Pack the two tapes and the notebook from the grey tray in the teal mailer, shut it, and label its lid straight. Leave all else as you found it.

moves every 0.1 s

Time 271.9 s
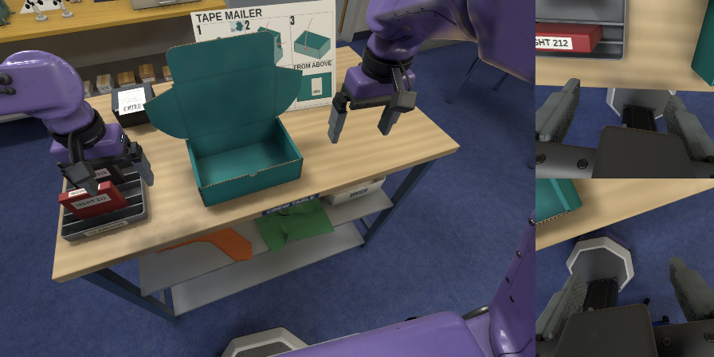C554 R542587344500600500598500520094e530504266 L427602326500600500598500520094e393519255

hold
R500497500 L500497500
R500491500e500491500 L500491500e500491500
R500482500e500482500 L500482500e500482500
R500474500e500475500 L500474500e500475500
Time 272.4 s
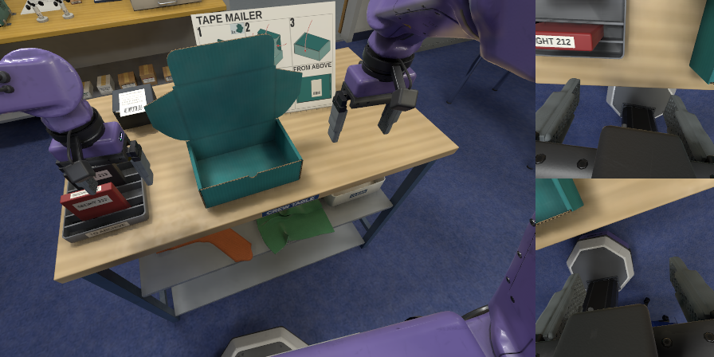C554 R542587344500600500598500520094e530504265 L427602326500600500598500520094e393518255

R500471499e501474499 L500470499e501474499
R500472499e501475499 L500471500e501474499
R500473500e501475499 L500474500e501475499
R500476500e500476500 L500477500e500476500
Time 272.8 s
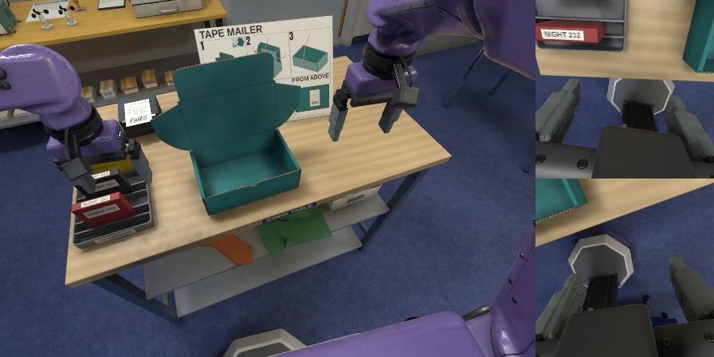C554 R542585344500600500598500520094e530504265 L427601326500600500598500520094e393518254

R500478501e499476501 L500478500e500477501
R500484500e498478502 L500483500e499479502
R500491500e499486502
hold
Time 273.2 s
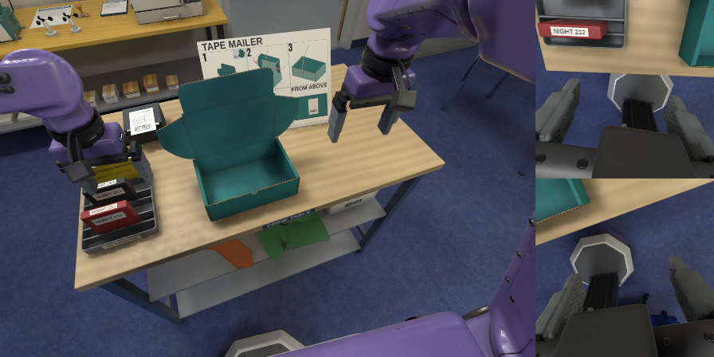C553 R542587344500600500598500520094e530504266 L427602326500600500598500520094e393519255

hold
hold
hold
L500499500500501500460
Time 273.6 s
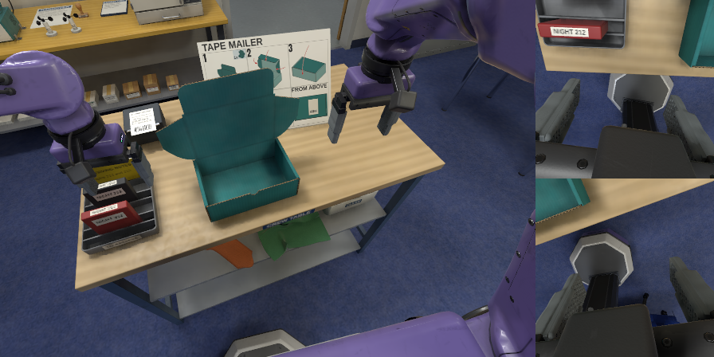C554 R542587344500600500598500520094e530504266 L427603326500600500598500520094e393519255

L497500501500506500460
L493502502500513500476
L487503504500521500500
R500500500 L482504505500527500500
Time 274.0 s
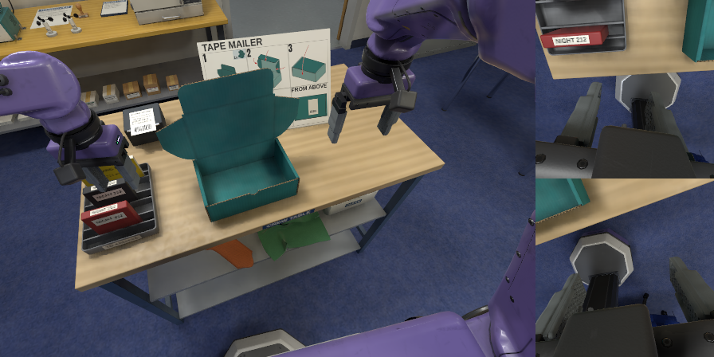C554 R541587344500600500598500520094e530504266 L424603327500600500600500505050e391521255

L480505505500531500500e481519500
L480506505500532500500e480521500
L480508505500532500500e482521500
L480510505500532501500e484519500
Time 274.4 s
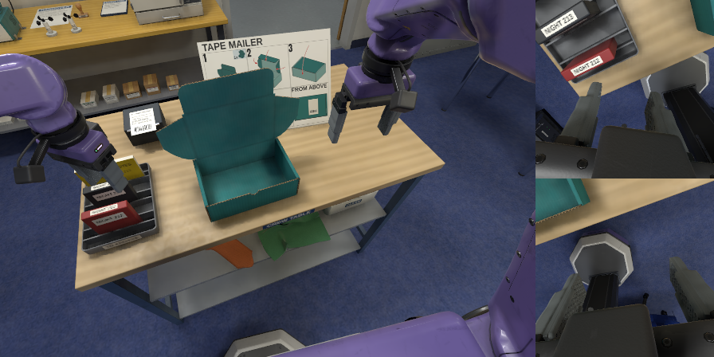C554 R542587344500600500598500520094e530504266 L417605329501600500594499465050e384528255

L480513504500532501500e484520500
L480516503500532500500
L480522501500532500500
L480526500500532500500
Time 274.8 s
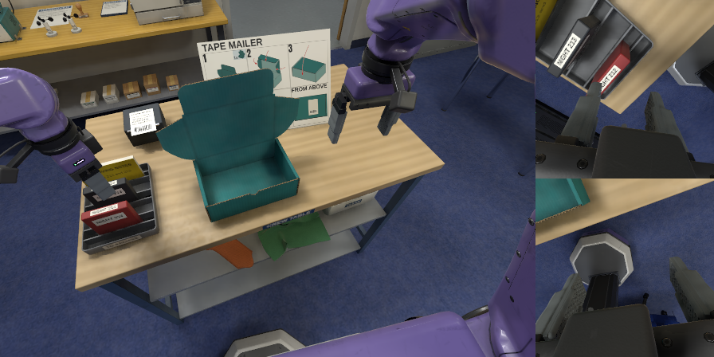C554 R542587344500600500598500520094e530504266 L409611331500600499572499430050e378536256

L480529499501532500500
L482530499501530500500
L486525499501524501500
L490518499500516501500
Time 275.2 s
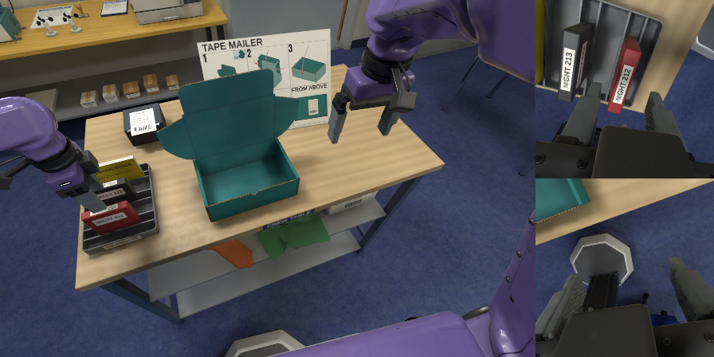C554 R542587344500600500598500520094e530504266 L403622330500600500540500409050e374544255

L495509499500508501500e496509499
L498503500500503500500
hold
hold
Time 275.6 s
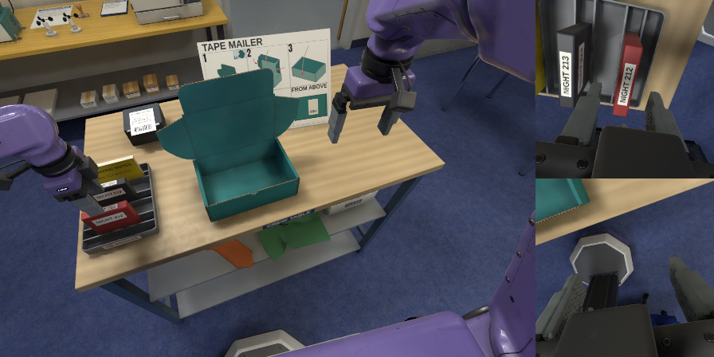C554 R542587344500600500598500520094e530504266 L401624330500600500533500406050e373546255

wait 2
R500502499499499500500
R500506495497496500500e506499504
R500513490493492500500e513497509
R500520485489487500500e521497514
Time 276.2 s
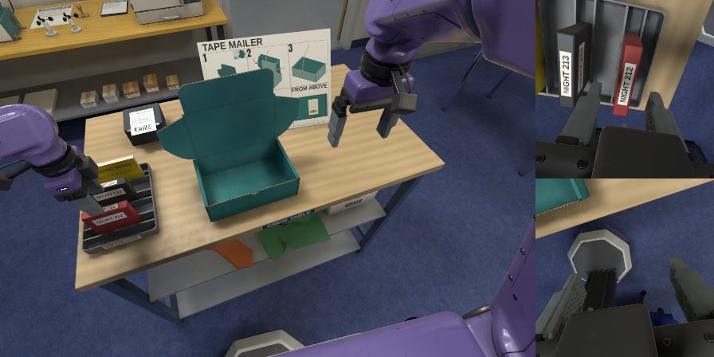C554 R542588343500600498597501523094e532504267 L401624330500600500534500406050e373546255

R500525481486482500500e528497520
R500528478484476500500e536498523
R499528476483471501500e542500527
R499527476484468503500e548504529
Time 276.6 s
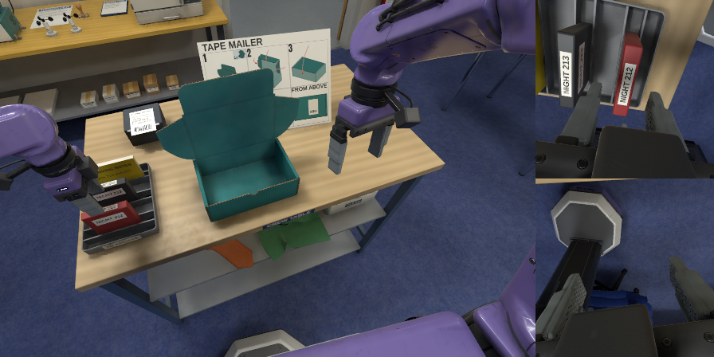C554 R541599335504597477586508550094e545503275 L401624330500600500534500406050e373546255

R499525479486465505500e553509530
R498523484488462507500e557515531
R497519490492461509500e559521529
R497515498496462511500e560526526
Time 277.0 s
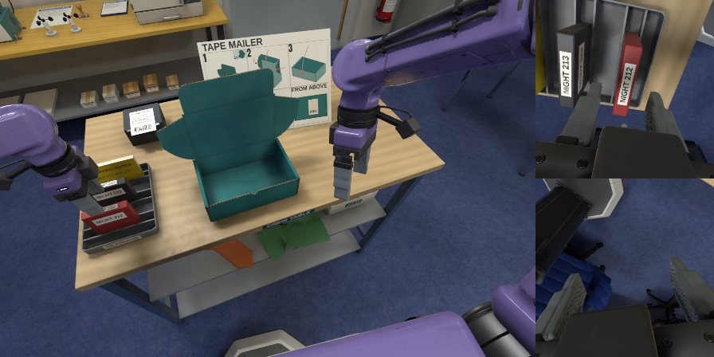C554 R540608328510593465553525581094e565508286 L401624330500600500534500406050e373546255

R498512505501464512500e559530521
R498508513506467512500e557534517
R499505519509471511500e553536512
R500501523512476511500e548537507
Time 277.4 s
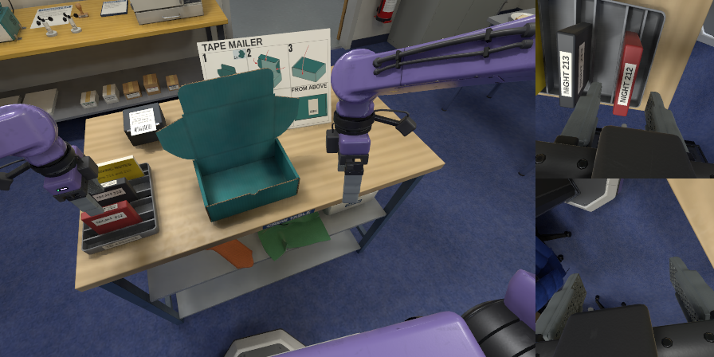C554 R540611332510596474509525596094e587520293 L401624330500600500534500406050e373546255

R502499525513480510500e543535503
R504497525513485508500e537532499
R506496523512489506500e530528498
R506495519511492504500e523524497
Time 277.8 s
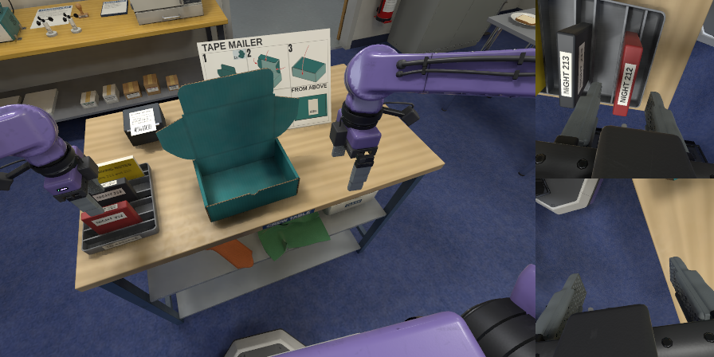C554 R541611341503600492485509599094e601533293 L401624330500600500534500406050e372546255

R505495515509495503500e517517496
R503497509e510510497
R502499504502499501500
hold
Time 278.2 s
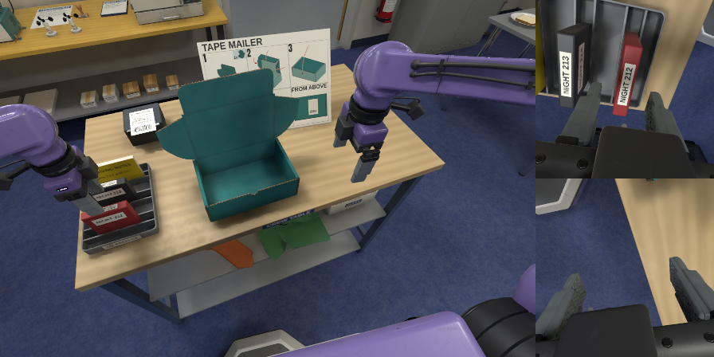C554 R543609345500600500481500598094e605537292 L401624330500600500534500406050e372546255

hold
hold
L500514499
L500526499
L500532499
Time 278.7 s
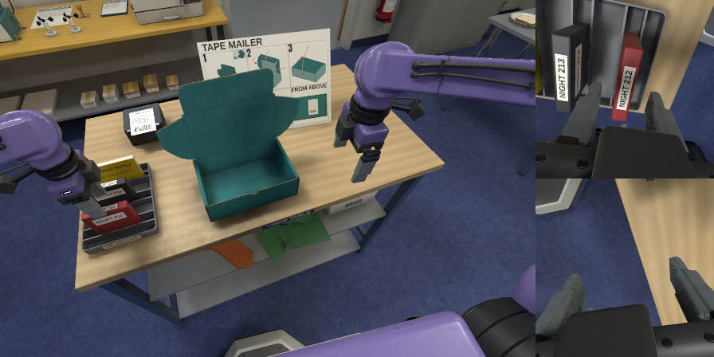C554 R543609345500600500480500598094e605538292 L401629330500600500534500406050e372547256

L500526500
L500519500
L500512499
hold
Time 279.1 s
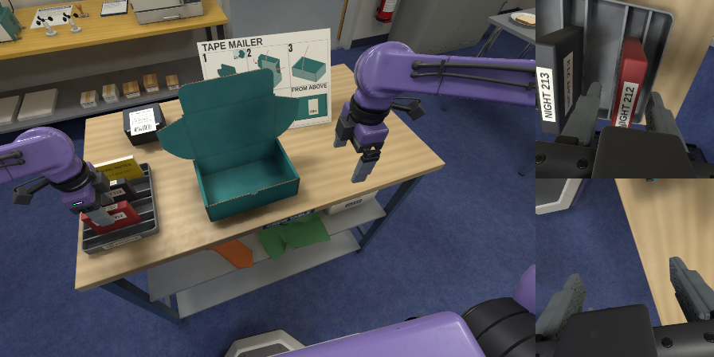C554 R543609345500600500480500598094e605537292 L401637330500600500534500406050e373549258

hold
L500500500
L500500500500500500460
L500500500500500500460
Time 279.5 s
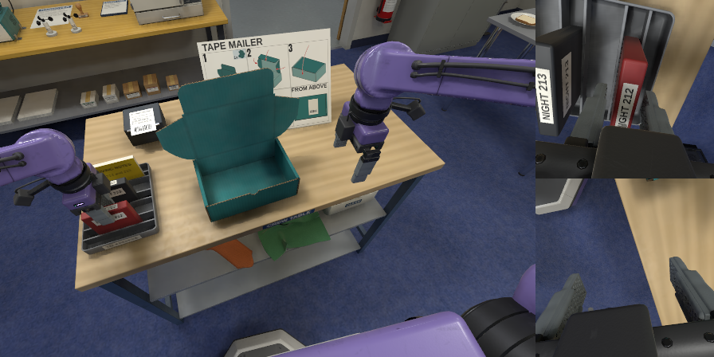C554 R543609345500600500480500598094e605537292 L401637330500600500534500406024e373550258

L500500500500500500461
hold
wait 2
L500488500
L501474500
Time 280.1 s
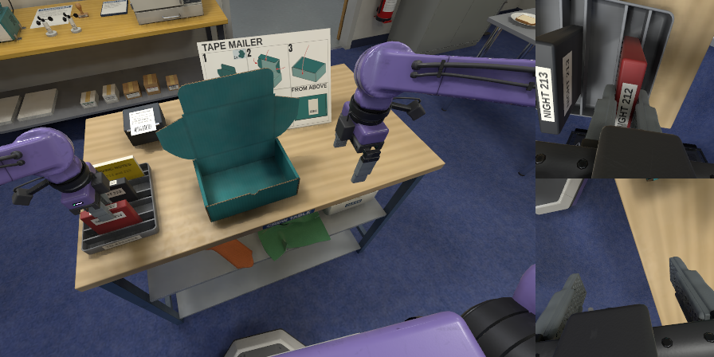C554 R543609345500600500480500598094e605537292 L401635330500600500534500406021e373549258

L508459501500496498500e501487492
L517452502498492496500e505484497
L532452504496483492500e510481504
L545456506494477488500
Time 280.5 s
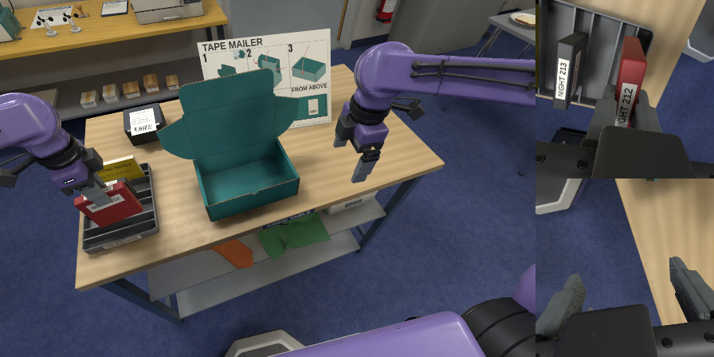C554 R543609345500600500480500598094e605538292 L409619331507600497546495412021e374544256

L554460508493472486500
L555462509493471485500
L556465510494471485500
L555470513494471485500e515489512
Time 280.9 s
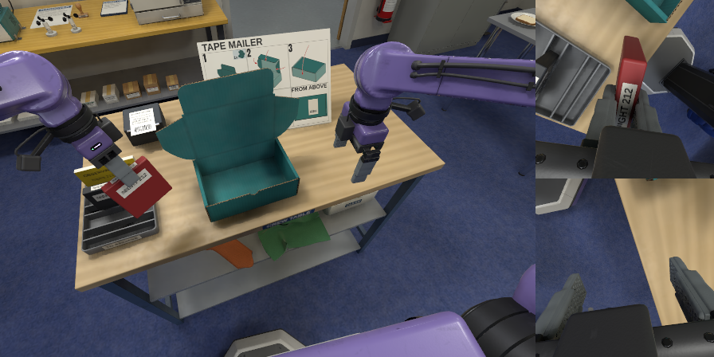C554 R543610345500600500480500598094e605537292 L426607333524597495570479431021e381536260

L556479517494471485500e515494516
L556488522493471484500
L556500527493471484500
L555510532494471485500
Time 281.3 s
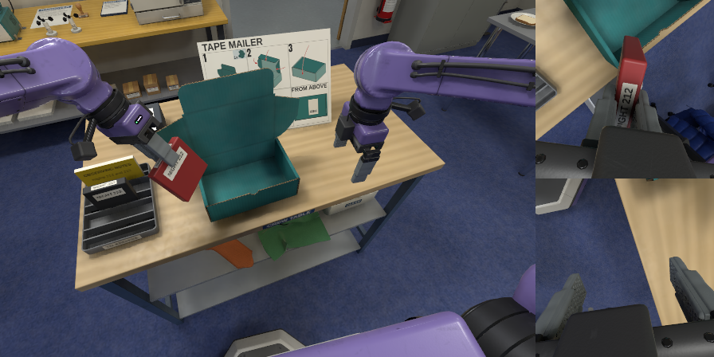C554 R543609345500600500480500598094e605537292 L450602342545589499584457467021e387534267

L553522536494472486500
L551530538495473486500
L547536540495475487500
L544538540496476488500e524529534
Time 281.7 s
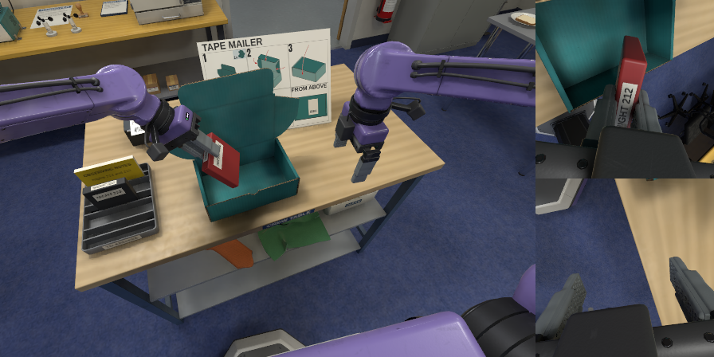C554 R543609345500600500480500598094e605537292 L468613356557581510582442499021e397539280

L542539539496477488500
L539537536496478489500
L532529529497483491500
L522520521498488493500
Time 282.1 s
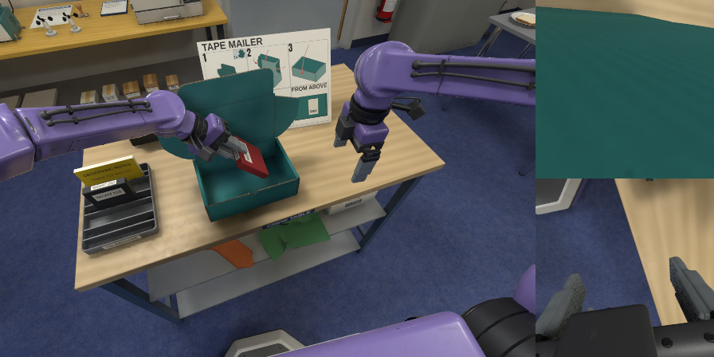C554 R543609345500600500480500598094e605537292 L482626368563575521572434521021e406550290

L512511511499493496500
hold
hold
hold
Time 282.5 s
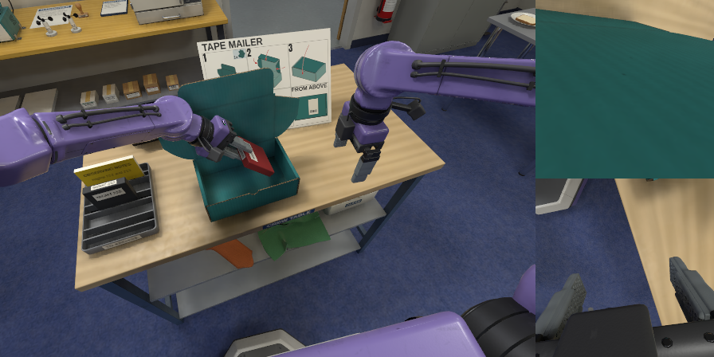C554 R543609345500600500480500598094e605537292 L484628370564573523569432525021e409553292

hold
L504509501
L509519503
L513528503501500499500
L512527504
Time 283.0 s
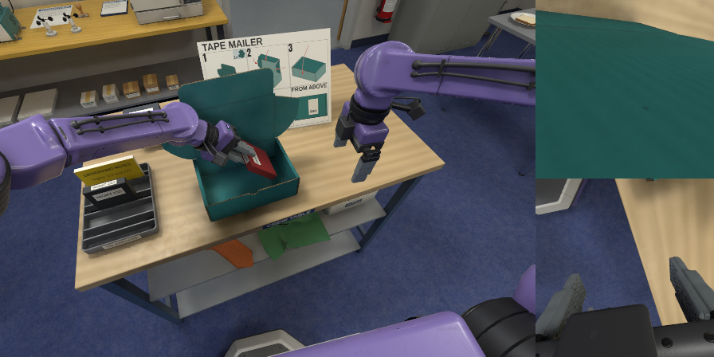C554 R543609345500600500480500598094e605537292 L486632371564573523569432525021e411557294

L508522502
L503515501
L501509501
L501506501500500500534
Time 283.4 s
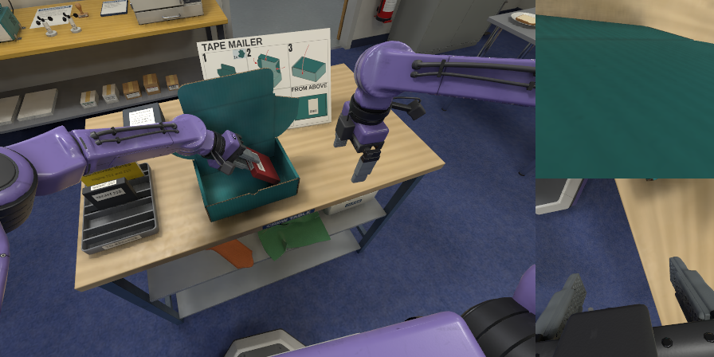C554 R543609345500600500480500598094e605537292 L488641371564573523569431525021e413562296

L501507501
L500510501500500500540
L499513500500500500530
L497513498500500500515
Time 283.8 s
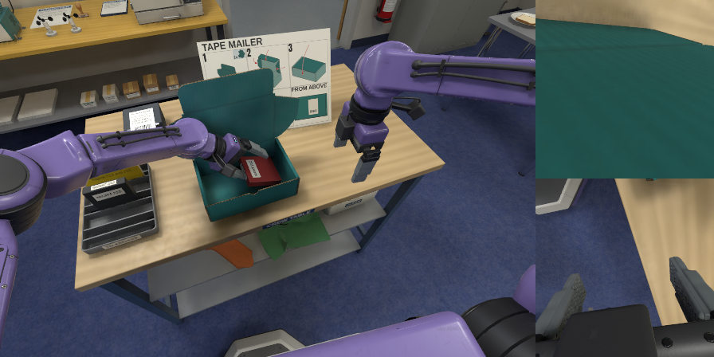C554 R543609345500600500480500598094e605537292 L489644372564573523569431525085e414564296

L494511497
L492506497
L491503497
L491501496
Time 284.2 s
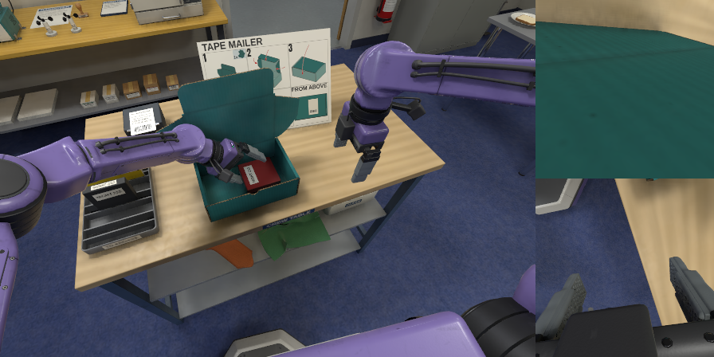C554 R543609345500600500480500598094e605537292 L486647371564573523568431525094e412566296

L494500497
hold
L499500500
hold
hold
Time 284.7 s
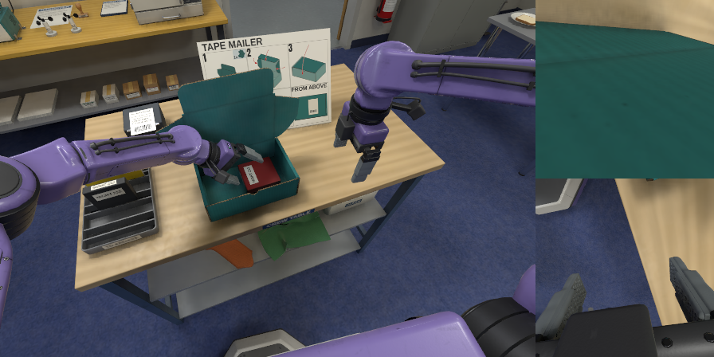C554 R543609345500600500480500598094e605537292 L484648370564573523569432525094e411566295

L496494498
L492486496
L488470494500502501500
L483458490501505503460
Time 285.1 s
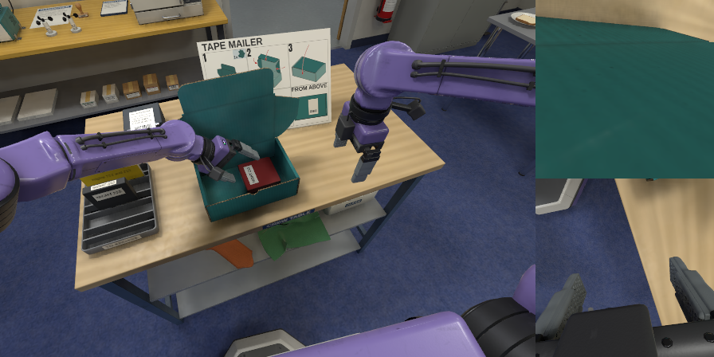C554 R543609345500600500480500598094e605537292 L481641369564573523569432524094e408562294

L471457477503513507460
L457466463505522511460e467468474
L447475454506529514500e463474470
L443479451506531516500e465477467
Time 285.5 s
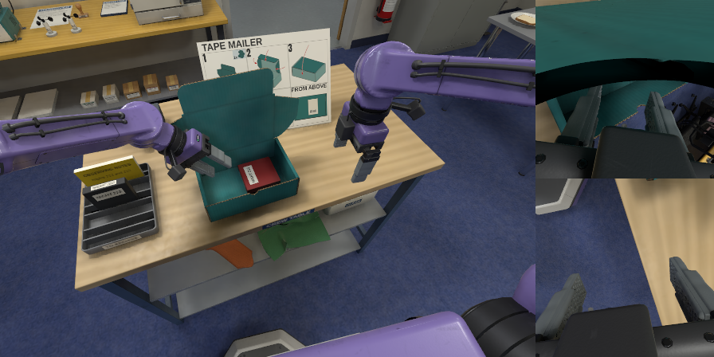C554 R543610345500600500480500598094e605538292 L465629356558581512581442498050e397549285

L442481452506532516500
L442482453506532516500
L441483459506532516500
L439486465506532517500
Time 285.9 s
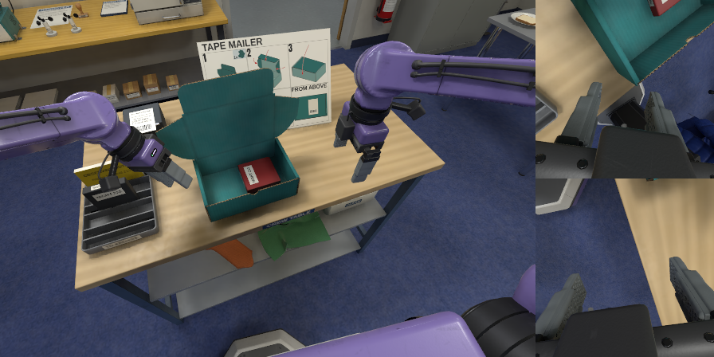C554 R543609345500600500480500598094e605537292 L444622340543590500583460460050e386542272

L437490475506532517500
L436494484506532517500e487498481
L435500498506532517500e491504491
L434505511506531517500e495508500
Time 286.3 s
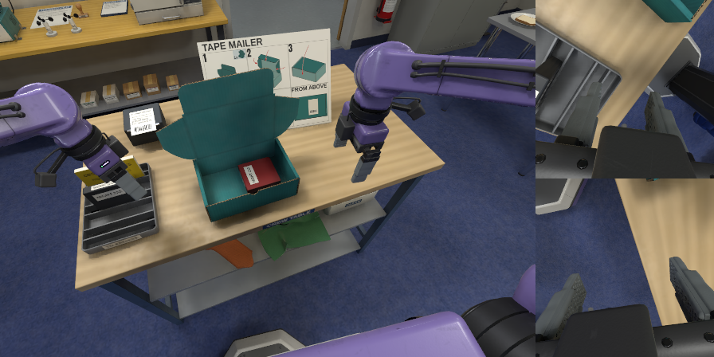C554 R543609345500600500480500598094e605538292 L420620336522597495566481427050e380541264

L433509523506531517500e500511509
L435511530506529516500e502513513
L446511527505524513500e503512513
L461508521504517510500e503509510
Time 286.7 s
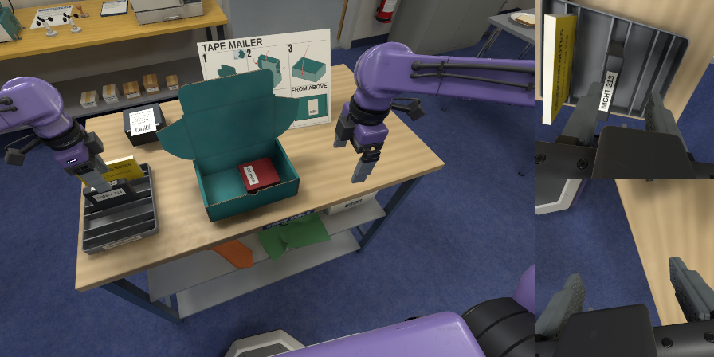C554 R543610345500600500480500598094e605538292 L400624345506600497541495409050e380545267

L479504511502510506500e502505505
hold
hold
hold
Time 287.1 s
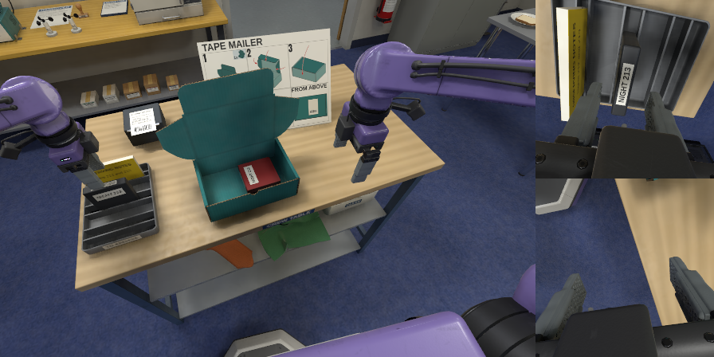C554 R543609345500600500480500598094e605538292 L395624348500600499533499406050e381546269

hold
L499514500501500501500
L499527500
L499532500
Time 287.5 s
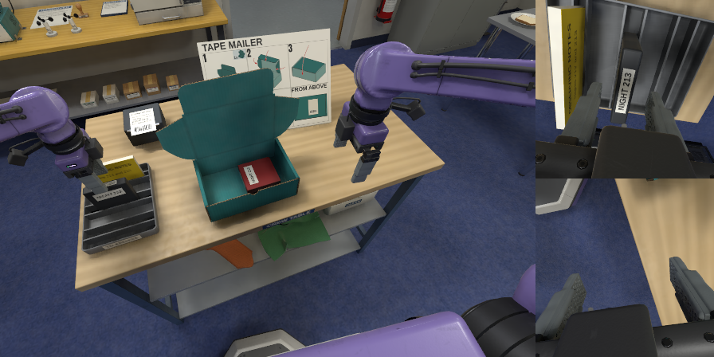C554 R543609345500600500480500598094e605537292 L395630348500600500533500406050e380548269

L500526501
L500518501
L500512500
L500505500
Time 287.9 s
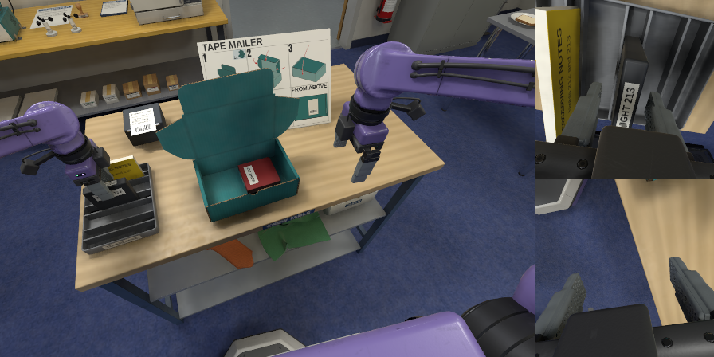C554 R543610345500600500480500598094e605537292 L395637348500600500533500406050e381551271

L500502499
hold
L500500500500499500460
L500500500500499500460
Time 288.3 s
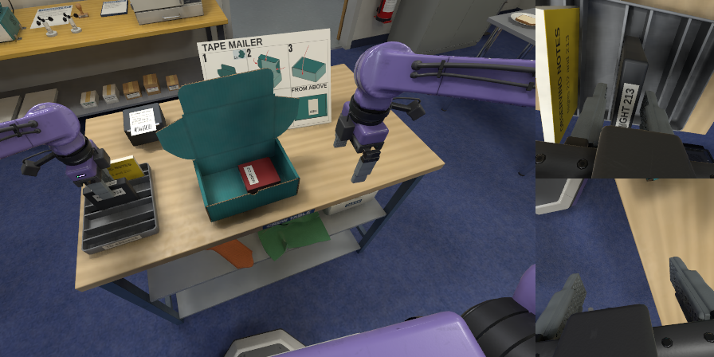C554 R543609345500600500480500598094e605537292 L395637348499600500534500406024e381551271

L500500500500500500461
hold
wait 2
L500488500
L502474499500499500500e498492493
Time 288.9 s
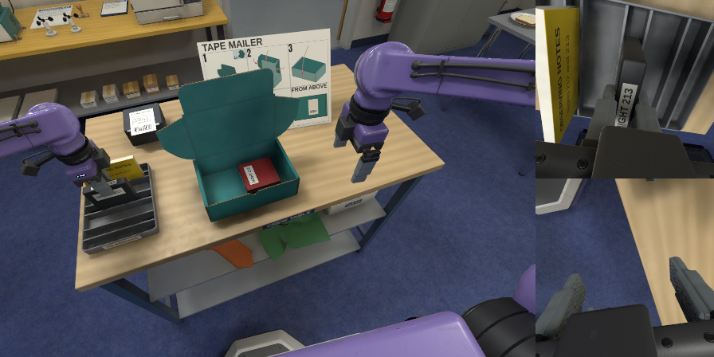C554 R543609345500600500480500598094e605538292 L395637348499600500534500406021e381550271

L509459498499495498500
L519454495498490495500
L533457491496483491500
L545465488495477488500
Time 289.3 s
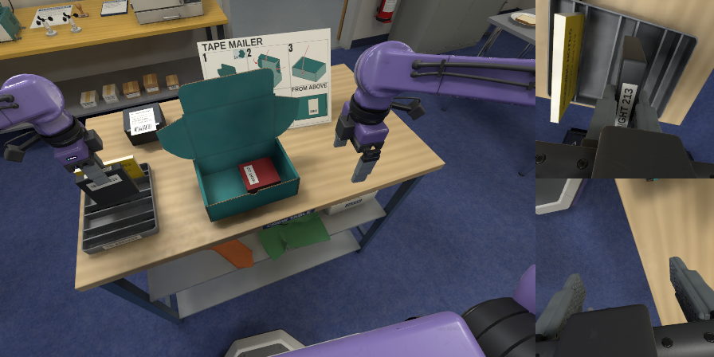C554 R543609345500600500480500598094e605537292 L401621346505600498544496410021e381544268

L552471487493473486500
L554473487493471485500e503487495
L554475489493471485500
L555478492493471485500
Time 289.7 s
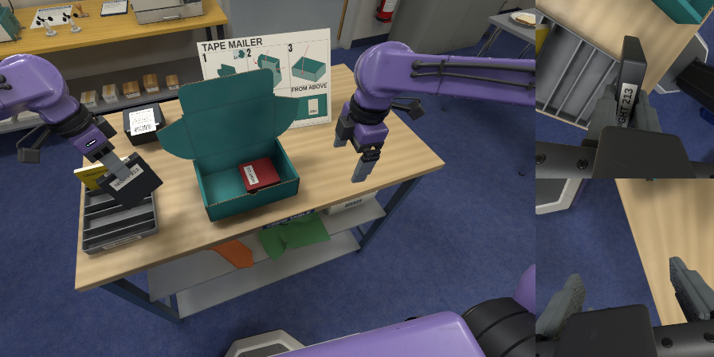C554 R543609345500600500480500598094e605537292 L420612341524597495571479432021e383538266

L556482497493471484500
L557488503493471484500
L559495511493471485500e510498511
L560503519494471485500
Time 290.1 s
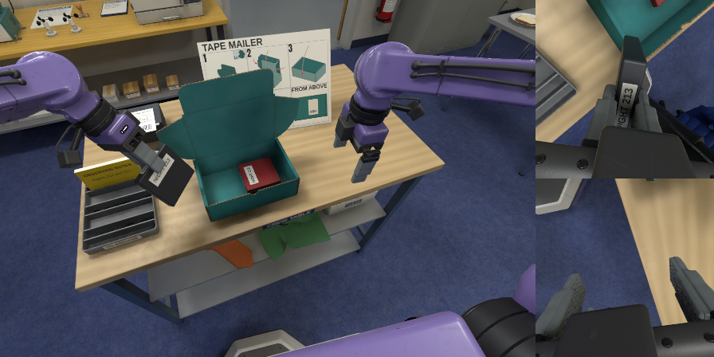C554 R543610345500600500480500598094e605537292 L441607342543590499584459464021e386536267

L560511527494472485500
L557519534494473486500
L554524539495475487500
L551528541496477488500
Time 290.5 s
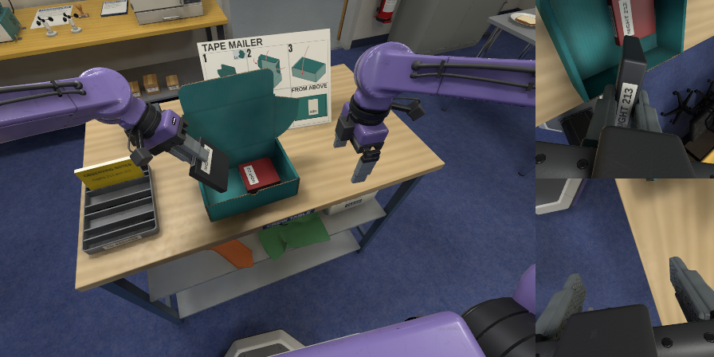C554 R543610345500600500480500598094e605537292 L462613353557582509582443497021e395539278

L549529541496478489500
L545527539496479489500
L536521531497483491500
L525515522499488494500
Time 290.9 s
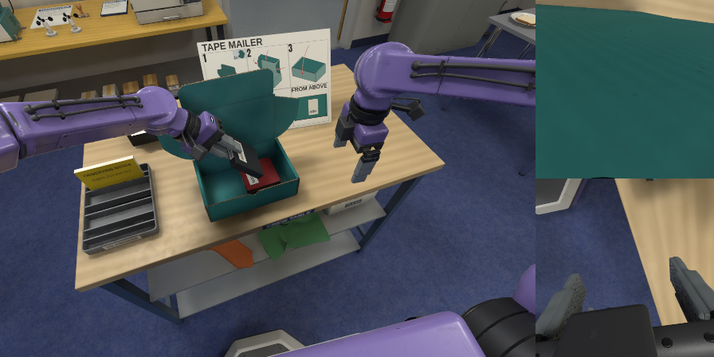C554 R543610345500600500480500598094e605537292 L479623366563575519572434521021e406547289

L513507512500494497500
hold
L501499501500499499500
hold
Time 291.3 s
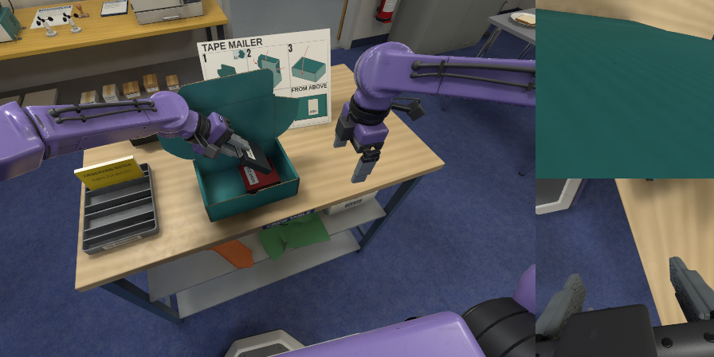C554 R543610345500600500480500598094e605537292 L482625370564574523569432525021e409550291

hold
L505507501
L510515502501500499500
L514522503
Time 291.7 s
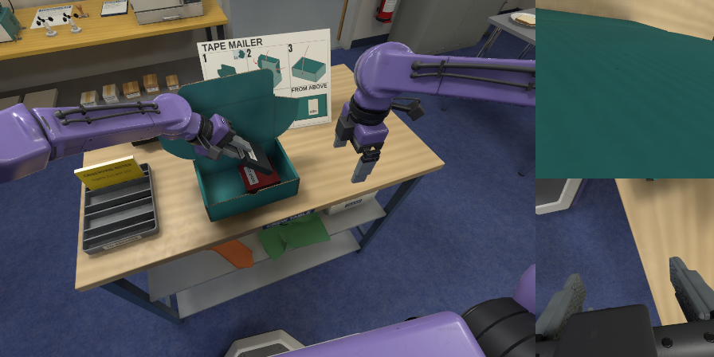C554 R543610345500600500480500598094e605538292 L483627370564574523569432525021e410551292

L513522503
L509518502
L503512501
L500507501
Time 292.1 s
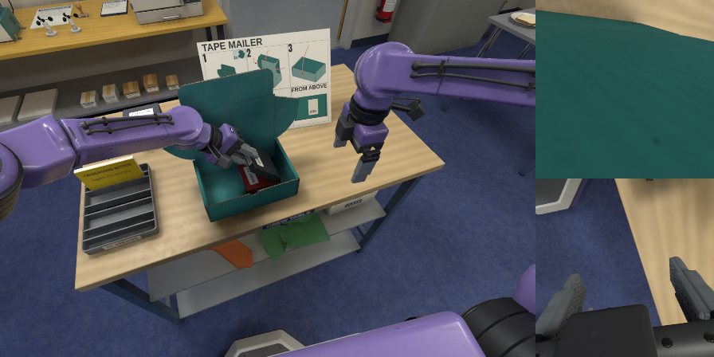C554 R543610345500600500480500598094e605538292 L488635371564573523569432525021e413556294

L500505501500500500534e498509501
L501507500e499510502
L500511500500500500540e499509501
L499512500500500499532
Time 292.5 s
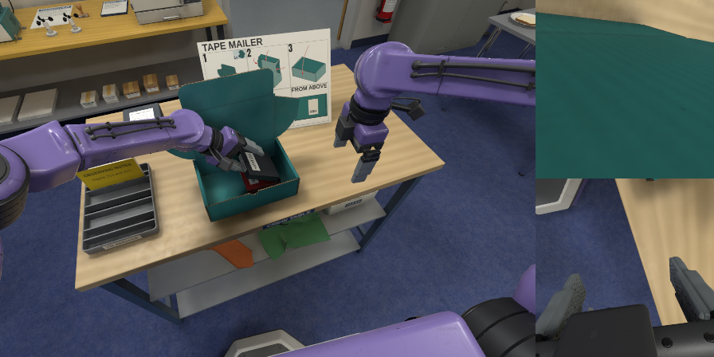C554 R543609345500600500480500598094e605537292 L488638371564573523569432525063e413559295

L497514499500500500531
L494511498
L492507497
L491503496
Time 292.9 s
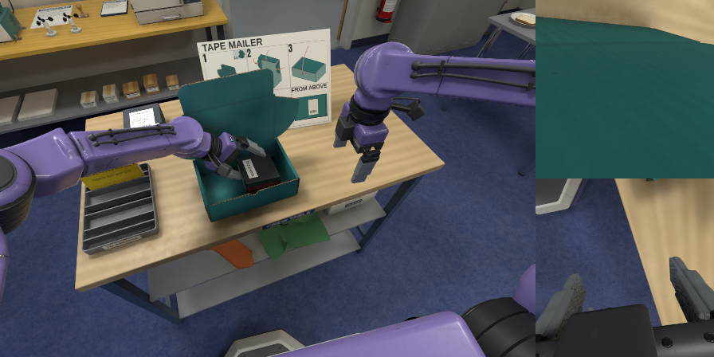C554 R543610345500600500480500598094e605538292 L486642371564573523569432525094e412562295

L491500496
L493499497
hold
hold
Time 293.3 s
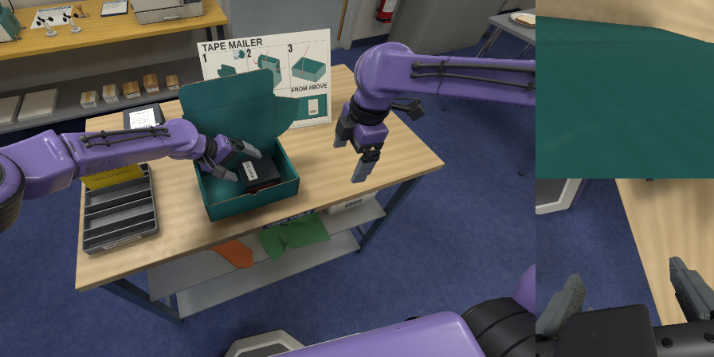C554 R543610345500600500480500598094e605538292 L483642370564573523569432525094e410561294

hold
L496495499
L492487497
L487471493501502500500
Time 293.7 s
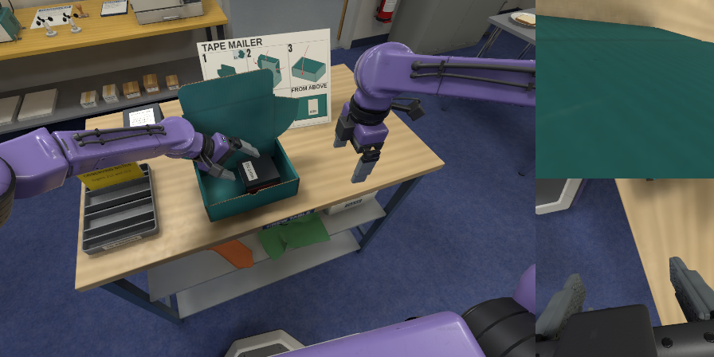C554 R543610345500600500480500598094e605538292 L481639369564573523569432525094e408560293

L483459487501505502460
L472464473503514507460
L460478458505523512477
L450491451506529515500
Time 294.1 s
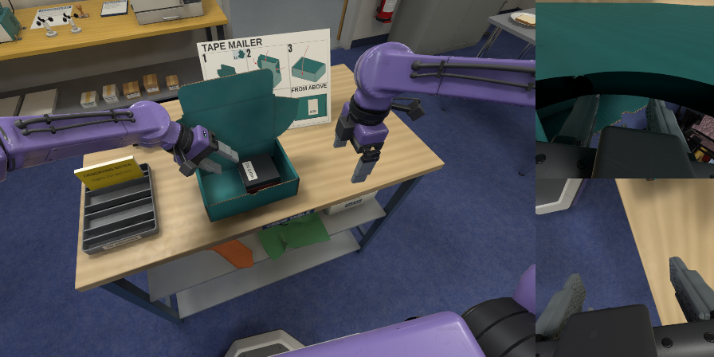C554 R543610345500600500480500598094e605538292 L472629361562577517576436511052e400549287

L445496454506531515500
L441498465506531516500e475491476
L438499478506532516500e481497482
L435498491506532517500e487501489
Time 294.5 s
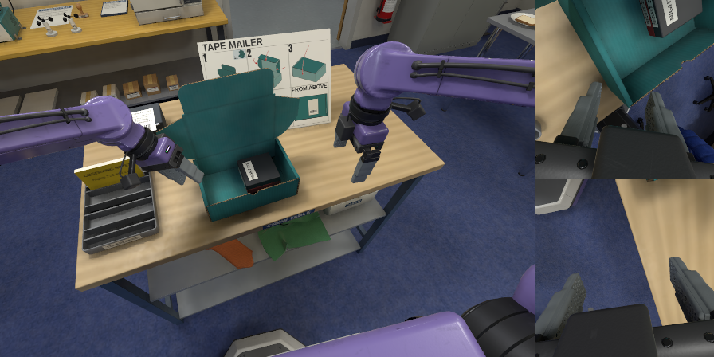C554 R543609345500600500480500598094e605538292 L451627347549587503584453474050e390544278

L432498501506532517500
L429498511506531517500
L427499518506531516500
L426498524507531517500
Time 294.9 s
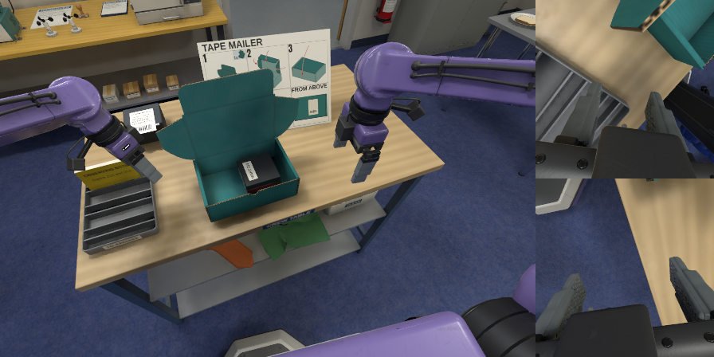C554 R543610345500600500480500598094e605538292 L422626352528596495571476434050e388546277

L426497527507531517500
L427497528507531517500
L430497527507530516500e506517512
L443498522506524513500
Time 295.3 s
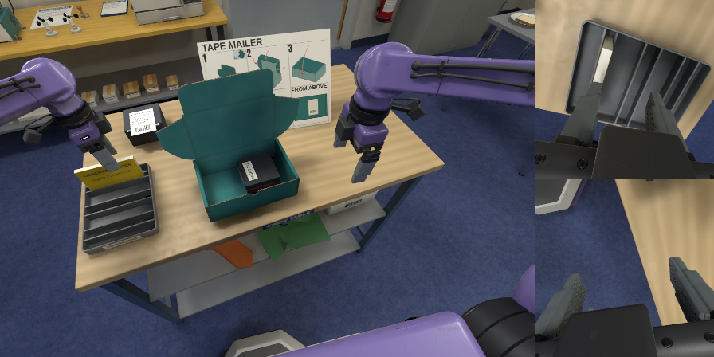C554 R543610345500600500480500598094e605537292 L396625362507600497544494410050e391551281

L459498516504517510500
L478499509502509506500
hold
hold
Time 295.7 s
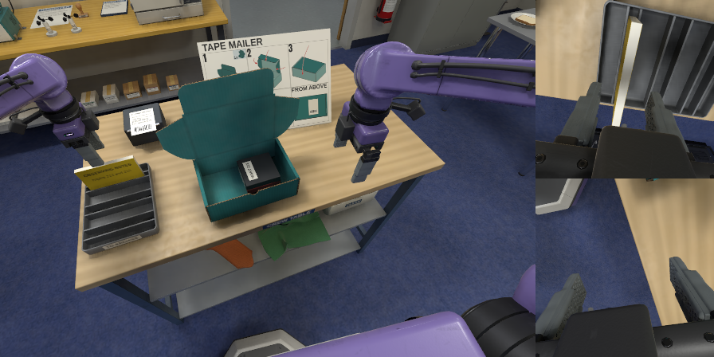C554 R543609345500600500480500598094e605537292 L389625365500600499534499406050e392554283

hold
hold
L499513500
L499526500501500500500
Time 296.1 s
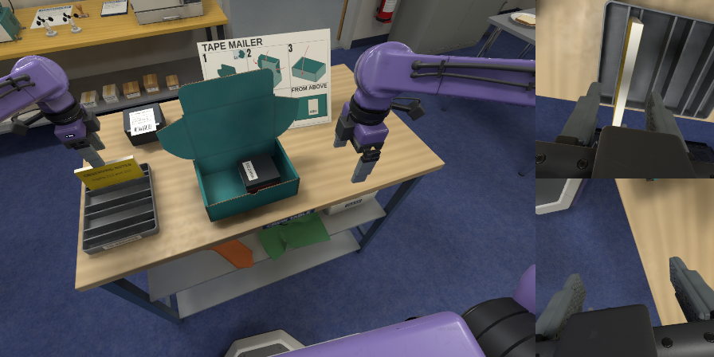C554 R543609345500600500480500598094e605538292 L389627365500600499534499406050e392554283

L499532500
L499527500
L499518500
L500512500
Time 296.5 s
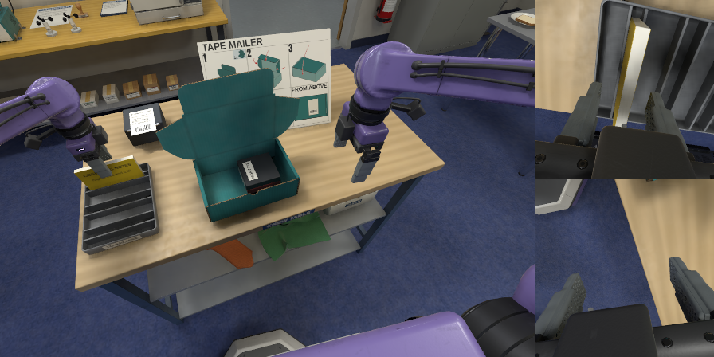C554 R543609345500600500480500598094e605537292 L388636365500600500534500406050e392558284

hold
hold
L500501500
L500501499500500501460
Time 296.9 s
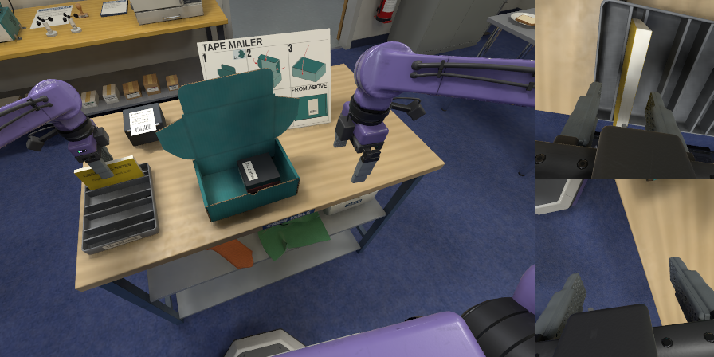C554 R543609345500600500480500598094e605537292 L388637365500600500534500406050e392559284

L500500499500500501460
L500499500500500500460
L500499500500500500479
hold
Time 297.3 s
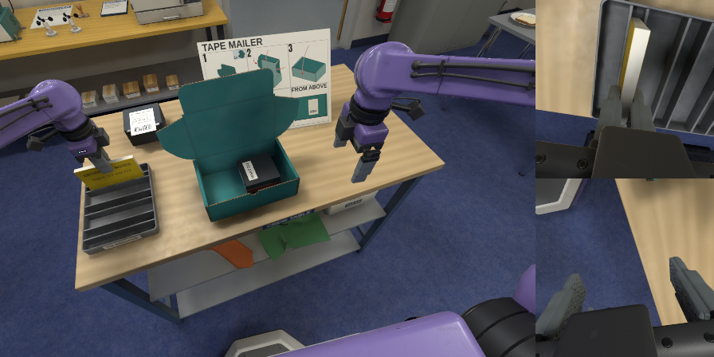C554 R543609345500600500480500598094e605537292 L388637365500600500534500406012e392559284

hold
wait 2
L500487500
L501474499
L507460496502500500500e492478487
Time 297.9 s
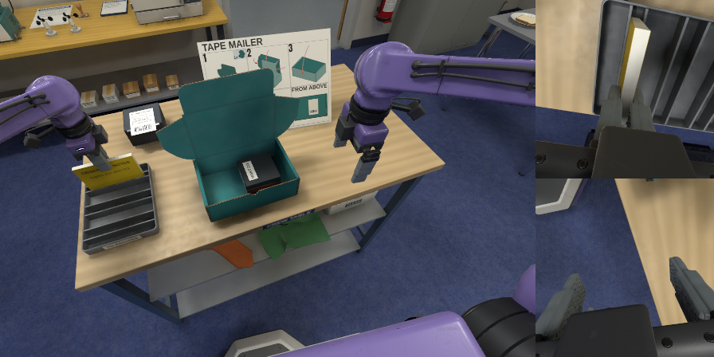C554 R543610345500600500480500598094e605537292 L388634365499600500534500406011e392557284

L516455490504500501500e488470480
L531458481507500502500e484463471
L543465473508500503500e485461466
L552471468510500504500e488464466
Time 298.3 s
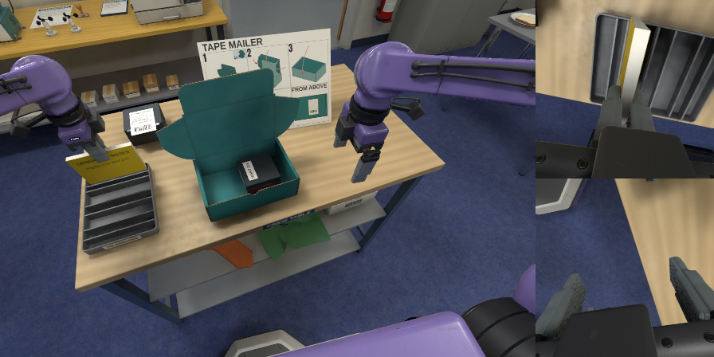C554 R543610345500600500480500598094e605537292 L398619359497600508534509406011e387544274

L555473468510500504500
L558476472510500503500
L561479478510500503500
L564485486510500504500e520474498
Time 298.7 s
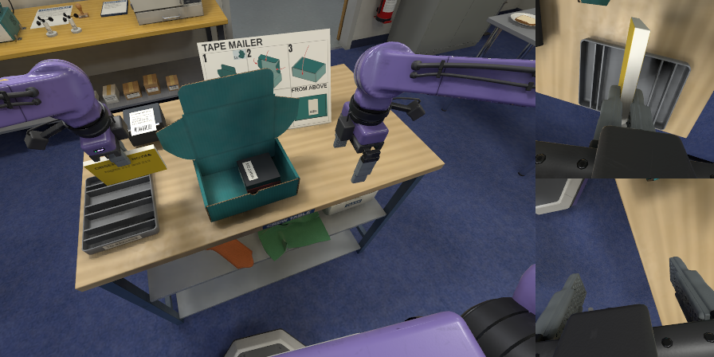C554 R543610345500600500480500598094e605538292 L416610350492598520533522408011e387532265

L567491494511500504500
L568497505510501503500
L567503513509501503500e546487526
L565508521508500503500e551495532
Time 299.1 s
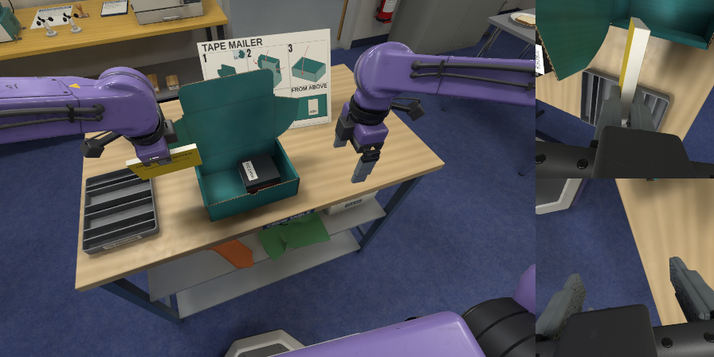C554 R543609345500600500480500598094e605537292 L443608349487593534531537412011e401524271

L563512526508500502500e554502533
L561514530508500502500e556507532
L561515530508501502500e557513530
L560515530508501502500e557518527
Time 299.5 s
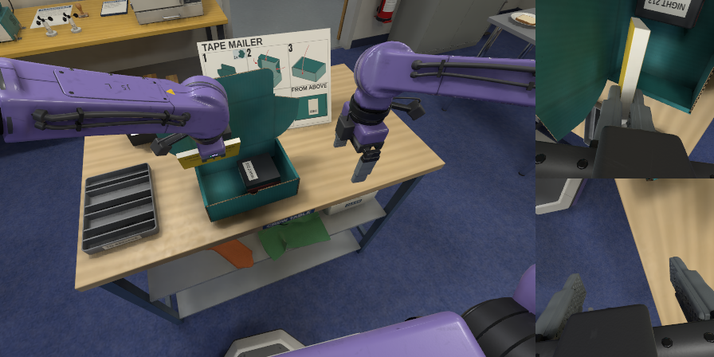C554 R543609345500600500480500598094e605537292 L466613359484589543530546416011e422526282

L557514528507501502500e554521522
L545510522506500501500e543520516
L532506516505500501500
L516503508
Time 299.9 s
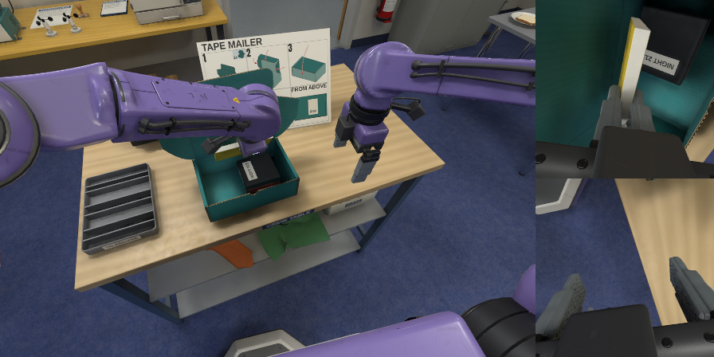C554 R543610345500600500480500598094e605537292 L484617367482585549529552420011e438533289

hold
L500499501
hold
hold
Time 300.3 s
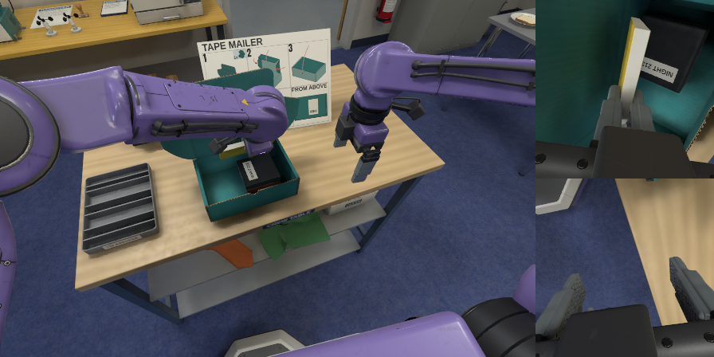C554 R543609345500600500480500598094e605537292 L486617368482585550529553420011e440534289

L499508504
L498517507
L497524509
L497524508500500501500
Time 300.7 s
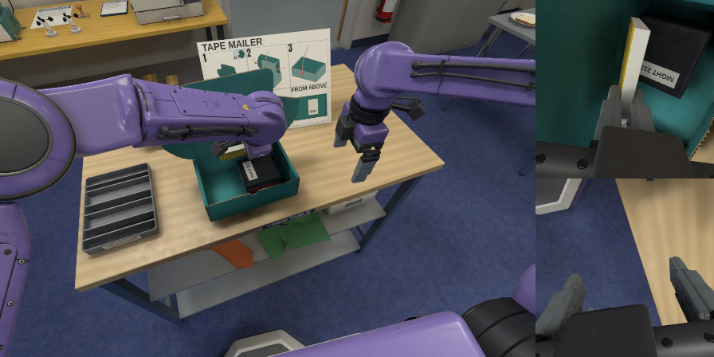C554 R543609345500600500480500598094e605537292 L485621370482585550529553420011e441537291

L498519505
L499513502
L500513499e500507503
L500515497500500499529e498507503
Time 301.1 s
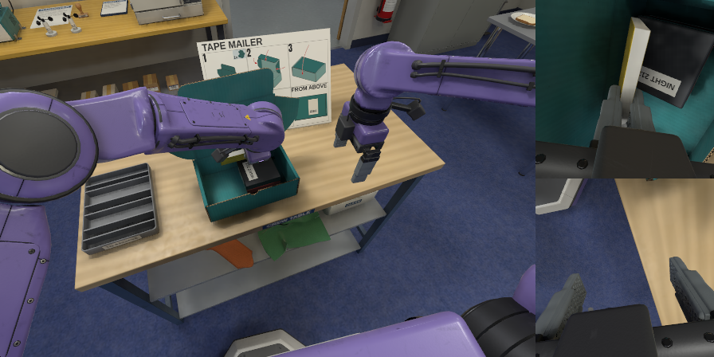C554 R543609345500600500480500598094e605537292 L485629371481585550528553420011e443541293

L500517497
L500519498500501499540
L502517496500501500529
L503517491
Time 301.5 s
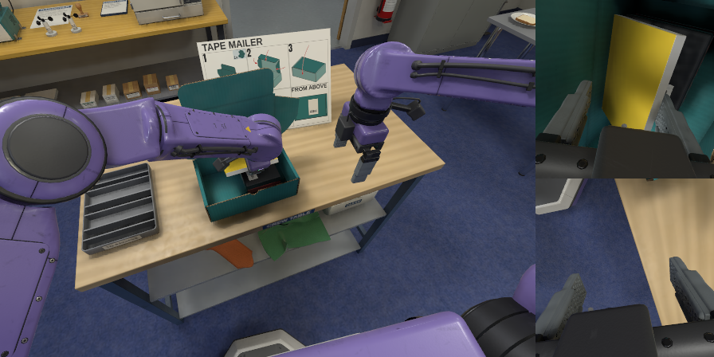C554 R543610345500600500480500598094e605537292 L485636370482585550528553420070e443544293

L503515489e502505502
L503512490e499505502
L503507490e496504502
L504503490e496501501
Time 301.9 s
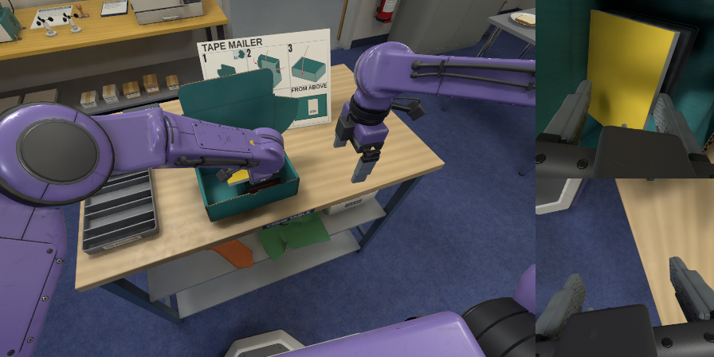C554 R543610345500600500480500598094e605538292 L486640367482585550528553420070e444546294

L503500492e498499500
Le499500500
hold
hold
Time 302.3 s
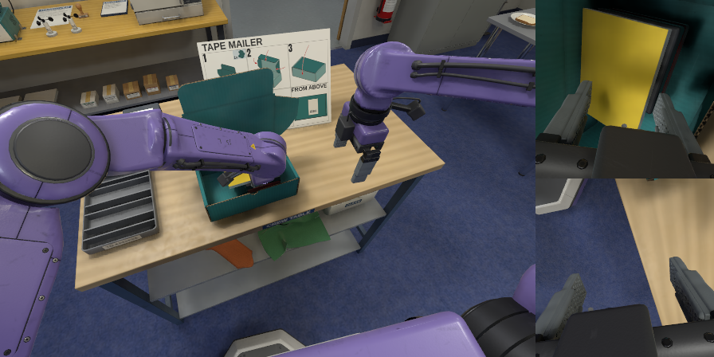C554 R543609345500600500480500598094e605537292 L487640365482585550528553420070e443545294

hold
R497498506500500501462 L501494497
R494497513500500502500 L502486495
R488494524500501503500 L501470493500500499500
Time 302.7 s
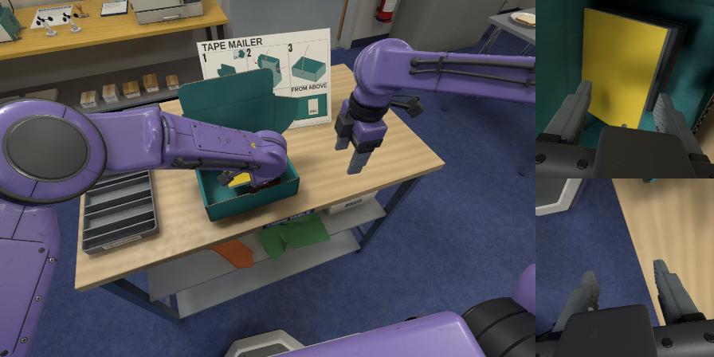C554 R542609347499600500480500598056e604537293 L487638364482585550528553420070e443544294

R484493533499501505500 L496458493499499498486e483475490
R481491540499501506500 L479453493496499493500
R480491543499500506500 L462457493493499488500
R479491544500500506500 L448462493490498484500
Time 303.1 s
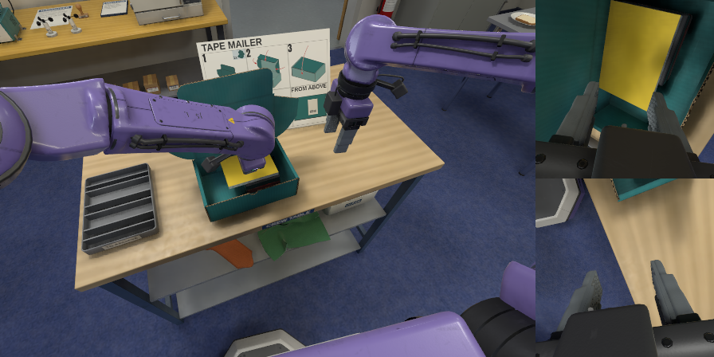C554 R536606361492600498481501598056e595536301 L481623361488588547533548418056e430534289

R478490544500501506500 L443465493489498482500e420497477
R480490544500501506500 L440467493489498481500e421507474
R481490544499501506500 L440468494489498481500e427514471
R481490544500501506500 L439471496489498482500e438518471
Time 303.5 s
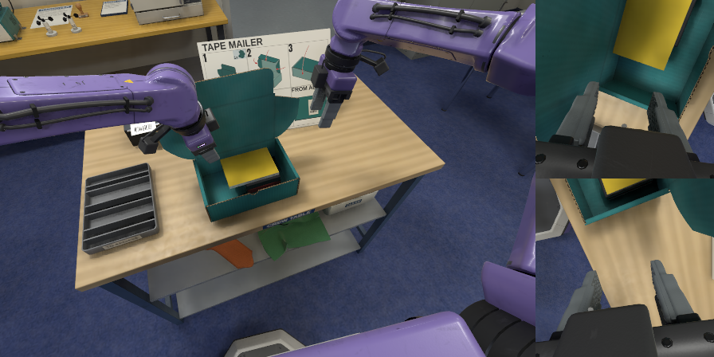C554 R529602377485599497482501598056e583538310 L460610359509594534544527414056e402534280

R481490543500501506500 L438474499489498482500
R482492540500501505500 L437481505490499484500
R484493535500500505500 L439487510492499485500
R488495527 L450494511494499489500
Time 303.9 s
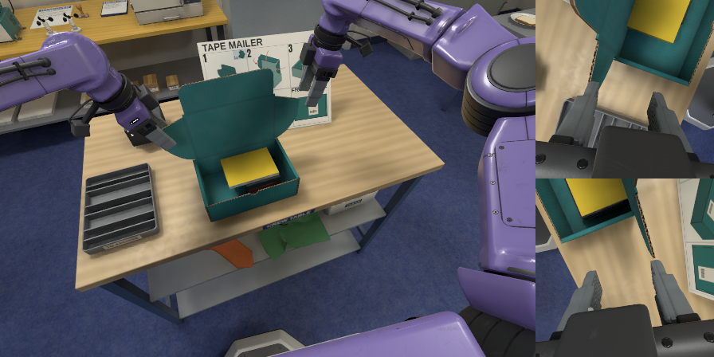C554 R522599392479598496483501599056e568545318 L438602361528593523549507413056e386542273

R493496518 L465497508496499493500
R497498508501501501500 L483499504
L494499501499500499500
R501499500
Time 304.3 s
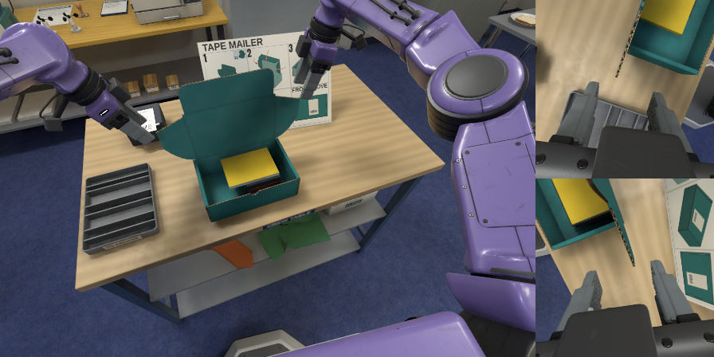C554 R520598397477597496483500599056e561548320 L428601363534592520550500413056e384545272

R501499500500500500500
hold
hold
R496512499 L503511502
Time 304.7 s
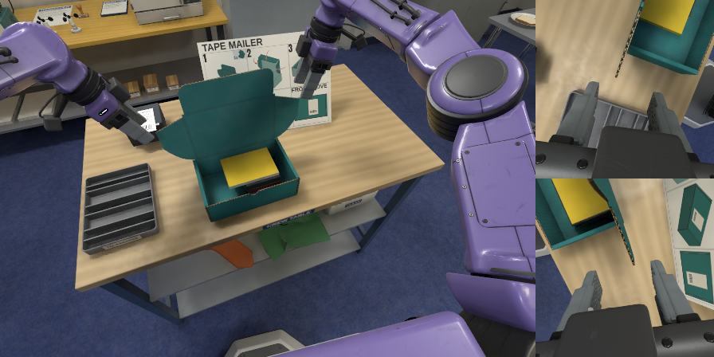C554 R520598397477597496483500599056e561548320 L428601363534592519549500413056e384545272

R494522498 L507521504e502510507
R493529498 L509527505e502514509
R494527499 L509525506e503511508
R495520499 L506519504
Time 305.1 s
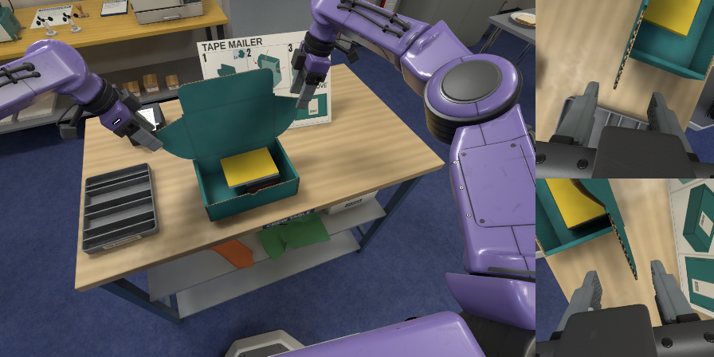C554 R518607396477597496483500599056e562551320 L431609364534592519549500413056e385549275

R497512499 L504511502
R499505499 L502505500
hold
hold
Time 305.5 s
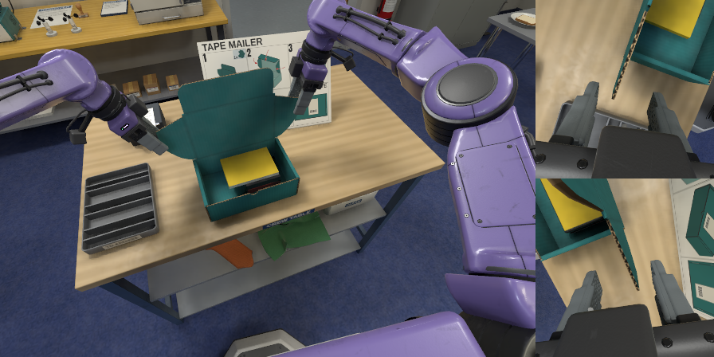C554 R517610396477597496483500599056e562552321 L432613365534592519550500413056e386550276

R500500500500500500460 L500500500500500500460
R500500500500500500460 L500500500500500500460
R500500500500500500460 L500499500500500500460
R500500500500500500476 L500499500500500500484
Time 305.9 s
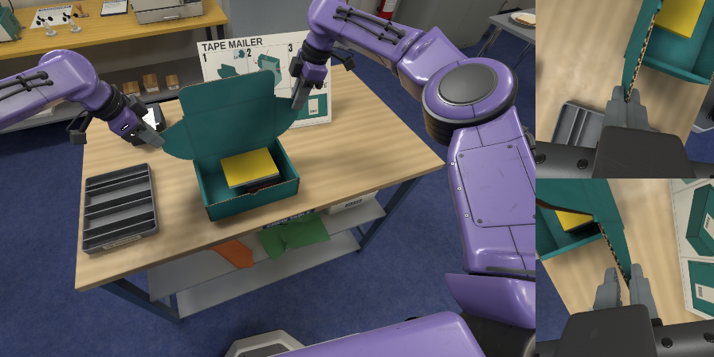C554 R517610396477597496483500599015e562552321 L432613365534592519549500413003e386550276

hold
hold
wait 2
Le497506500
L500500500e494515500
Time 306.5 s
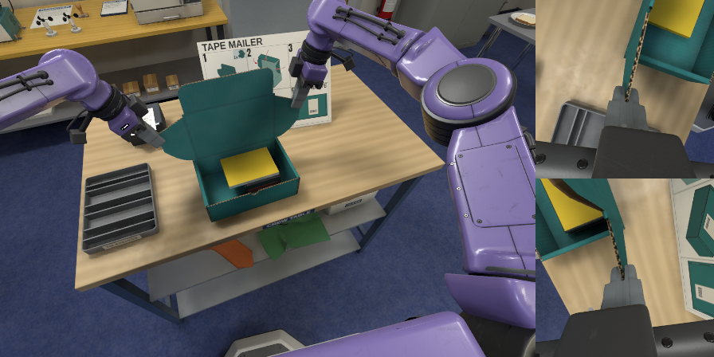C554 R517610396477597496483500599002e561552321 L432613365534592519549500413002e386550276

Le491526500
Le492530501
Le493531500
Le495529500
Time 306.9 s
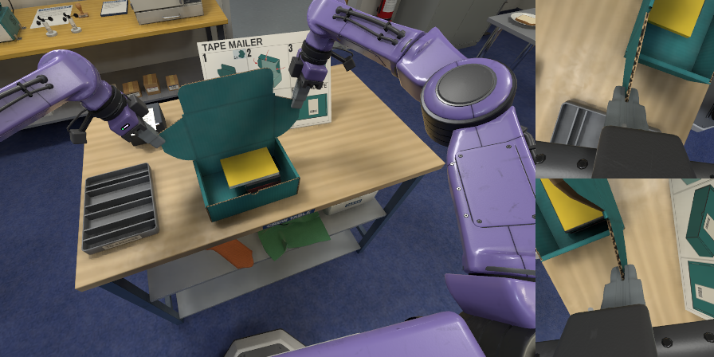C554 R517610396477597496483500599002e562552321 L432613365533592519549500413002e383560277

L501500500e497530501
Le498532502
Re500499500 Le501533502
Le503532502
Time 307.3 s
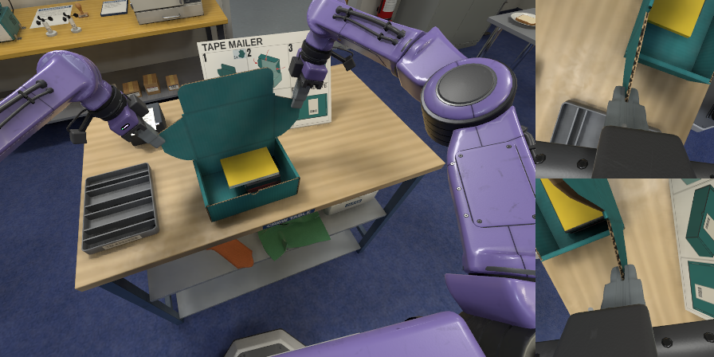C554 R517610396477597496483500599002e562552321 L432613365533592519549500413002e383572277

Le505532502
L501499500e507530503
Le506522502
Re495493499
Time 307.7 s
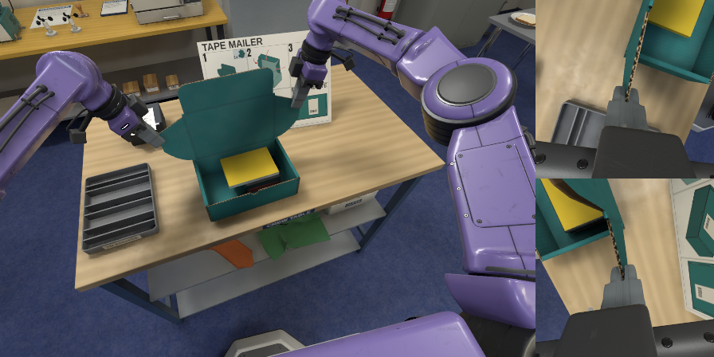C554 R517610396477597496483500599002e562552321 L432612365533592519549500413002e385582278

Re491489497
Re488487497
Re488489497
Re487489497
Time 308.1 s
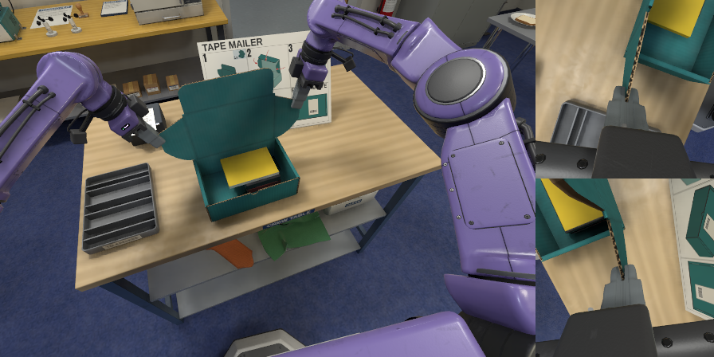C554 R517610396476597496483500599002e558548320 L432613365533592519550500413002e385583279

R500499499500501500500e488489496 L501500500501499499500
R501500496500505500500e495485494 L503500497501494499500
R501500493501511500500 L505500494501489500500e490496490
R501500490501517500500 L507500490502484500500e487496487
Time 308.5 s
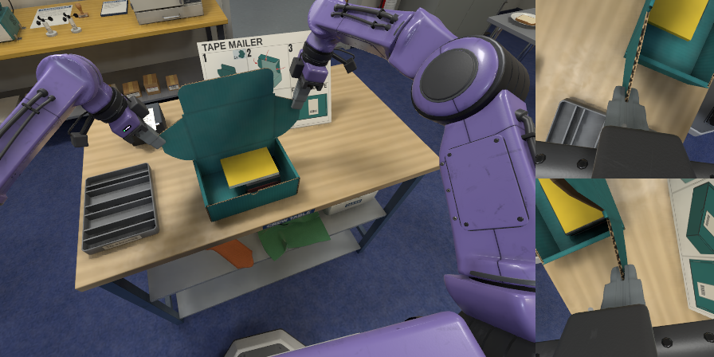C554 R517610395475597498489499599002e556542318 L433613364532592522555501417002e384582277

R501500487502520500500 L509500488502481500500e488498487
R500500486502522501500 L511500488502479500500
R499500486501522501500 L511501489502478500500
R498500486501522501500 L512501490502478500500
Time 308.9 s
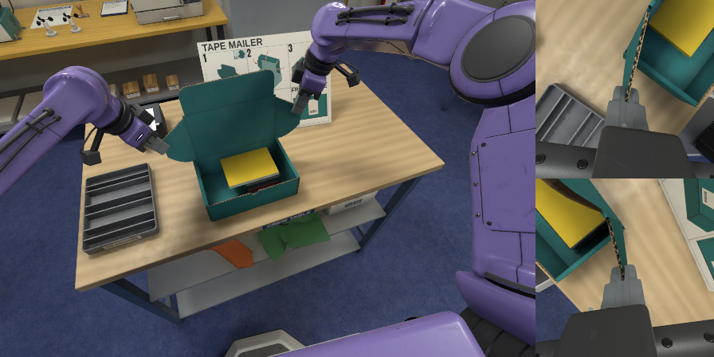C554 R518611391475596507516497599002e560532312 L436613360525591532575503434002e379582273

R498500487501522501500 L513501490502478500500
R497501487501522501500 L513501491502478500500e499499499
R496501487501521501500 L513501492502478500500
R495501487501521502500 L514502493503478500500
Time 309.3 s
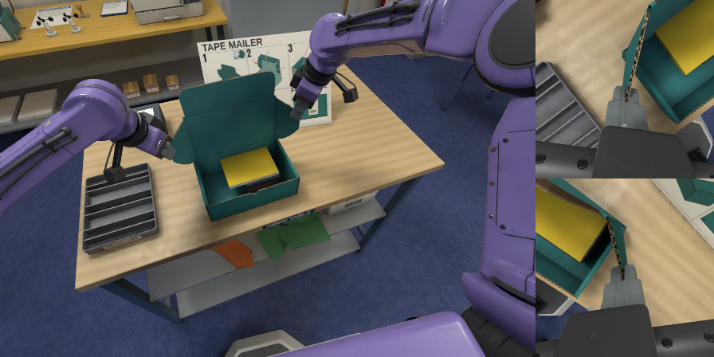C554 R516611386476596516543496590002e558524306 L440614356514590540591504458002e379580272

R495501488501521502500e490484485 L514502494503479499500
R494501488501522502500e488486486 L514502495503479499500
R493501489501522502500 L514502497502479499500
R492501489501522502500 L515502497503478499500
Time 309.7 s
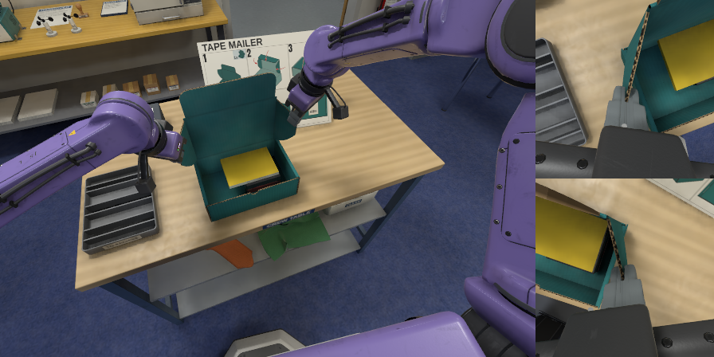C554 R514612382479595525567496574002e553518301 L445614354503589546599504485002e381578275

R492501490501521502500 L515502498503478499500
R491501490501521503500 L515502499503478499500e515497516
R491501491501521503500 L514502500503479499500
R491502491502521504500 L514503500504479499500
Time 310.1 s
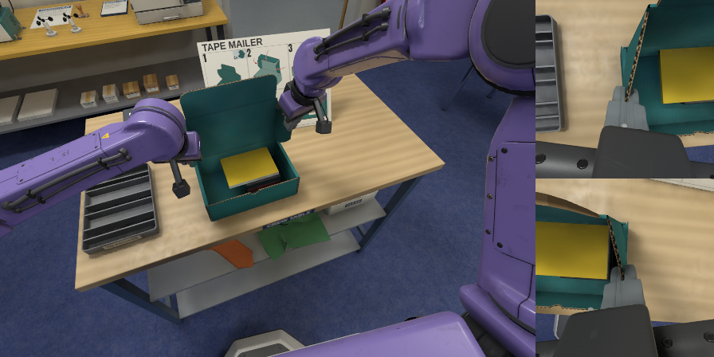C554 R511612378484593532586497552002e544514295 L451615353491587549599503514002e386576281

R491503490503520504500 L514504500506479499500
R492505489505519506500 L514506499508480499500
R493507488508517507500 L513508497511483500500e516500512
R496510486512512508500 L511512494514487502500e511505508
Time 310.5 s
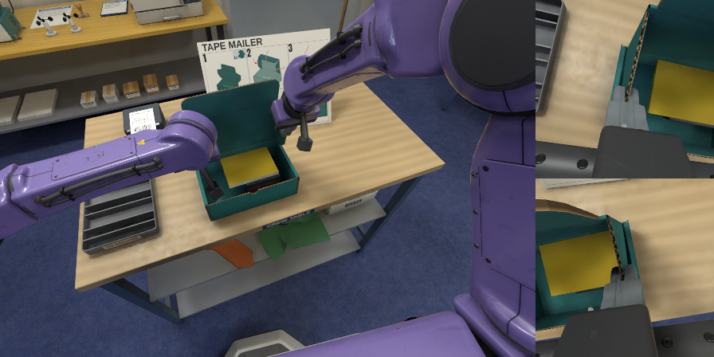C554 R509614375487590542596501528002e536512289 L456617353478582553592499539002e393574286

R500514485515507508500 L509515490517492504500e508510505
R503517484517502507500 L507518488518497506500e504512502
R505519484517500507500 L506520487519500507500e504521500
R506521485518499507500e512506517 L504522488519501508500e505524499
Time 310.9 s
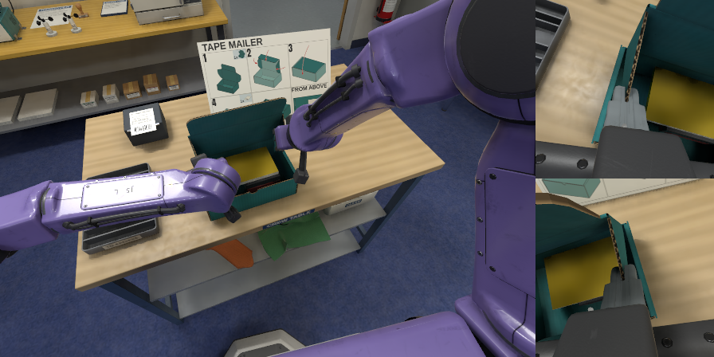C554 R509619370481575563597505523002e536511287 L458623349469565570589494544002e395579287

R506521487518498506500e509512523 L503522490518501508500e506523500
R504519490515498504500e502514522 L502519493514501506500e506517500
R503514493510499503500 L501515495510501505500
R501509496 L501509497505501502500
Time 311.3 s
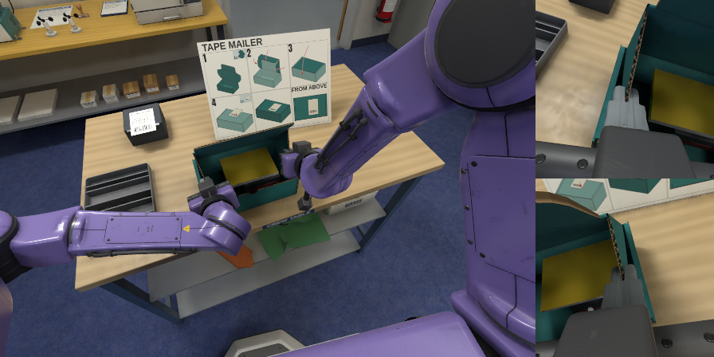C554 R511626366475558578596506526002e537516294 L459629346466545582591493542002e397586287

R500504497500500500500
hold
hold
hold
R500502499499499500516
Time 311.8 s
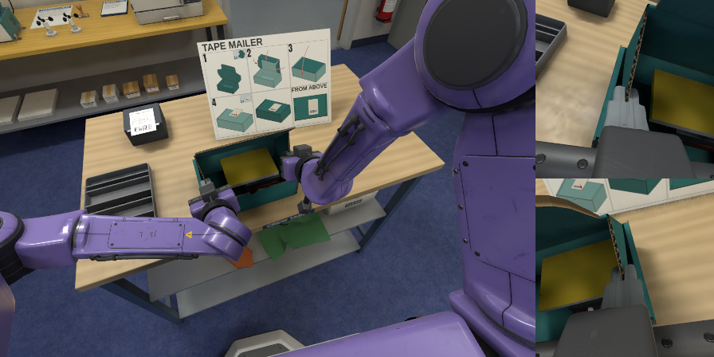C554 R511626365475557579596507526002e537517295 L459630346465543583591493541002e398587287

hold
hold
hold
R500497499499500499500
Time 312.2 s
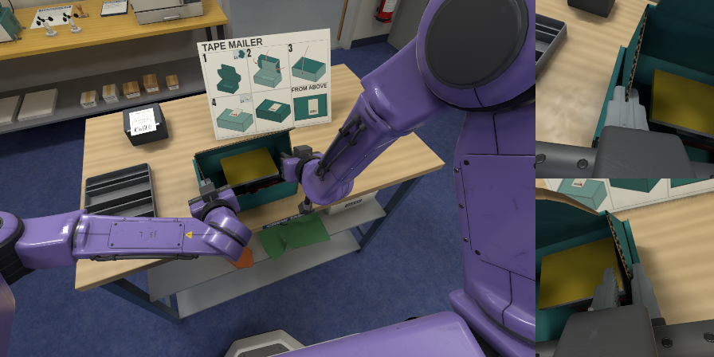C554 R511627365475557578596507526018e537517296 L459630346465543583591493541002e398587287

R504490493497498497500
R508480487495495494500
R513469483492491492500
R516460485490487491500
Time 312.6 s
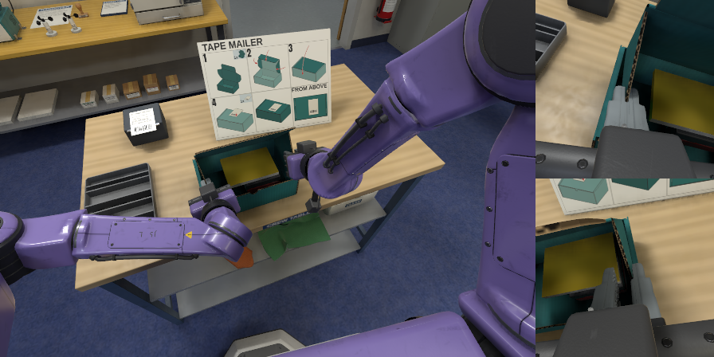C554 R514621361474563573595502531018e542510288 L460630346466543583591493541002e398587287

R520452492489481489500
R522451499489477488500
R519461503492481490500
R512476502494487494500
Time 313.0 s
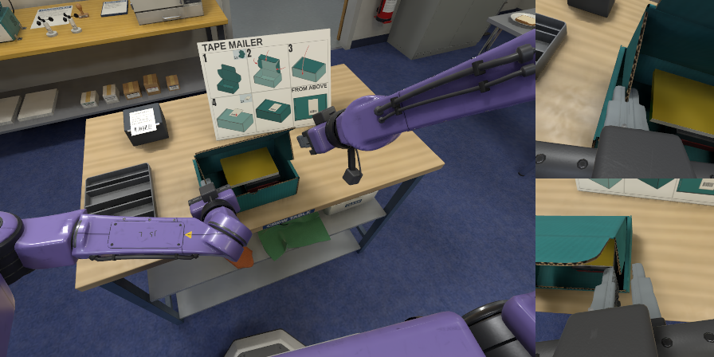C554 R520604359467575557584496554018e566503275 L459630346466543583591493541002e398587288

R503486498494490497500e543510501
R504487500496492497500e554519506
R508486504498494496500e556524508 L500501500499500500500
R511486506499495496500e546524506
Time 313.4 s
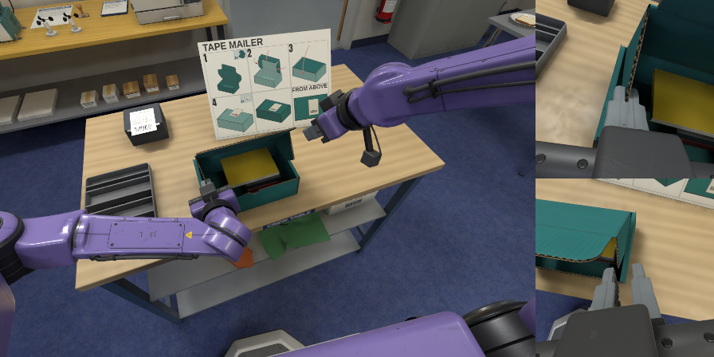C554 R523598359465580549577495563018e584509276 L460630346466543583591493541002e398587288

R508486504498494496500e534520505 L500501500
R506486502497493496500e528519504
R506478502494486493500e529525510
R507470503491479490500e523526516
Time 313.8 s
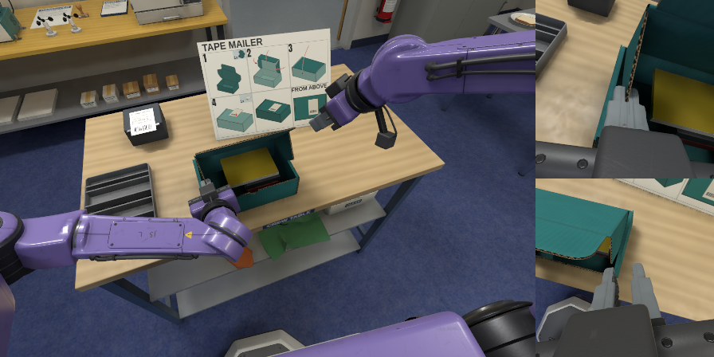C554 R525592360465584542570493571018e596517278 L460630346466543583591493541002e398587288

R503468504489473488500
R496475504489471487540
R484485505489471487540
R475494505488471487540
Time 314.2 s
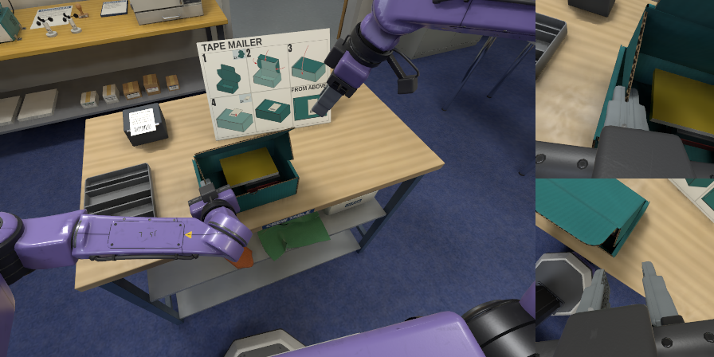C554 R525582362469593518540496591053e594521287 L459630346465543583591493541002e397587287

R465504506488472486540
R458512506489472486500
R451519507489472487500
R447524507489472487500
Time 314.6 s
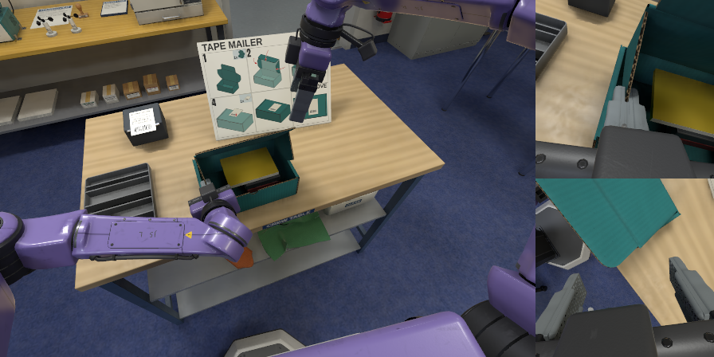C554 R510586365484599494505507600093e572523303 L459630346465543583591493541002e398587287

R445526507489472487500
R447526507490473488500
R457521506492478490500
R469515504495485493500
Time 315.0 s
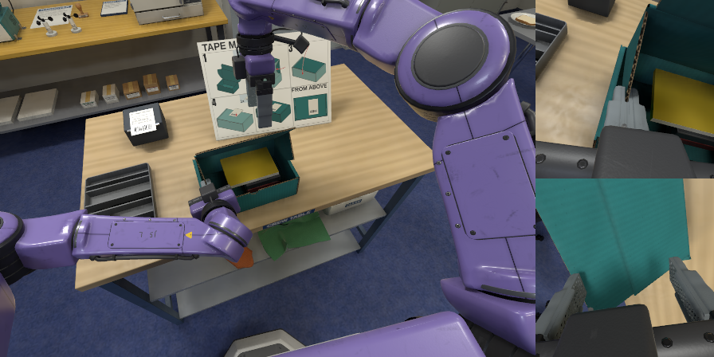C554 R493594367502598478476521595093e542538314 L460630346465543583591493541002e398587287

R484507503498492496500
hold
hold
hold
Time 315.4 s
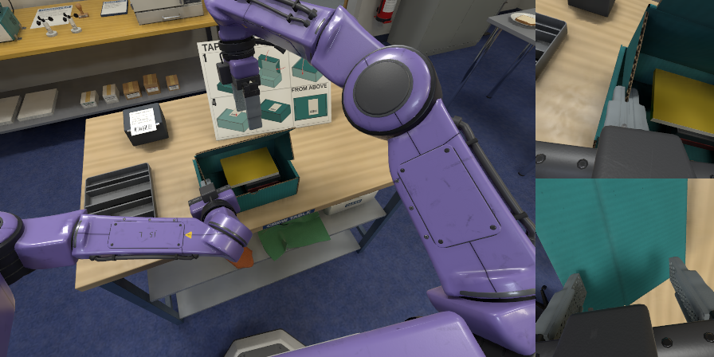C554 R487597368509597476467526591093e533544315 L460630346466543583591493541002e398587287

hold
R503506495 L499501500499501501500
R506512489500501501500 L498501500498503502500
R509519482 L497501499498503502500
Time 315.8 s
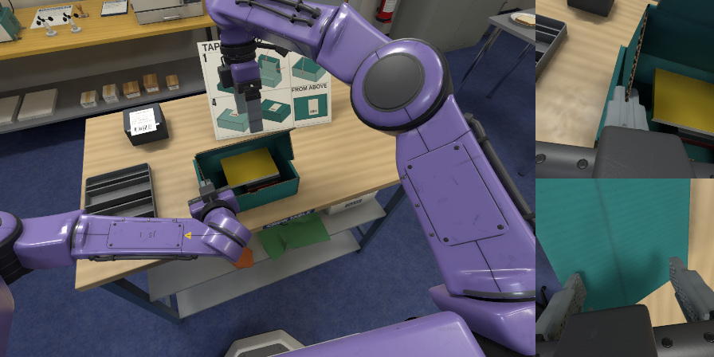C554 R488599366509597476467526591093e536542315 L459630346466543584592495540002e398586287

R509522480e526487501 L497501499498503502500
R507526483
R505528487
R503530493
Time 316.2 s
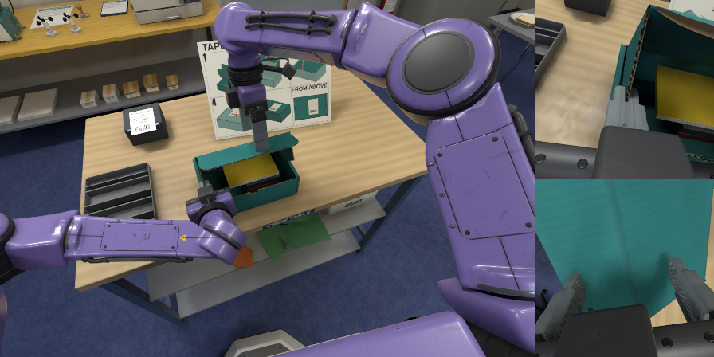C554 R490607360508597476468526591093e544538315 L459631345468544584593497537002e396585287

R501530498
R499529504
R497526508
R497521509 L500499501500500500500
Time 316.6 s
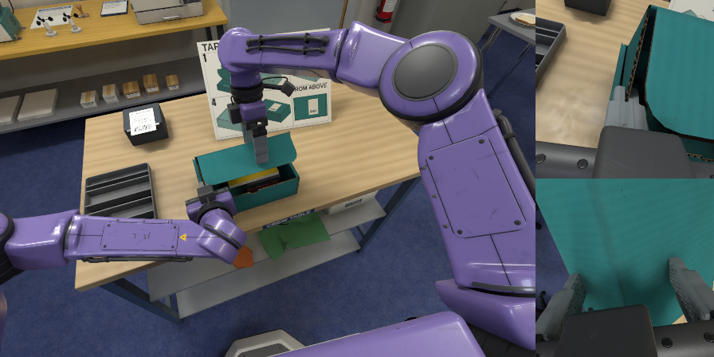C554 R490616360508596475468526591094e543542317 L458631345468544584593497537002e396585287

R498514507
R499512505
R499511504
hold
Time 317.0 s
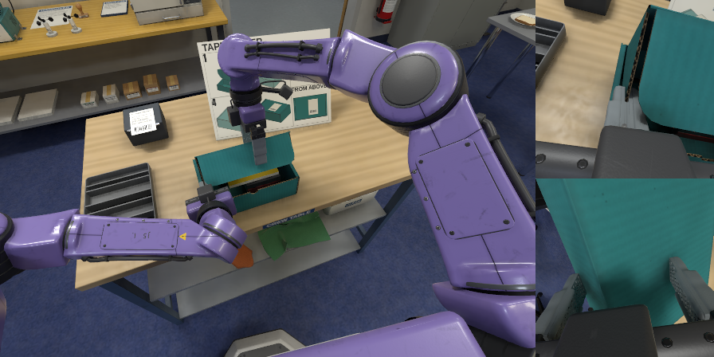C553 R490619363508597476468525591094e541545318 L458631346468544584593497537002e396585287

L500499501500500500516
R500506501
hold
hold
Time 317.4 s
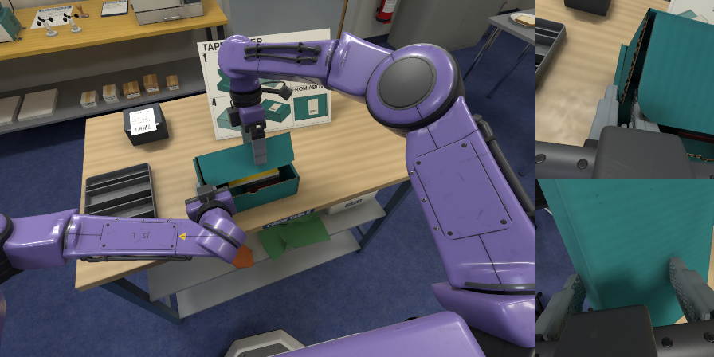C553 R489620363508597476468525591094e541545318 L458630346468544584593497537018e396585287

L501500499
R500506502500500500500 L505498489
R499506503501500501493 L509495479
R499507503502500501500 L512494473
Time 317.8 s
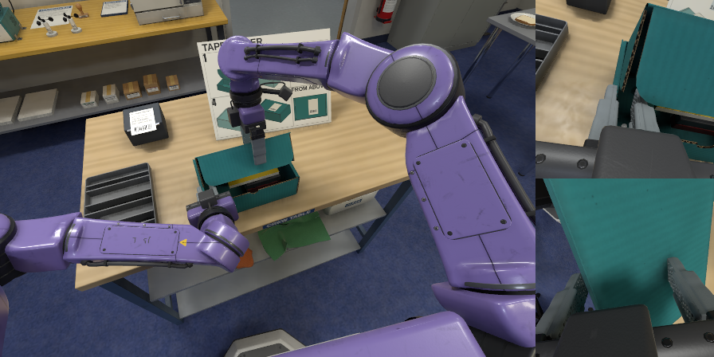C553 R489621364508597478467524592088e541545318 L460629341468544584593497537018e396586287

R499506503503500501487 L507495476500500500512
R499505503503500501500 L487499488496502500500e483495489
R500506502503500501491 L463503502492504500500e463477477
R501510500508500503500 L446505512489507500500e449466463
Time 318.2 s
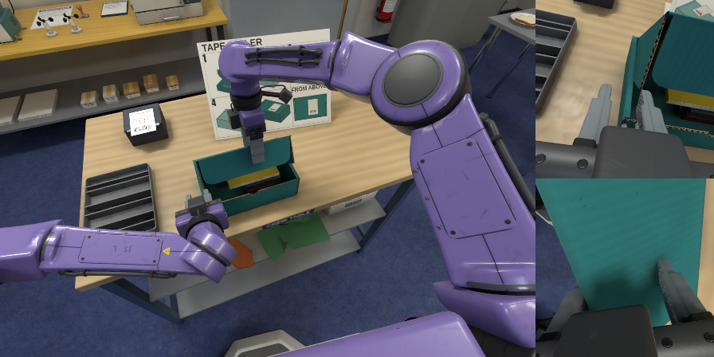C553 R489622364506598482467519593071e542544318 L453629337471549582594499534030e391585283

R502516495514500505500 L440505514487508499500e448465453
R503520493519500507500 L440505514487508499500e452471447
R504522493520500507500e522478491 L440505515487508498500e461479445
R503521494518500507500 L441506517488507496500
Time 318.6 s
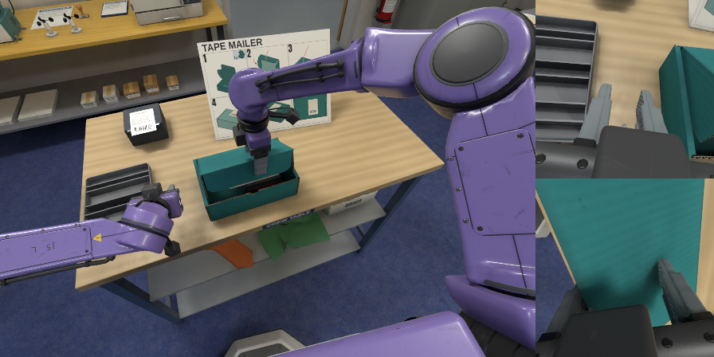C553 R490627362499600504467496594070e550536315 L434631342479561576597503525030e373574266

R502520495516500506500 L445506518490506494500
R501514497510500504500 L463503513494504495500
R501508499
L497500502499501499500
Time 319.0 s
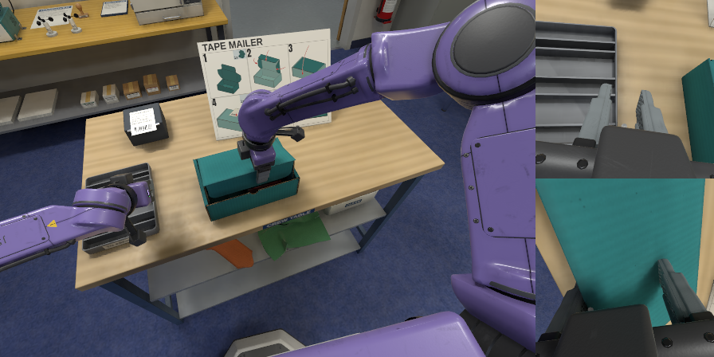C553 R490632361493598520467479592071e552531312 L419632347487569572598499519030e367571253

hold
hold
R503504494493500497500 L485504510498500494500
R505507488487500495515 L471506520496500487500
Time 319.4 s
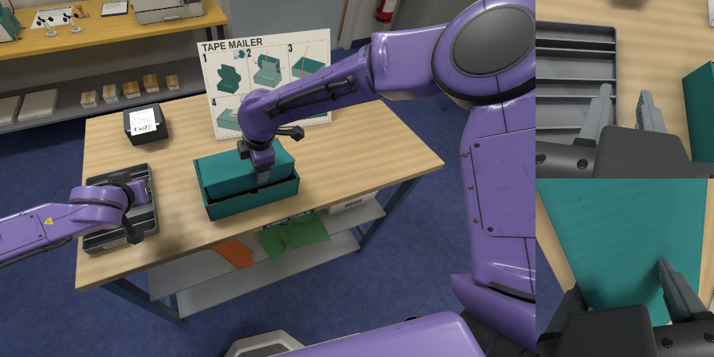C554 R491632359494598516467482593073e552531312 L416633349490570570598495519030e367571252

R506511486484500494500 L463506527497499481500
R504513488485500495509 L468504528499498479500
R503515491490500496500 L475503527500497478500
R502515495 L481502527501496478500
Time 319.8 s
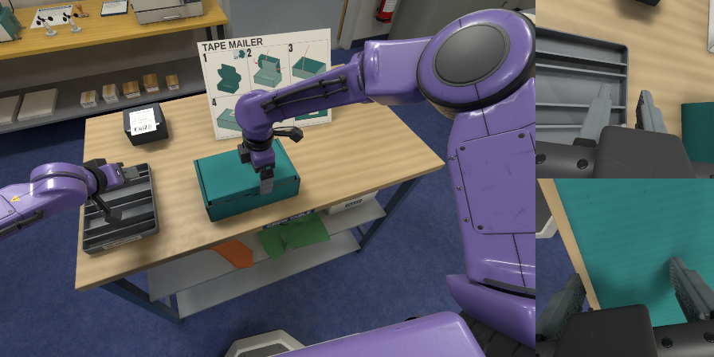C554 R492636355499600502467498594094e552536314 L406635357505573568594474521030e366570249

R502514497 L487502525502495478500
R502511498 L489502524503494479500
R501509499 L492502524503494479500
R501506500 L493501524503493479500e504510510
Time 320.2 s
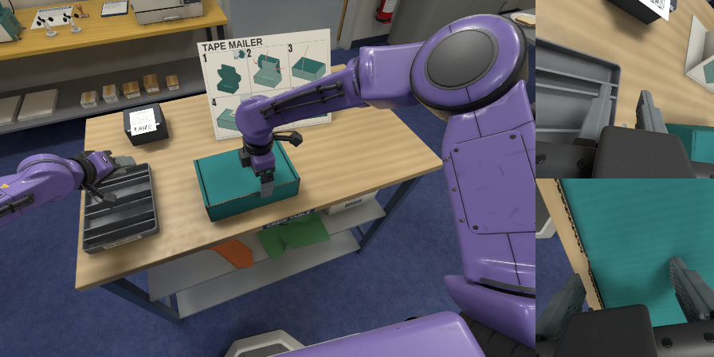C553 R492639355499600502466498594094e551537316 L402635368521567571579446527030e367571253

R501496500 L494502524503493479500
R501485500497500499500 L495502524504493479500
R500475500 L496502523504493479500
R500472500 L497500522504493480500
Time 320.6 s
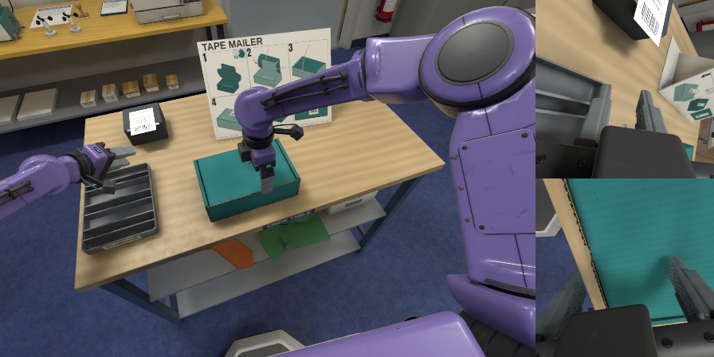C554 R493634355500600500466500594094e552535314 L400636375530558575562428531030e369576255

R500480499 L497500521504493480500
L497500522504493480500
L496501522504493479500
L496501523504493479500
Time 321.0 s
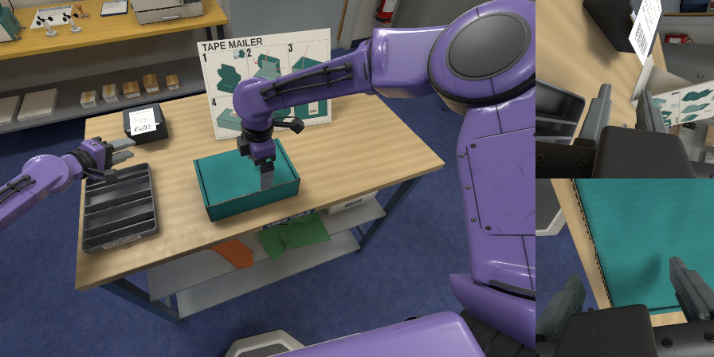C554 R492629355500600500466500594094e553533313 L399636385538544581535412532030e372587259

L496501522504492479500
L496500522504492479500
L496500521504493480500
L496500521503493480500
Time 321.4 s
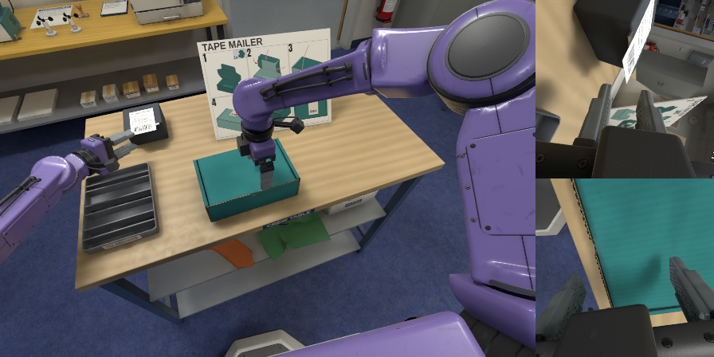C554 R492629355500600500466500594094e553533313 L397636393540530586507405530030e378597264

L496500518503494483500
L497500514503495487500
L498501508502497492500
hold
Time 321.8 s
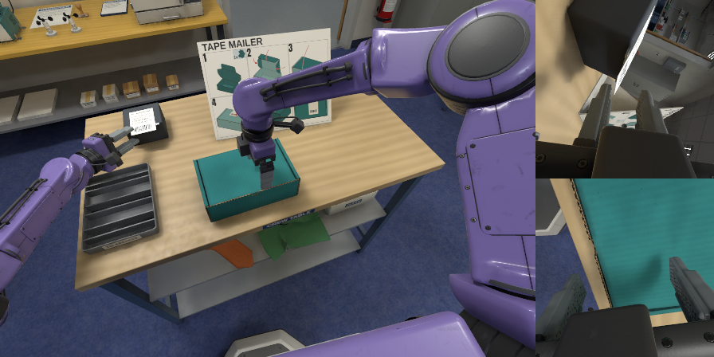C554 R492629355500600500466500594094e553533313 L396636398539522589490404528030e384603268

hold
hold
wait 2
L504501507
L507502515500500501500
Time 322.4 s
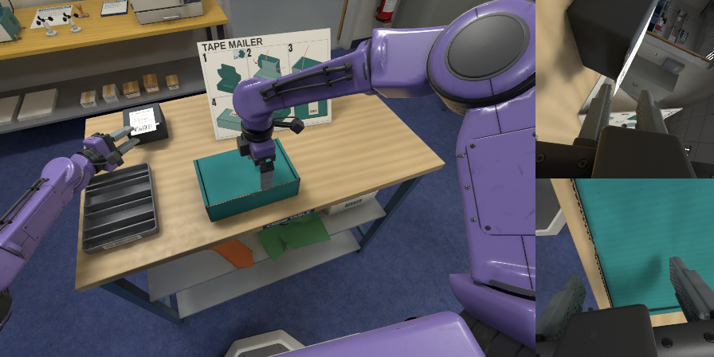C554 R492629355500600500466500594094e553533313 L396637398539522589490404528030e385603269

L509503519
L508503517
L506503512
L503501508500499500500
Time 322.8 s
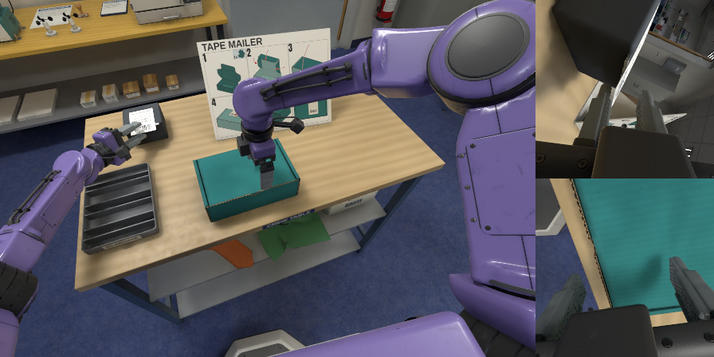C554 R492630355500600500466500594094e552533313 L399638405539522589491404528030e392603276

L501501504
hold
L501500500
L500500500500500500470
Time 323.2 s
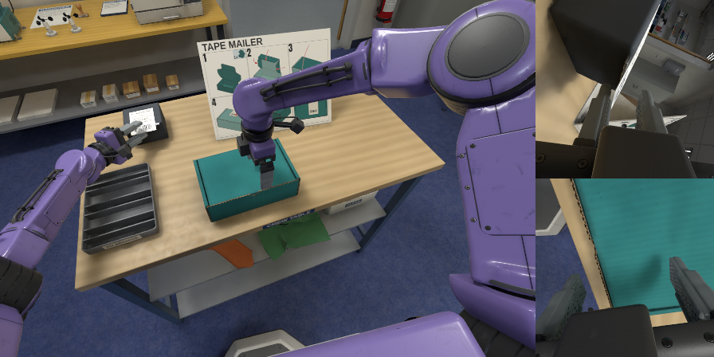C554 R492629355500600500466500594094e553533313 L400638406539522590490404528028e393603277

hold
hold
hold
L500500500
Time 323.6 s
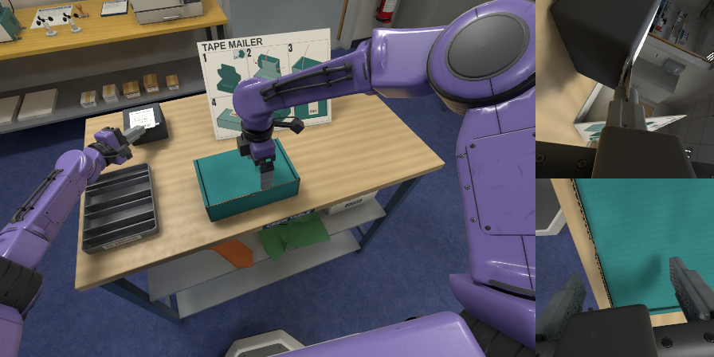C554 R492629355500600500466500594094e552533313 L400638406539522590490404527000e393603277

hold
hold
hold
R498495504500500502460 L500489500
R494490509499500505460 L500478500
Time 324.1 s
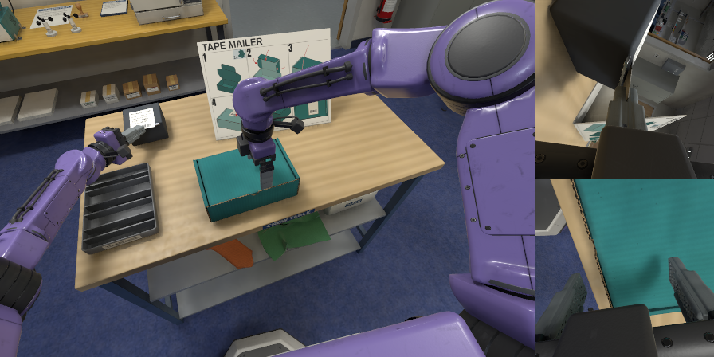C554 R492629355499600500466500594077e553533313 L400637406539522590490404528000e392602277

R489481516497500509460 L500467500e485488493
R485474522495500512460 L502463499
R483468527495500514460 L510462495
R482467528495500514500 L520467489499501500500
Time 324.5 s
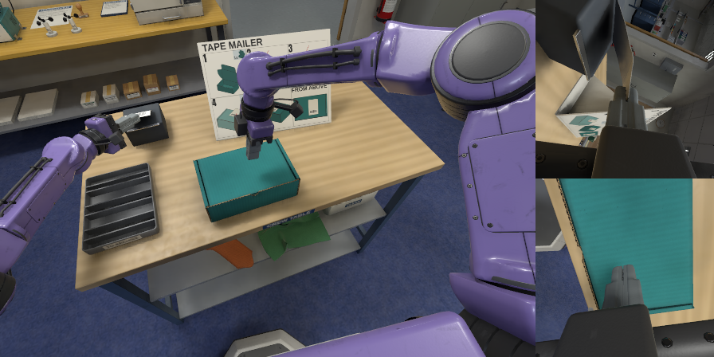C554 R487621363486599495466500594000e556537315 L401625405538522590490404527000e386597274

R483469526495500514500 L534478481498501499500
R484473522496500512500 L545488475497501499500
R489480516497500509500 L553496472497501499500
R492487511498501506500 L555497471497501499500
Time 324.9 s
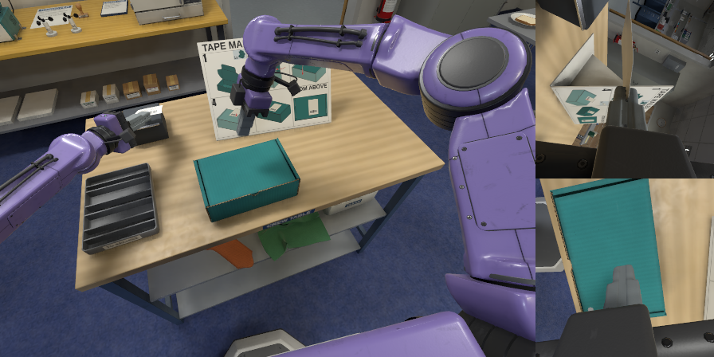C554 R482610371471595489466500594000e555542318 L416618397539524589490405530000e377588268

L555498471497501498500
R499498502500500502500 L554498471496501498500
R500499500 L553499471496501499500
L553499471496501499500
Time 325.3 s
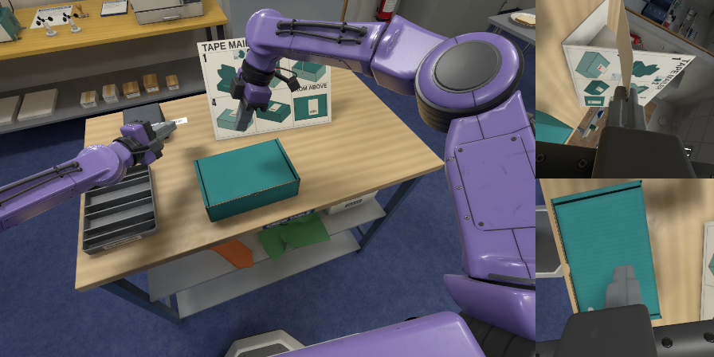C554 R481609373468594489466500594000e555543318 L436618386540527587488407534000e376573269

L553500471497500499500
L553500472497500499500
L554501472496500499500
L554501473496500499500
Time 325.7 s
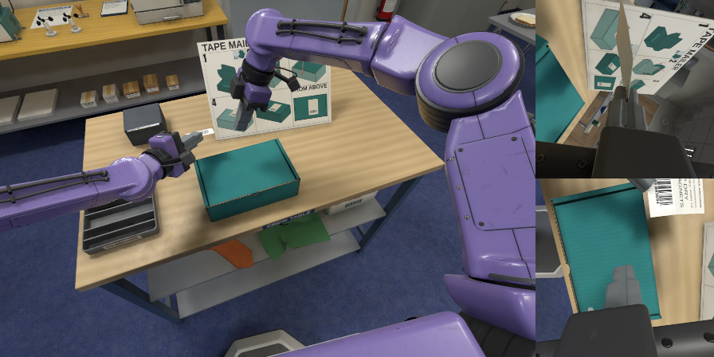C554 R481609373468594489466500594000e554543318 L455618375541530586487409538000e380565274

L554501473496500499500
L554501473497500499500
L554500473497500499500
L552501473497500499500
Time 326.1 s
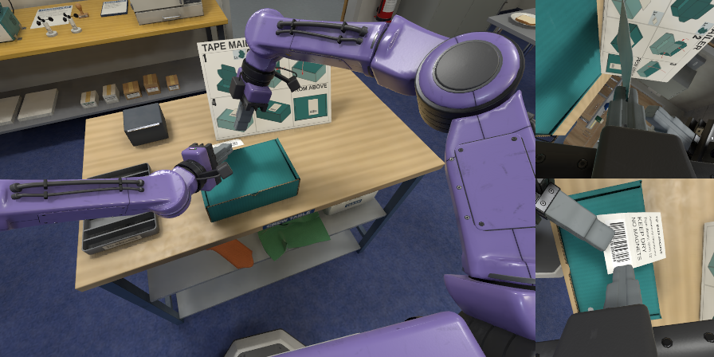C554 R481609373468594489466500594000e554543318 L475618365541533585485411542000e388560282

L543500478
L531500484498500500500
L517500491
L507500496
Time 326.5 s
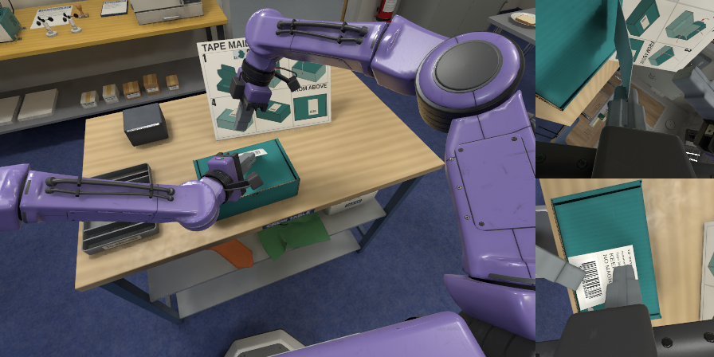C554 R481609373468594489466500594000e554543318 L488618358541535584485412545000e396558287

hold
hold
hold
L500507500
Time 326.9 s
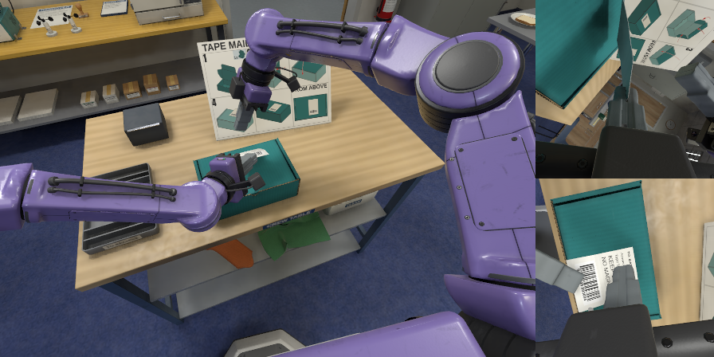C554 R481609373468594489466500594000e555543318 L488618358541536584485412545000e397558287

R500502500 L500514500500500499500
R500512500e501507503 L500521498
R500524500e501512505 L500523497
R500538500e500517506 L501523495
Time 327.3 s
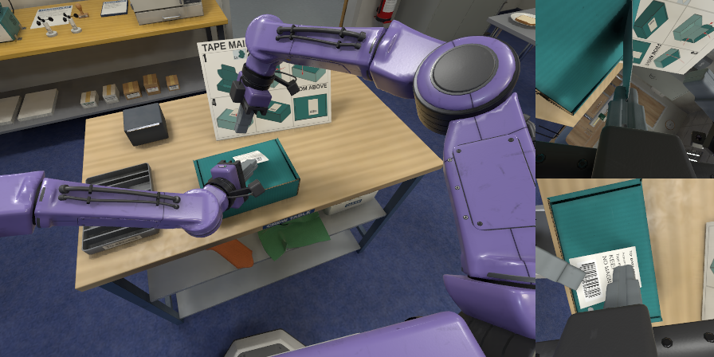C554 R481612373468594489466500594000e555545319 L488625357541535584484412545000e397562288

R500545499e498519507 L502521494
R500544499e497519506 L502518494
R500538499e498517505 L502514495
R500531500e497515504
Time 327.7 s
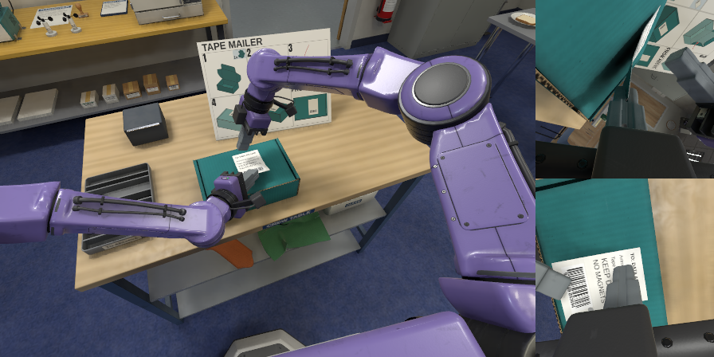C554 R480628373468594488466500594000e554552321 L489632355541535584484412545000e398567289

R500527500e497514504
R501520500 L500500499
R500513500500501500500
R501508500
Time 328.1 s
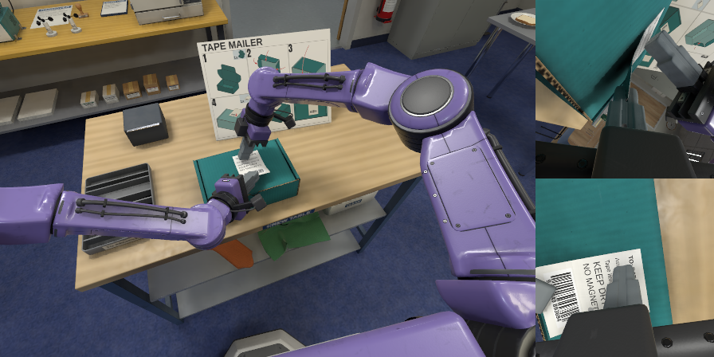C554 R481637373468594488467500594000e553556322 L489633355541535584484412545000e398568289

R500505500
R500505500 L500500500
L500500500500500500514
hold
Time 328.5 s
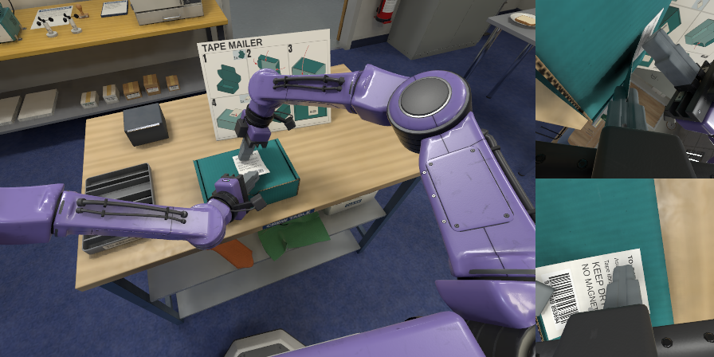C553 R481637373467594489467500594000e553557323 L489633355541535584484412545001e398568290

hold
hold
L499500500
L498498493
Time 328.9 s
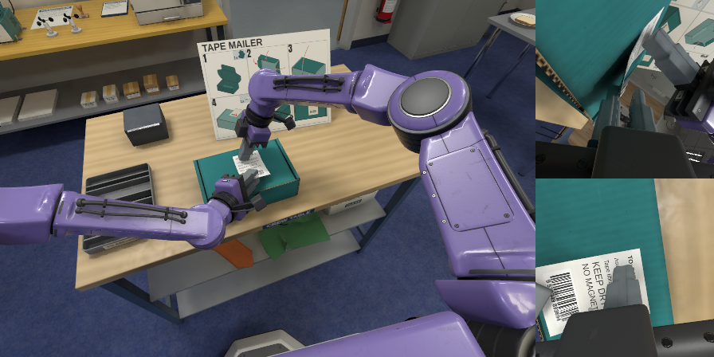C553 R481637373467594489467500594000e553557323 L489632355541535584484412544014e398568290

L497495484
L495491475
R500504500 L493489470
R500500498 L494490473
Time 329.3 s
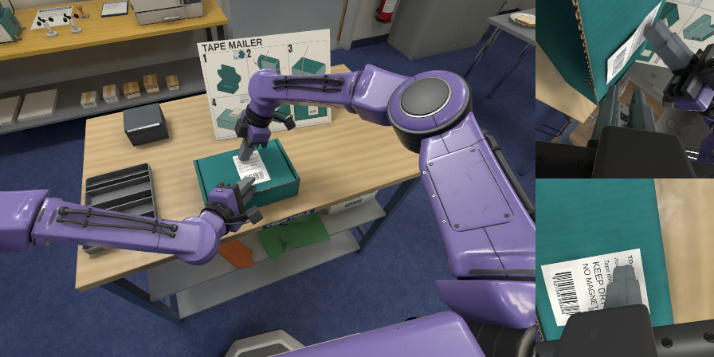C553 R481637373467594489467500594000e553557323 L487629346541535584484412544014e395565288

R502497495 L495493480
R506495483 L498496489
R510496473
R509502475
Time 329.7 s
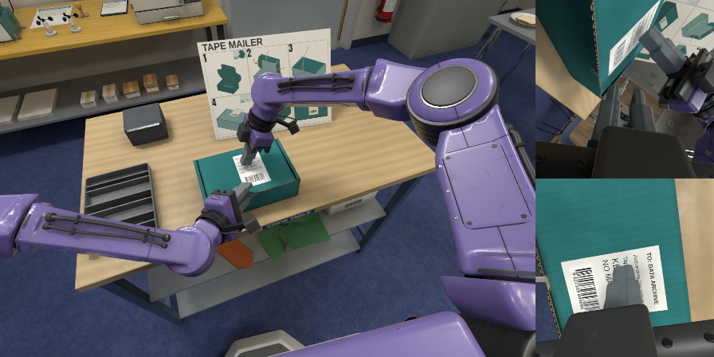C554 R483636366468594489467500594000e557552321 L486627341541535584484412545014e393564286

R505508486
R501508497
R500504500
R500500499
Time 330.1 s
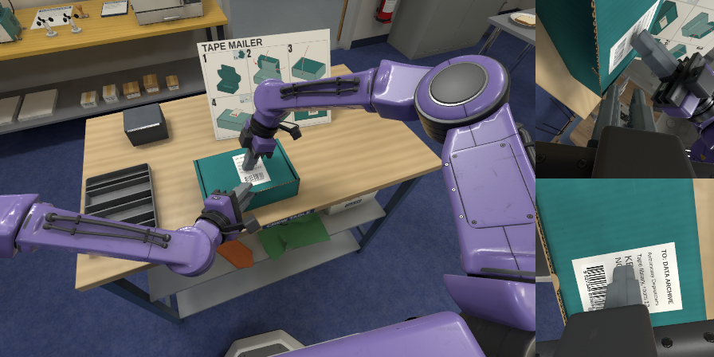C553 R484637364467594489467500594000e559551321 L486627341541535584484412544014e393564286

R501496495
R506495484
R510496474
R510503476
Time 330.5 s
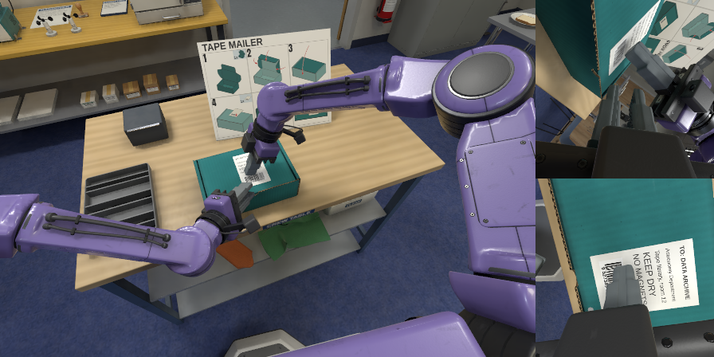C554 R486636359468594489467500595000e563547319 L486628341541535584484412545014e393564285

R505508486
R501509496
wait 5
L499501501
hold
hold
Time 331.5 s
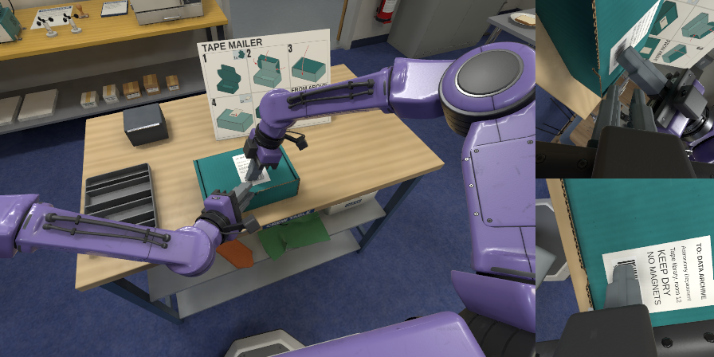C553 R487638356468594489467500594000e564546319 L486628341541535584484412544014e393564286

R500494500 L500495502501500499536
R503483500500500500540 L500489502503500499500
R515470502500500500540e519487492 L501478503505500498500
R530463503500500500540e530485488 L502469503507500497500
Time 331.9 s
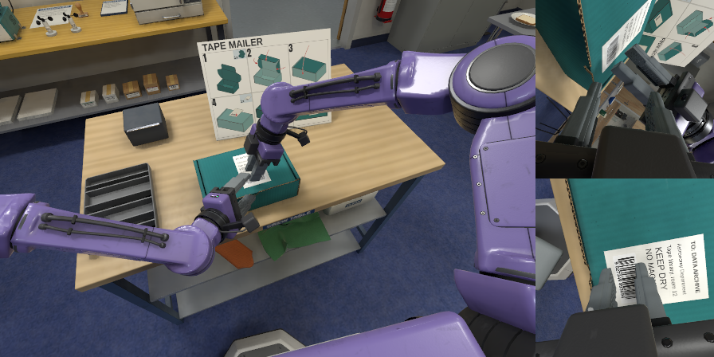C554 R489632356468594489467500594039e567543317 L486624341542532585483411542050e392563285

R544462504500500500521e539486484 L503462503509500496500
R551463505e541487481 L503461504509500495500
R552465506e541490480 L502465504508500496500
R549467506 L501471504507500497500
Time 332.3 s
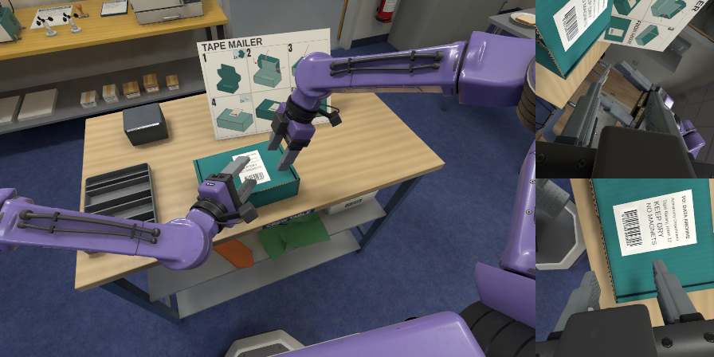C554 R505618358467594490468499595060e582538310 L487610343543520588478408532050e390559283

R539475504 L501479502505500498500
R528483503499499499500 L501486501504500498500
R514492501
hold
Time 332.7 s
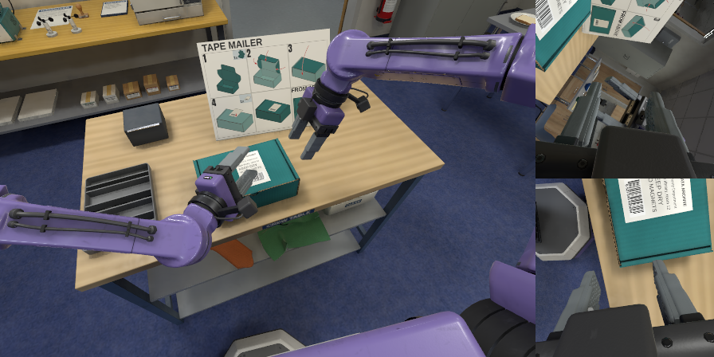C554 R517611359468594489467500594060e590537305 L487604343544515589476407527050e389558282

R500500500
L500500500
hold
hold
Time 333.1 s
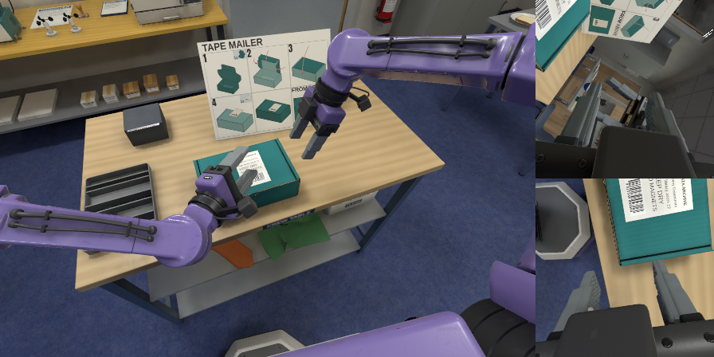C554 R517611359468594489467500594060e590537305 L487604343544514589476407527050e390558282

hold
hold
hold
hold
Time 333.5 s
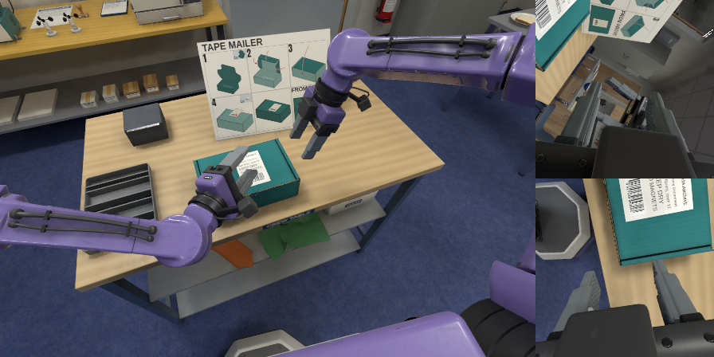C554 R517611359468594489467500594060e590537305 L487604343544514589476407527050e390558282

hold
hold
hold
hold
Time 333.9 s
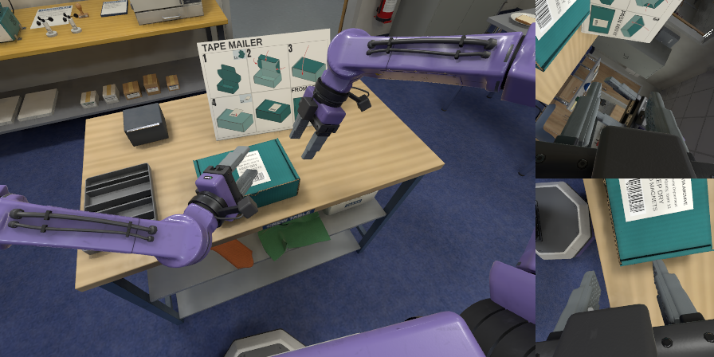C554 R517611359468594489467500594060e590537305 L487604343544514589476407527050e390558282

done
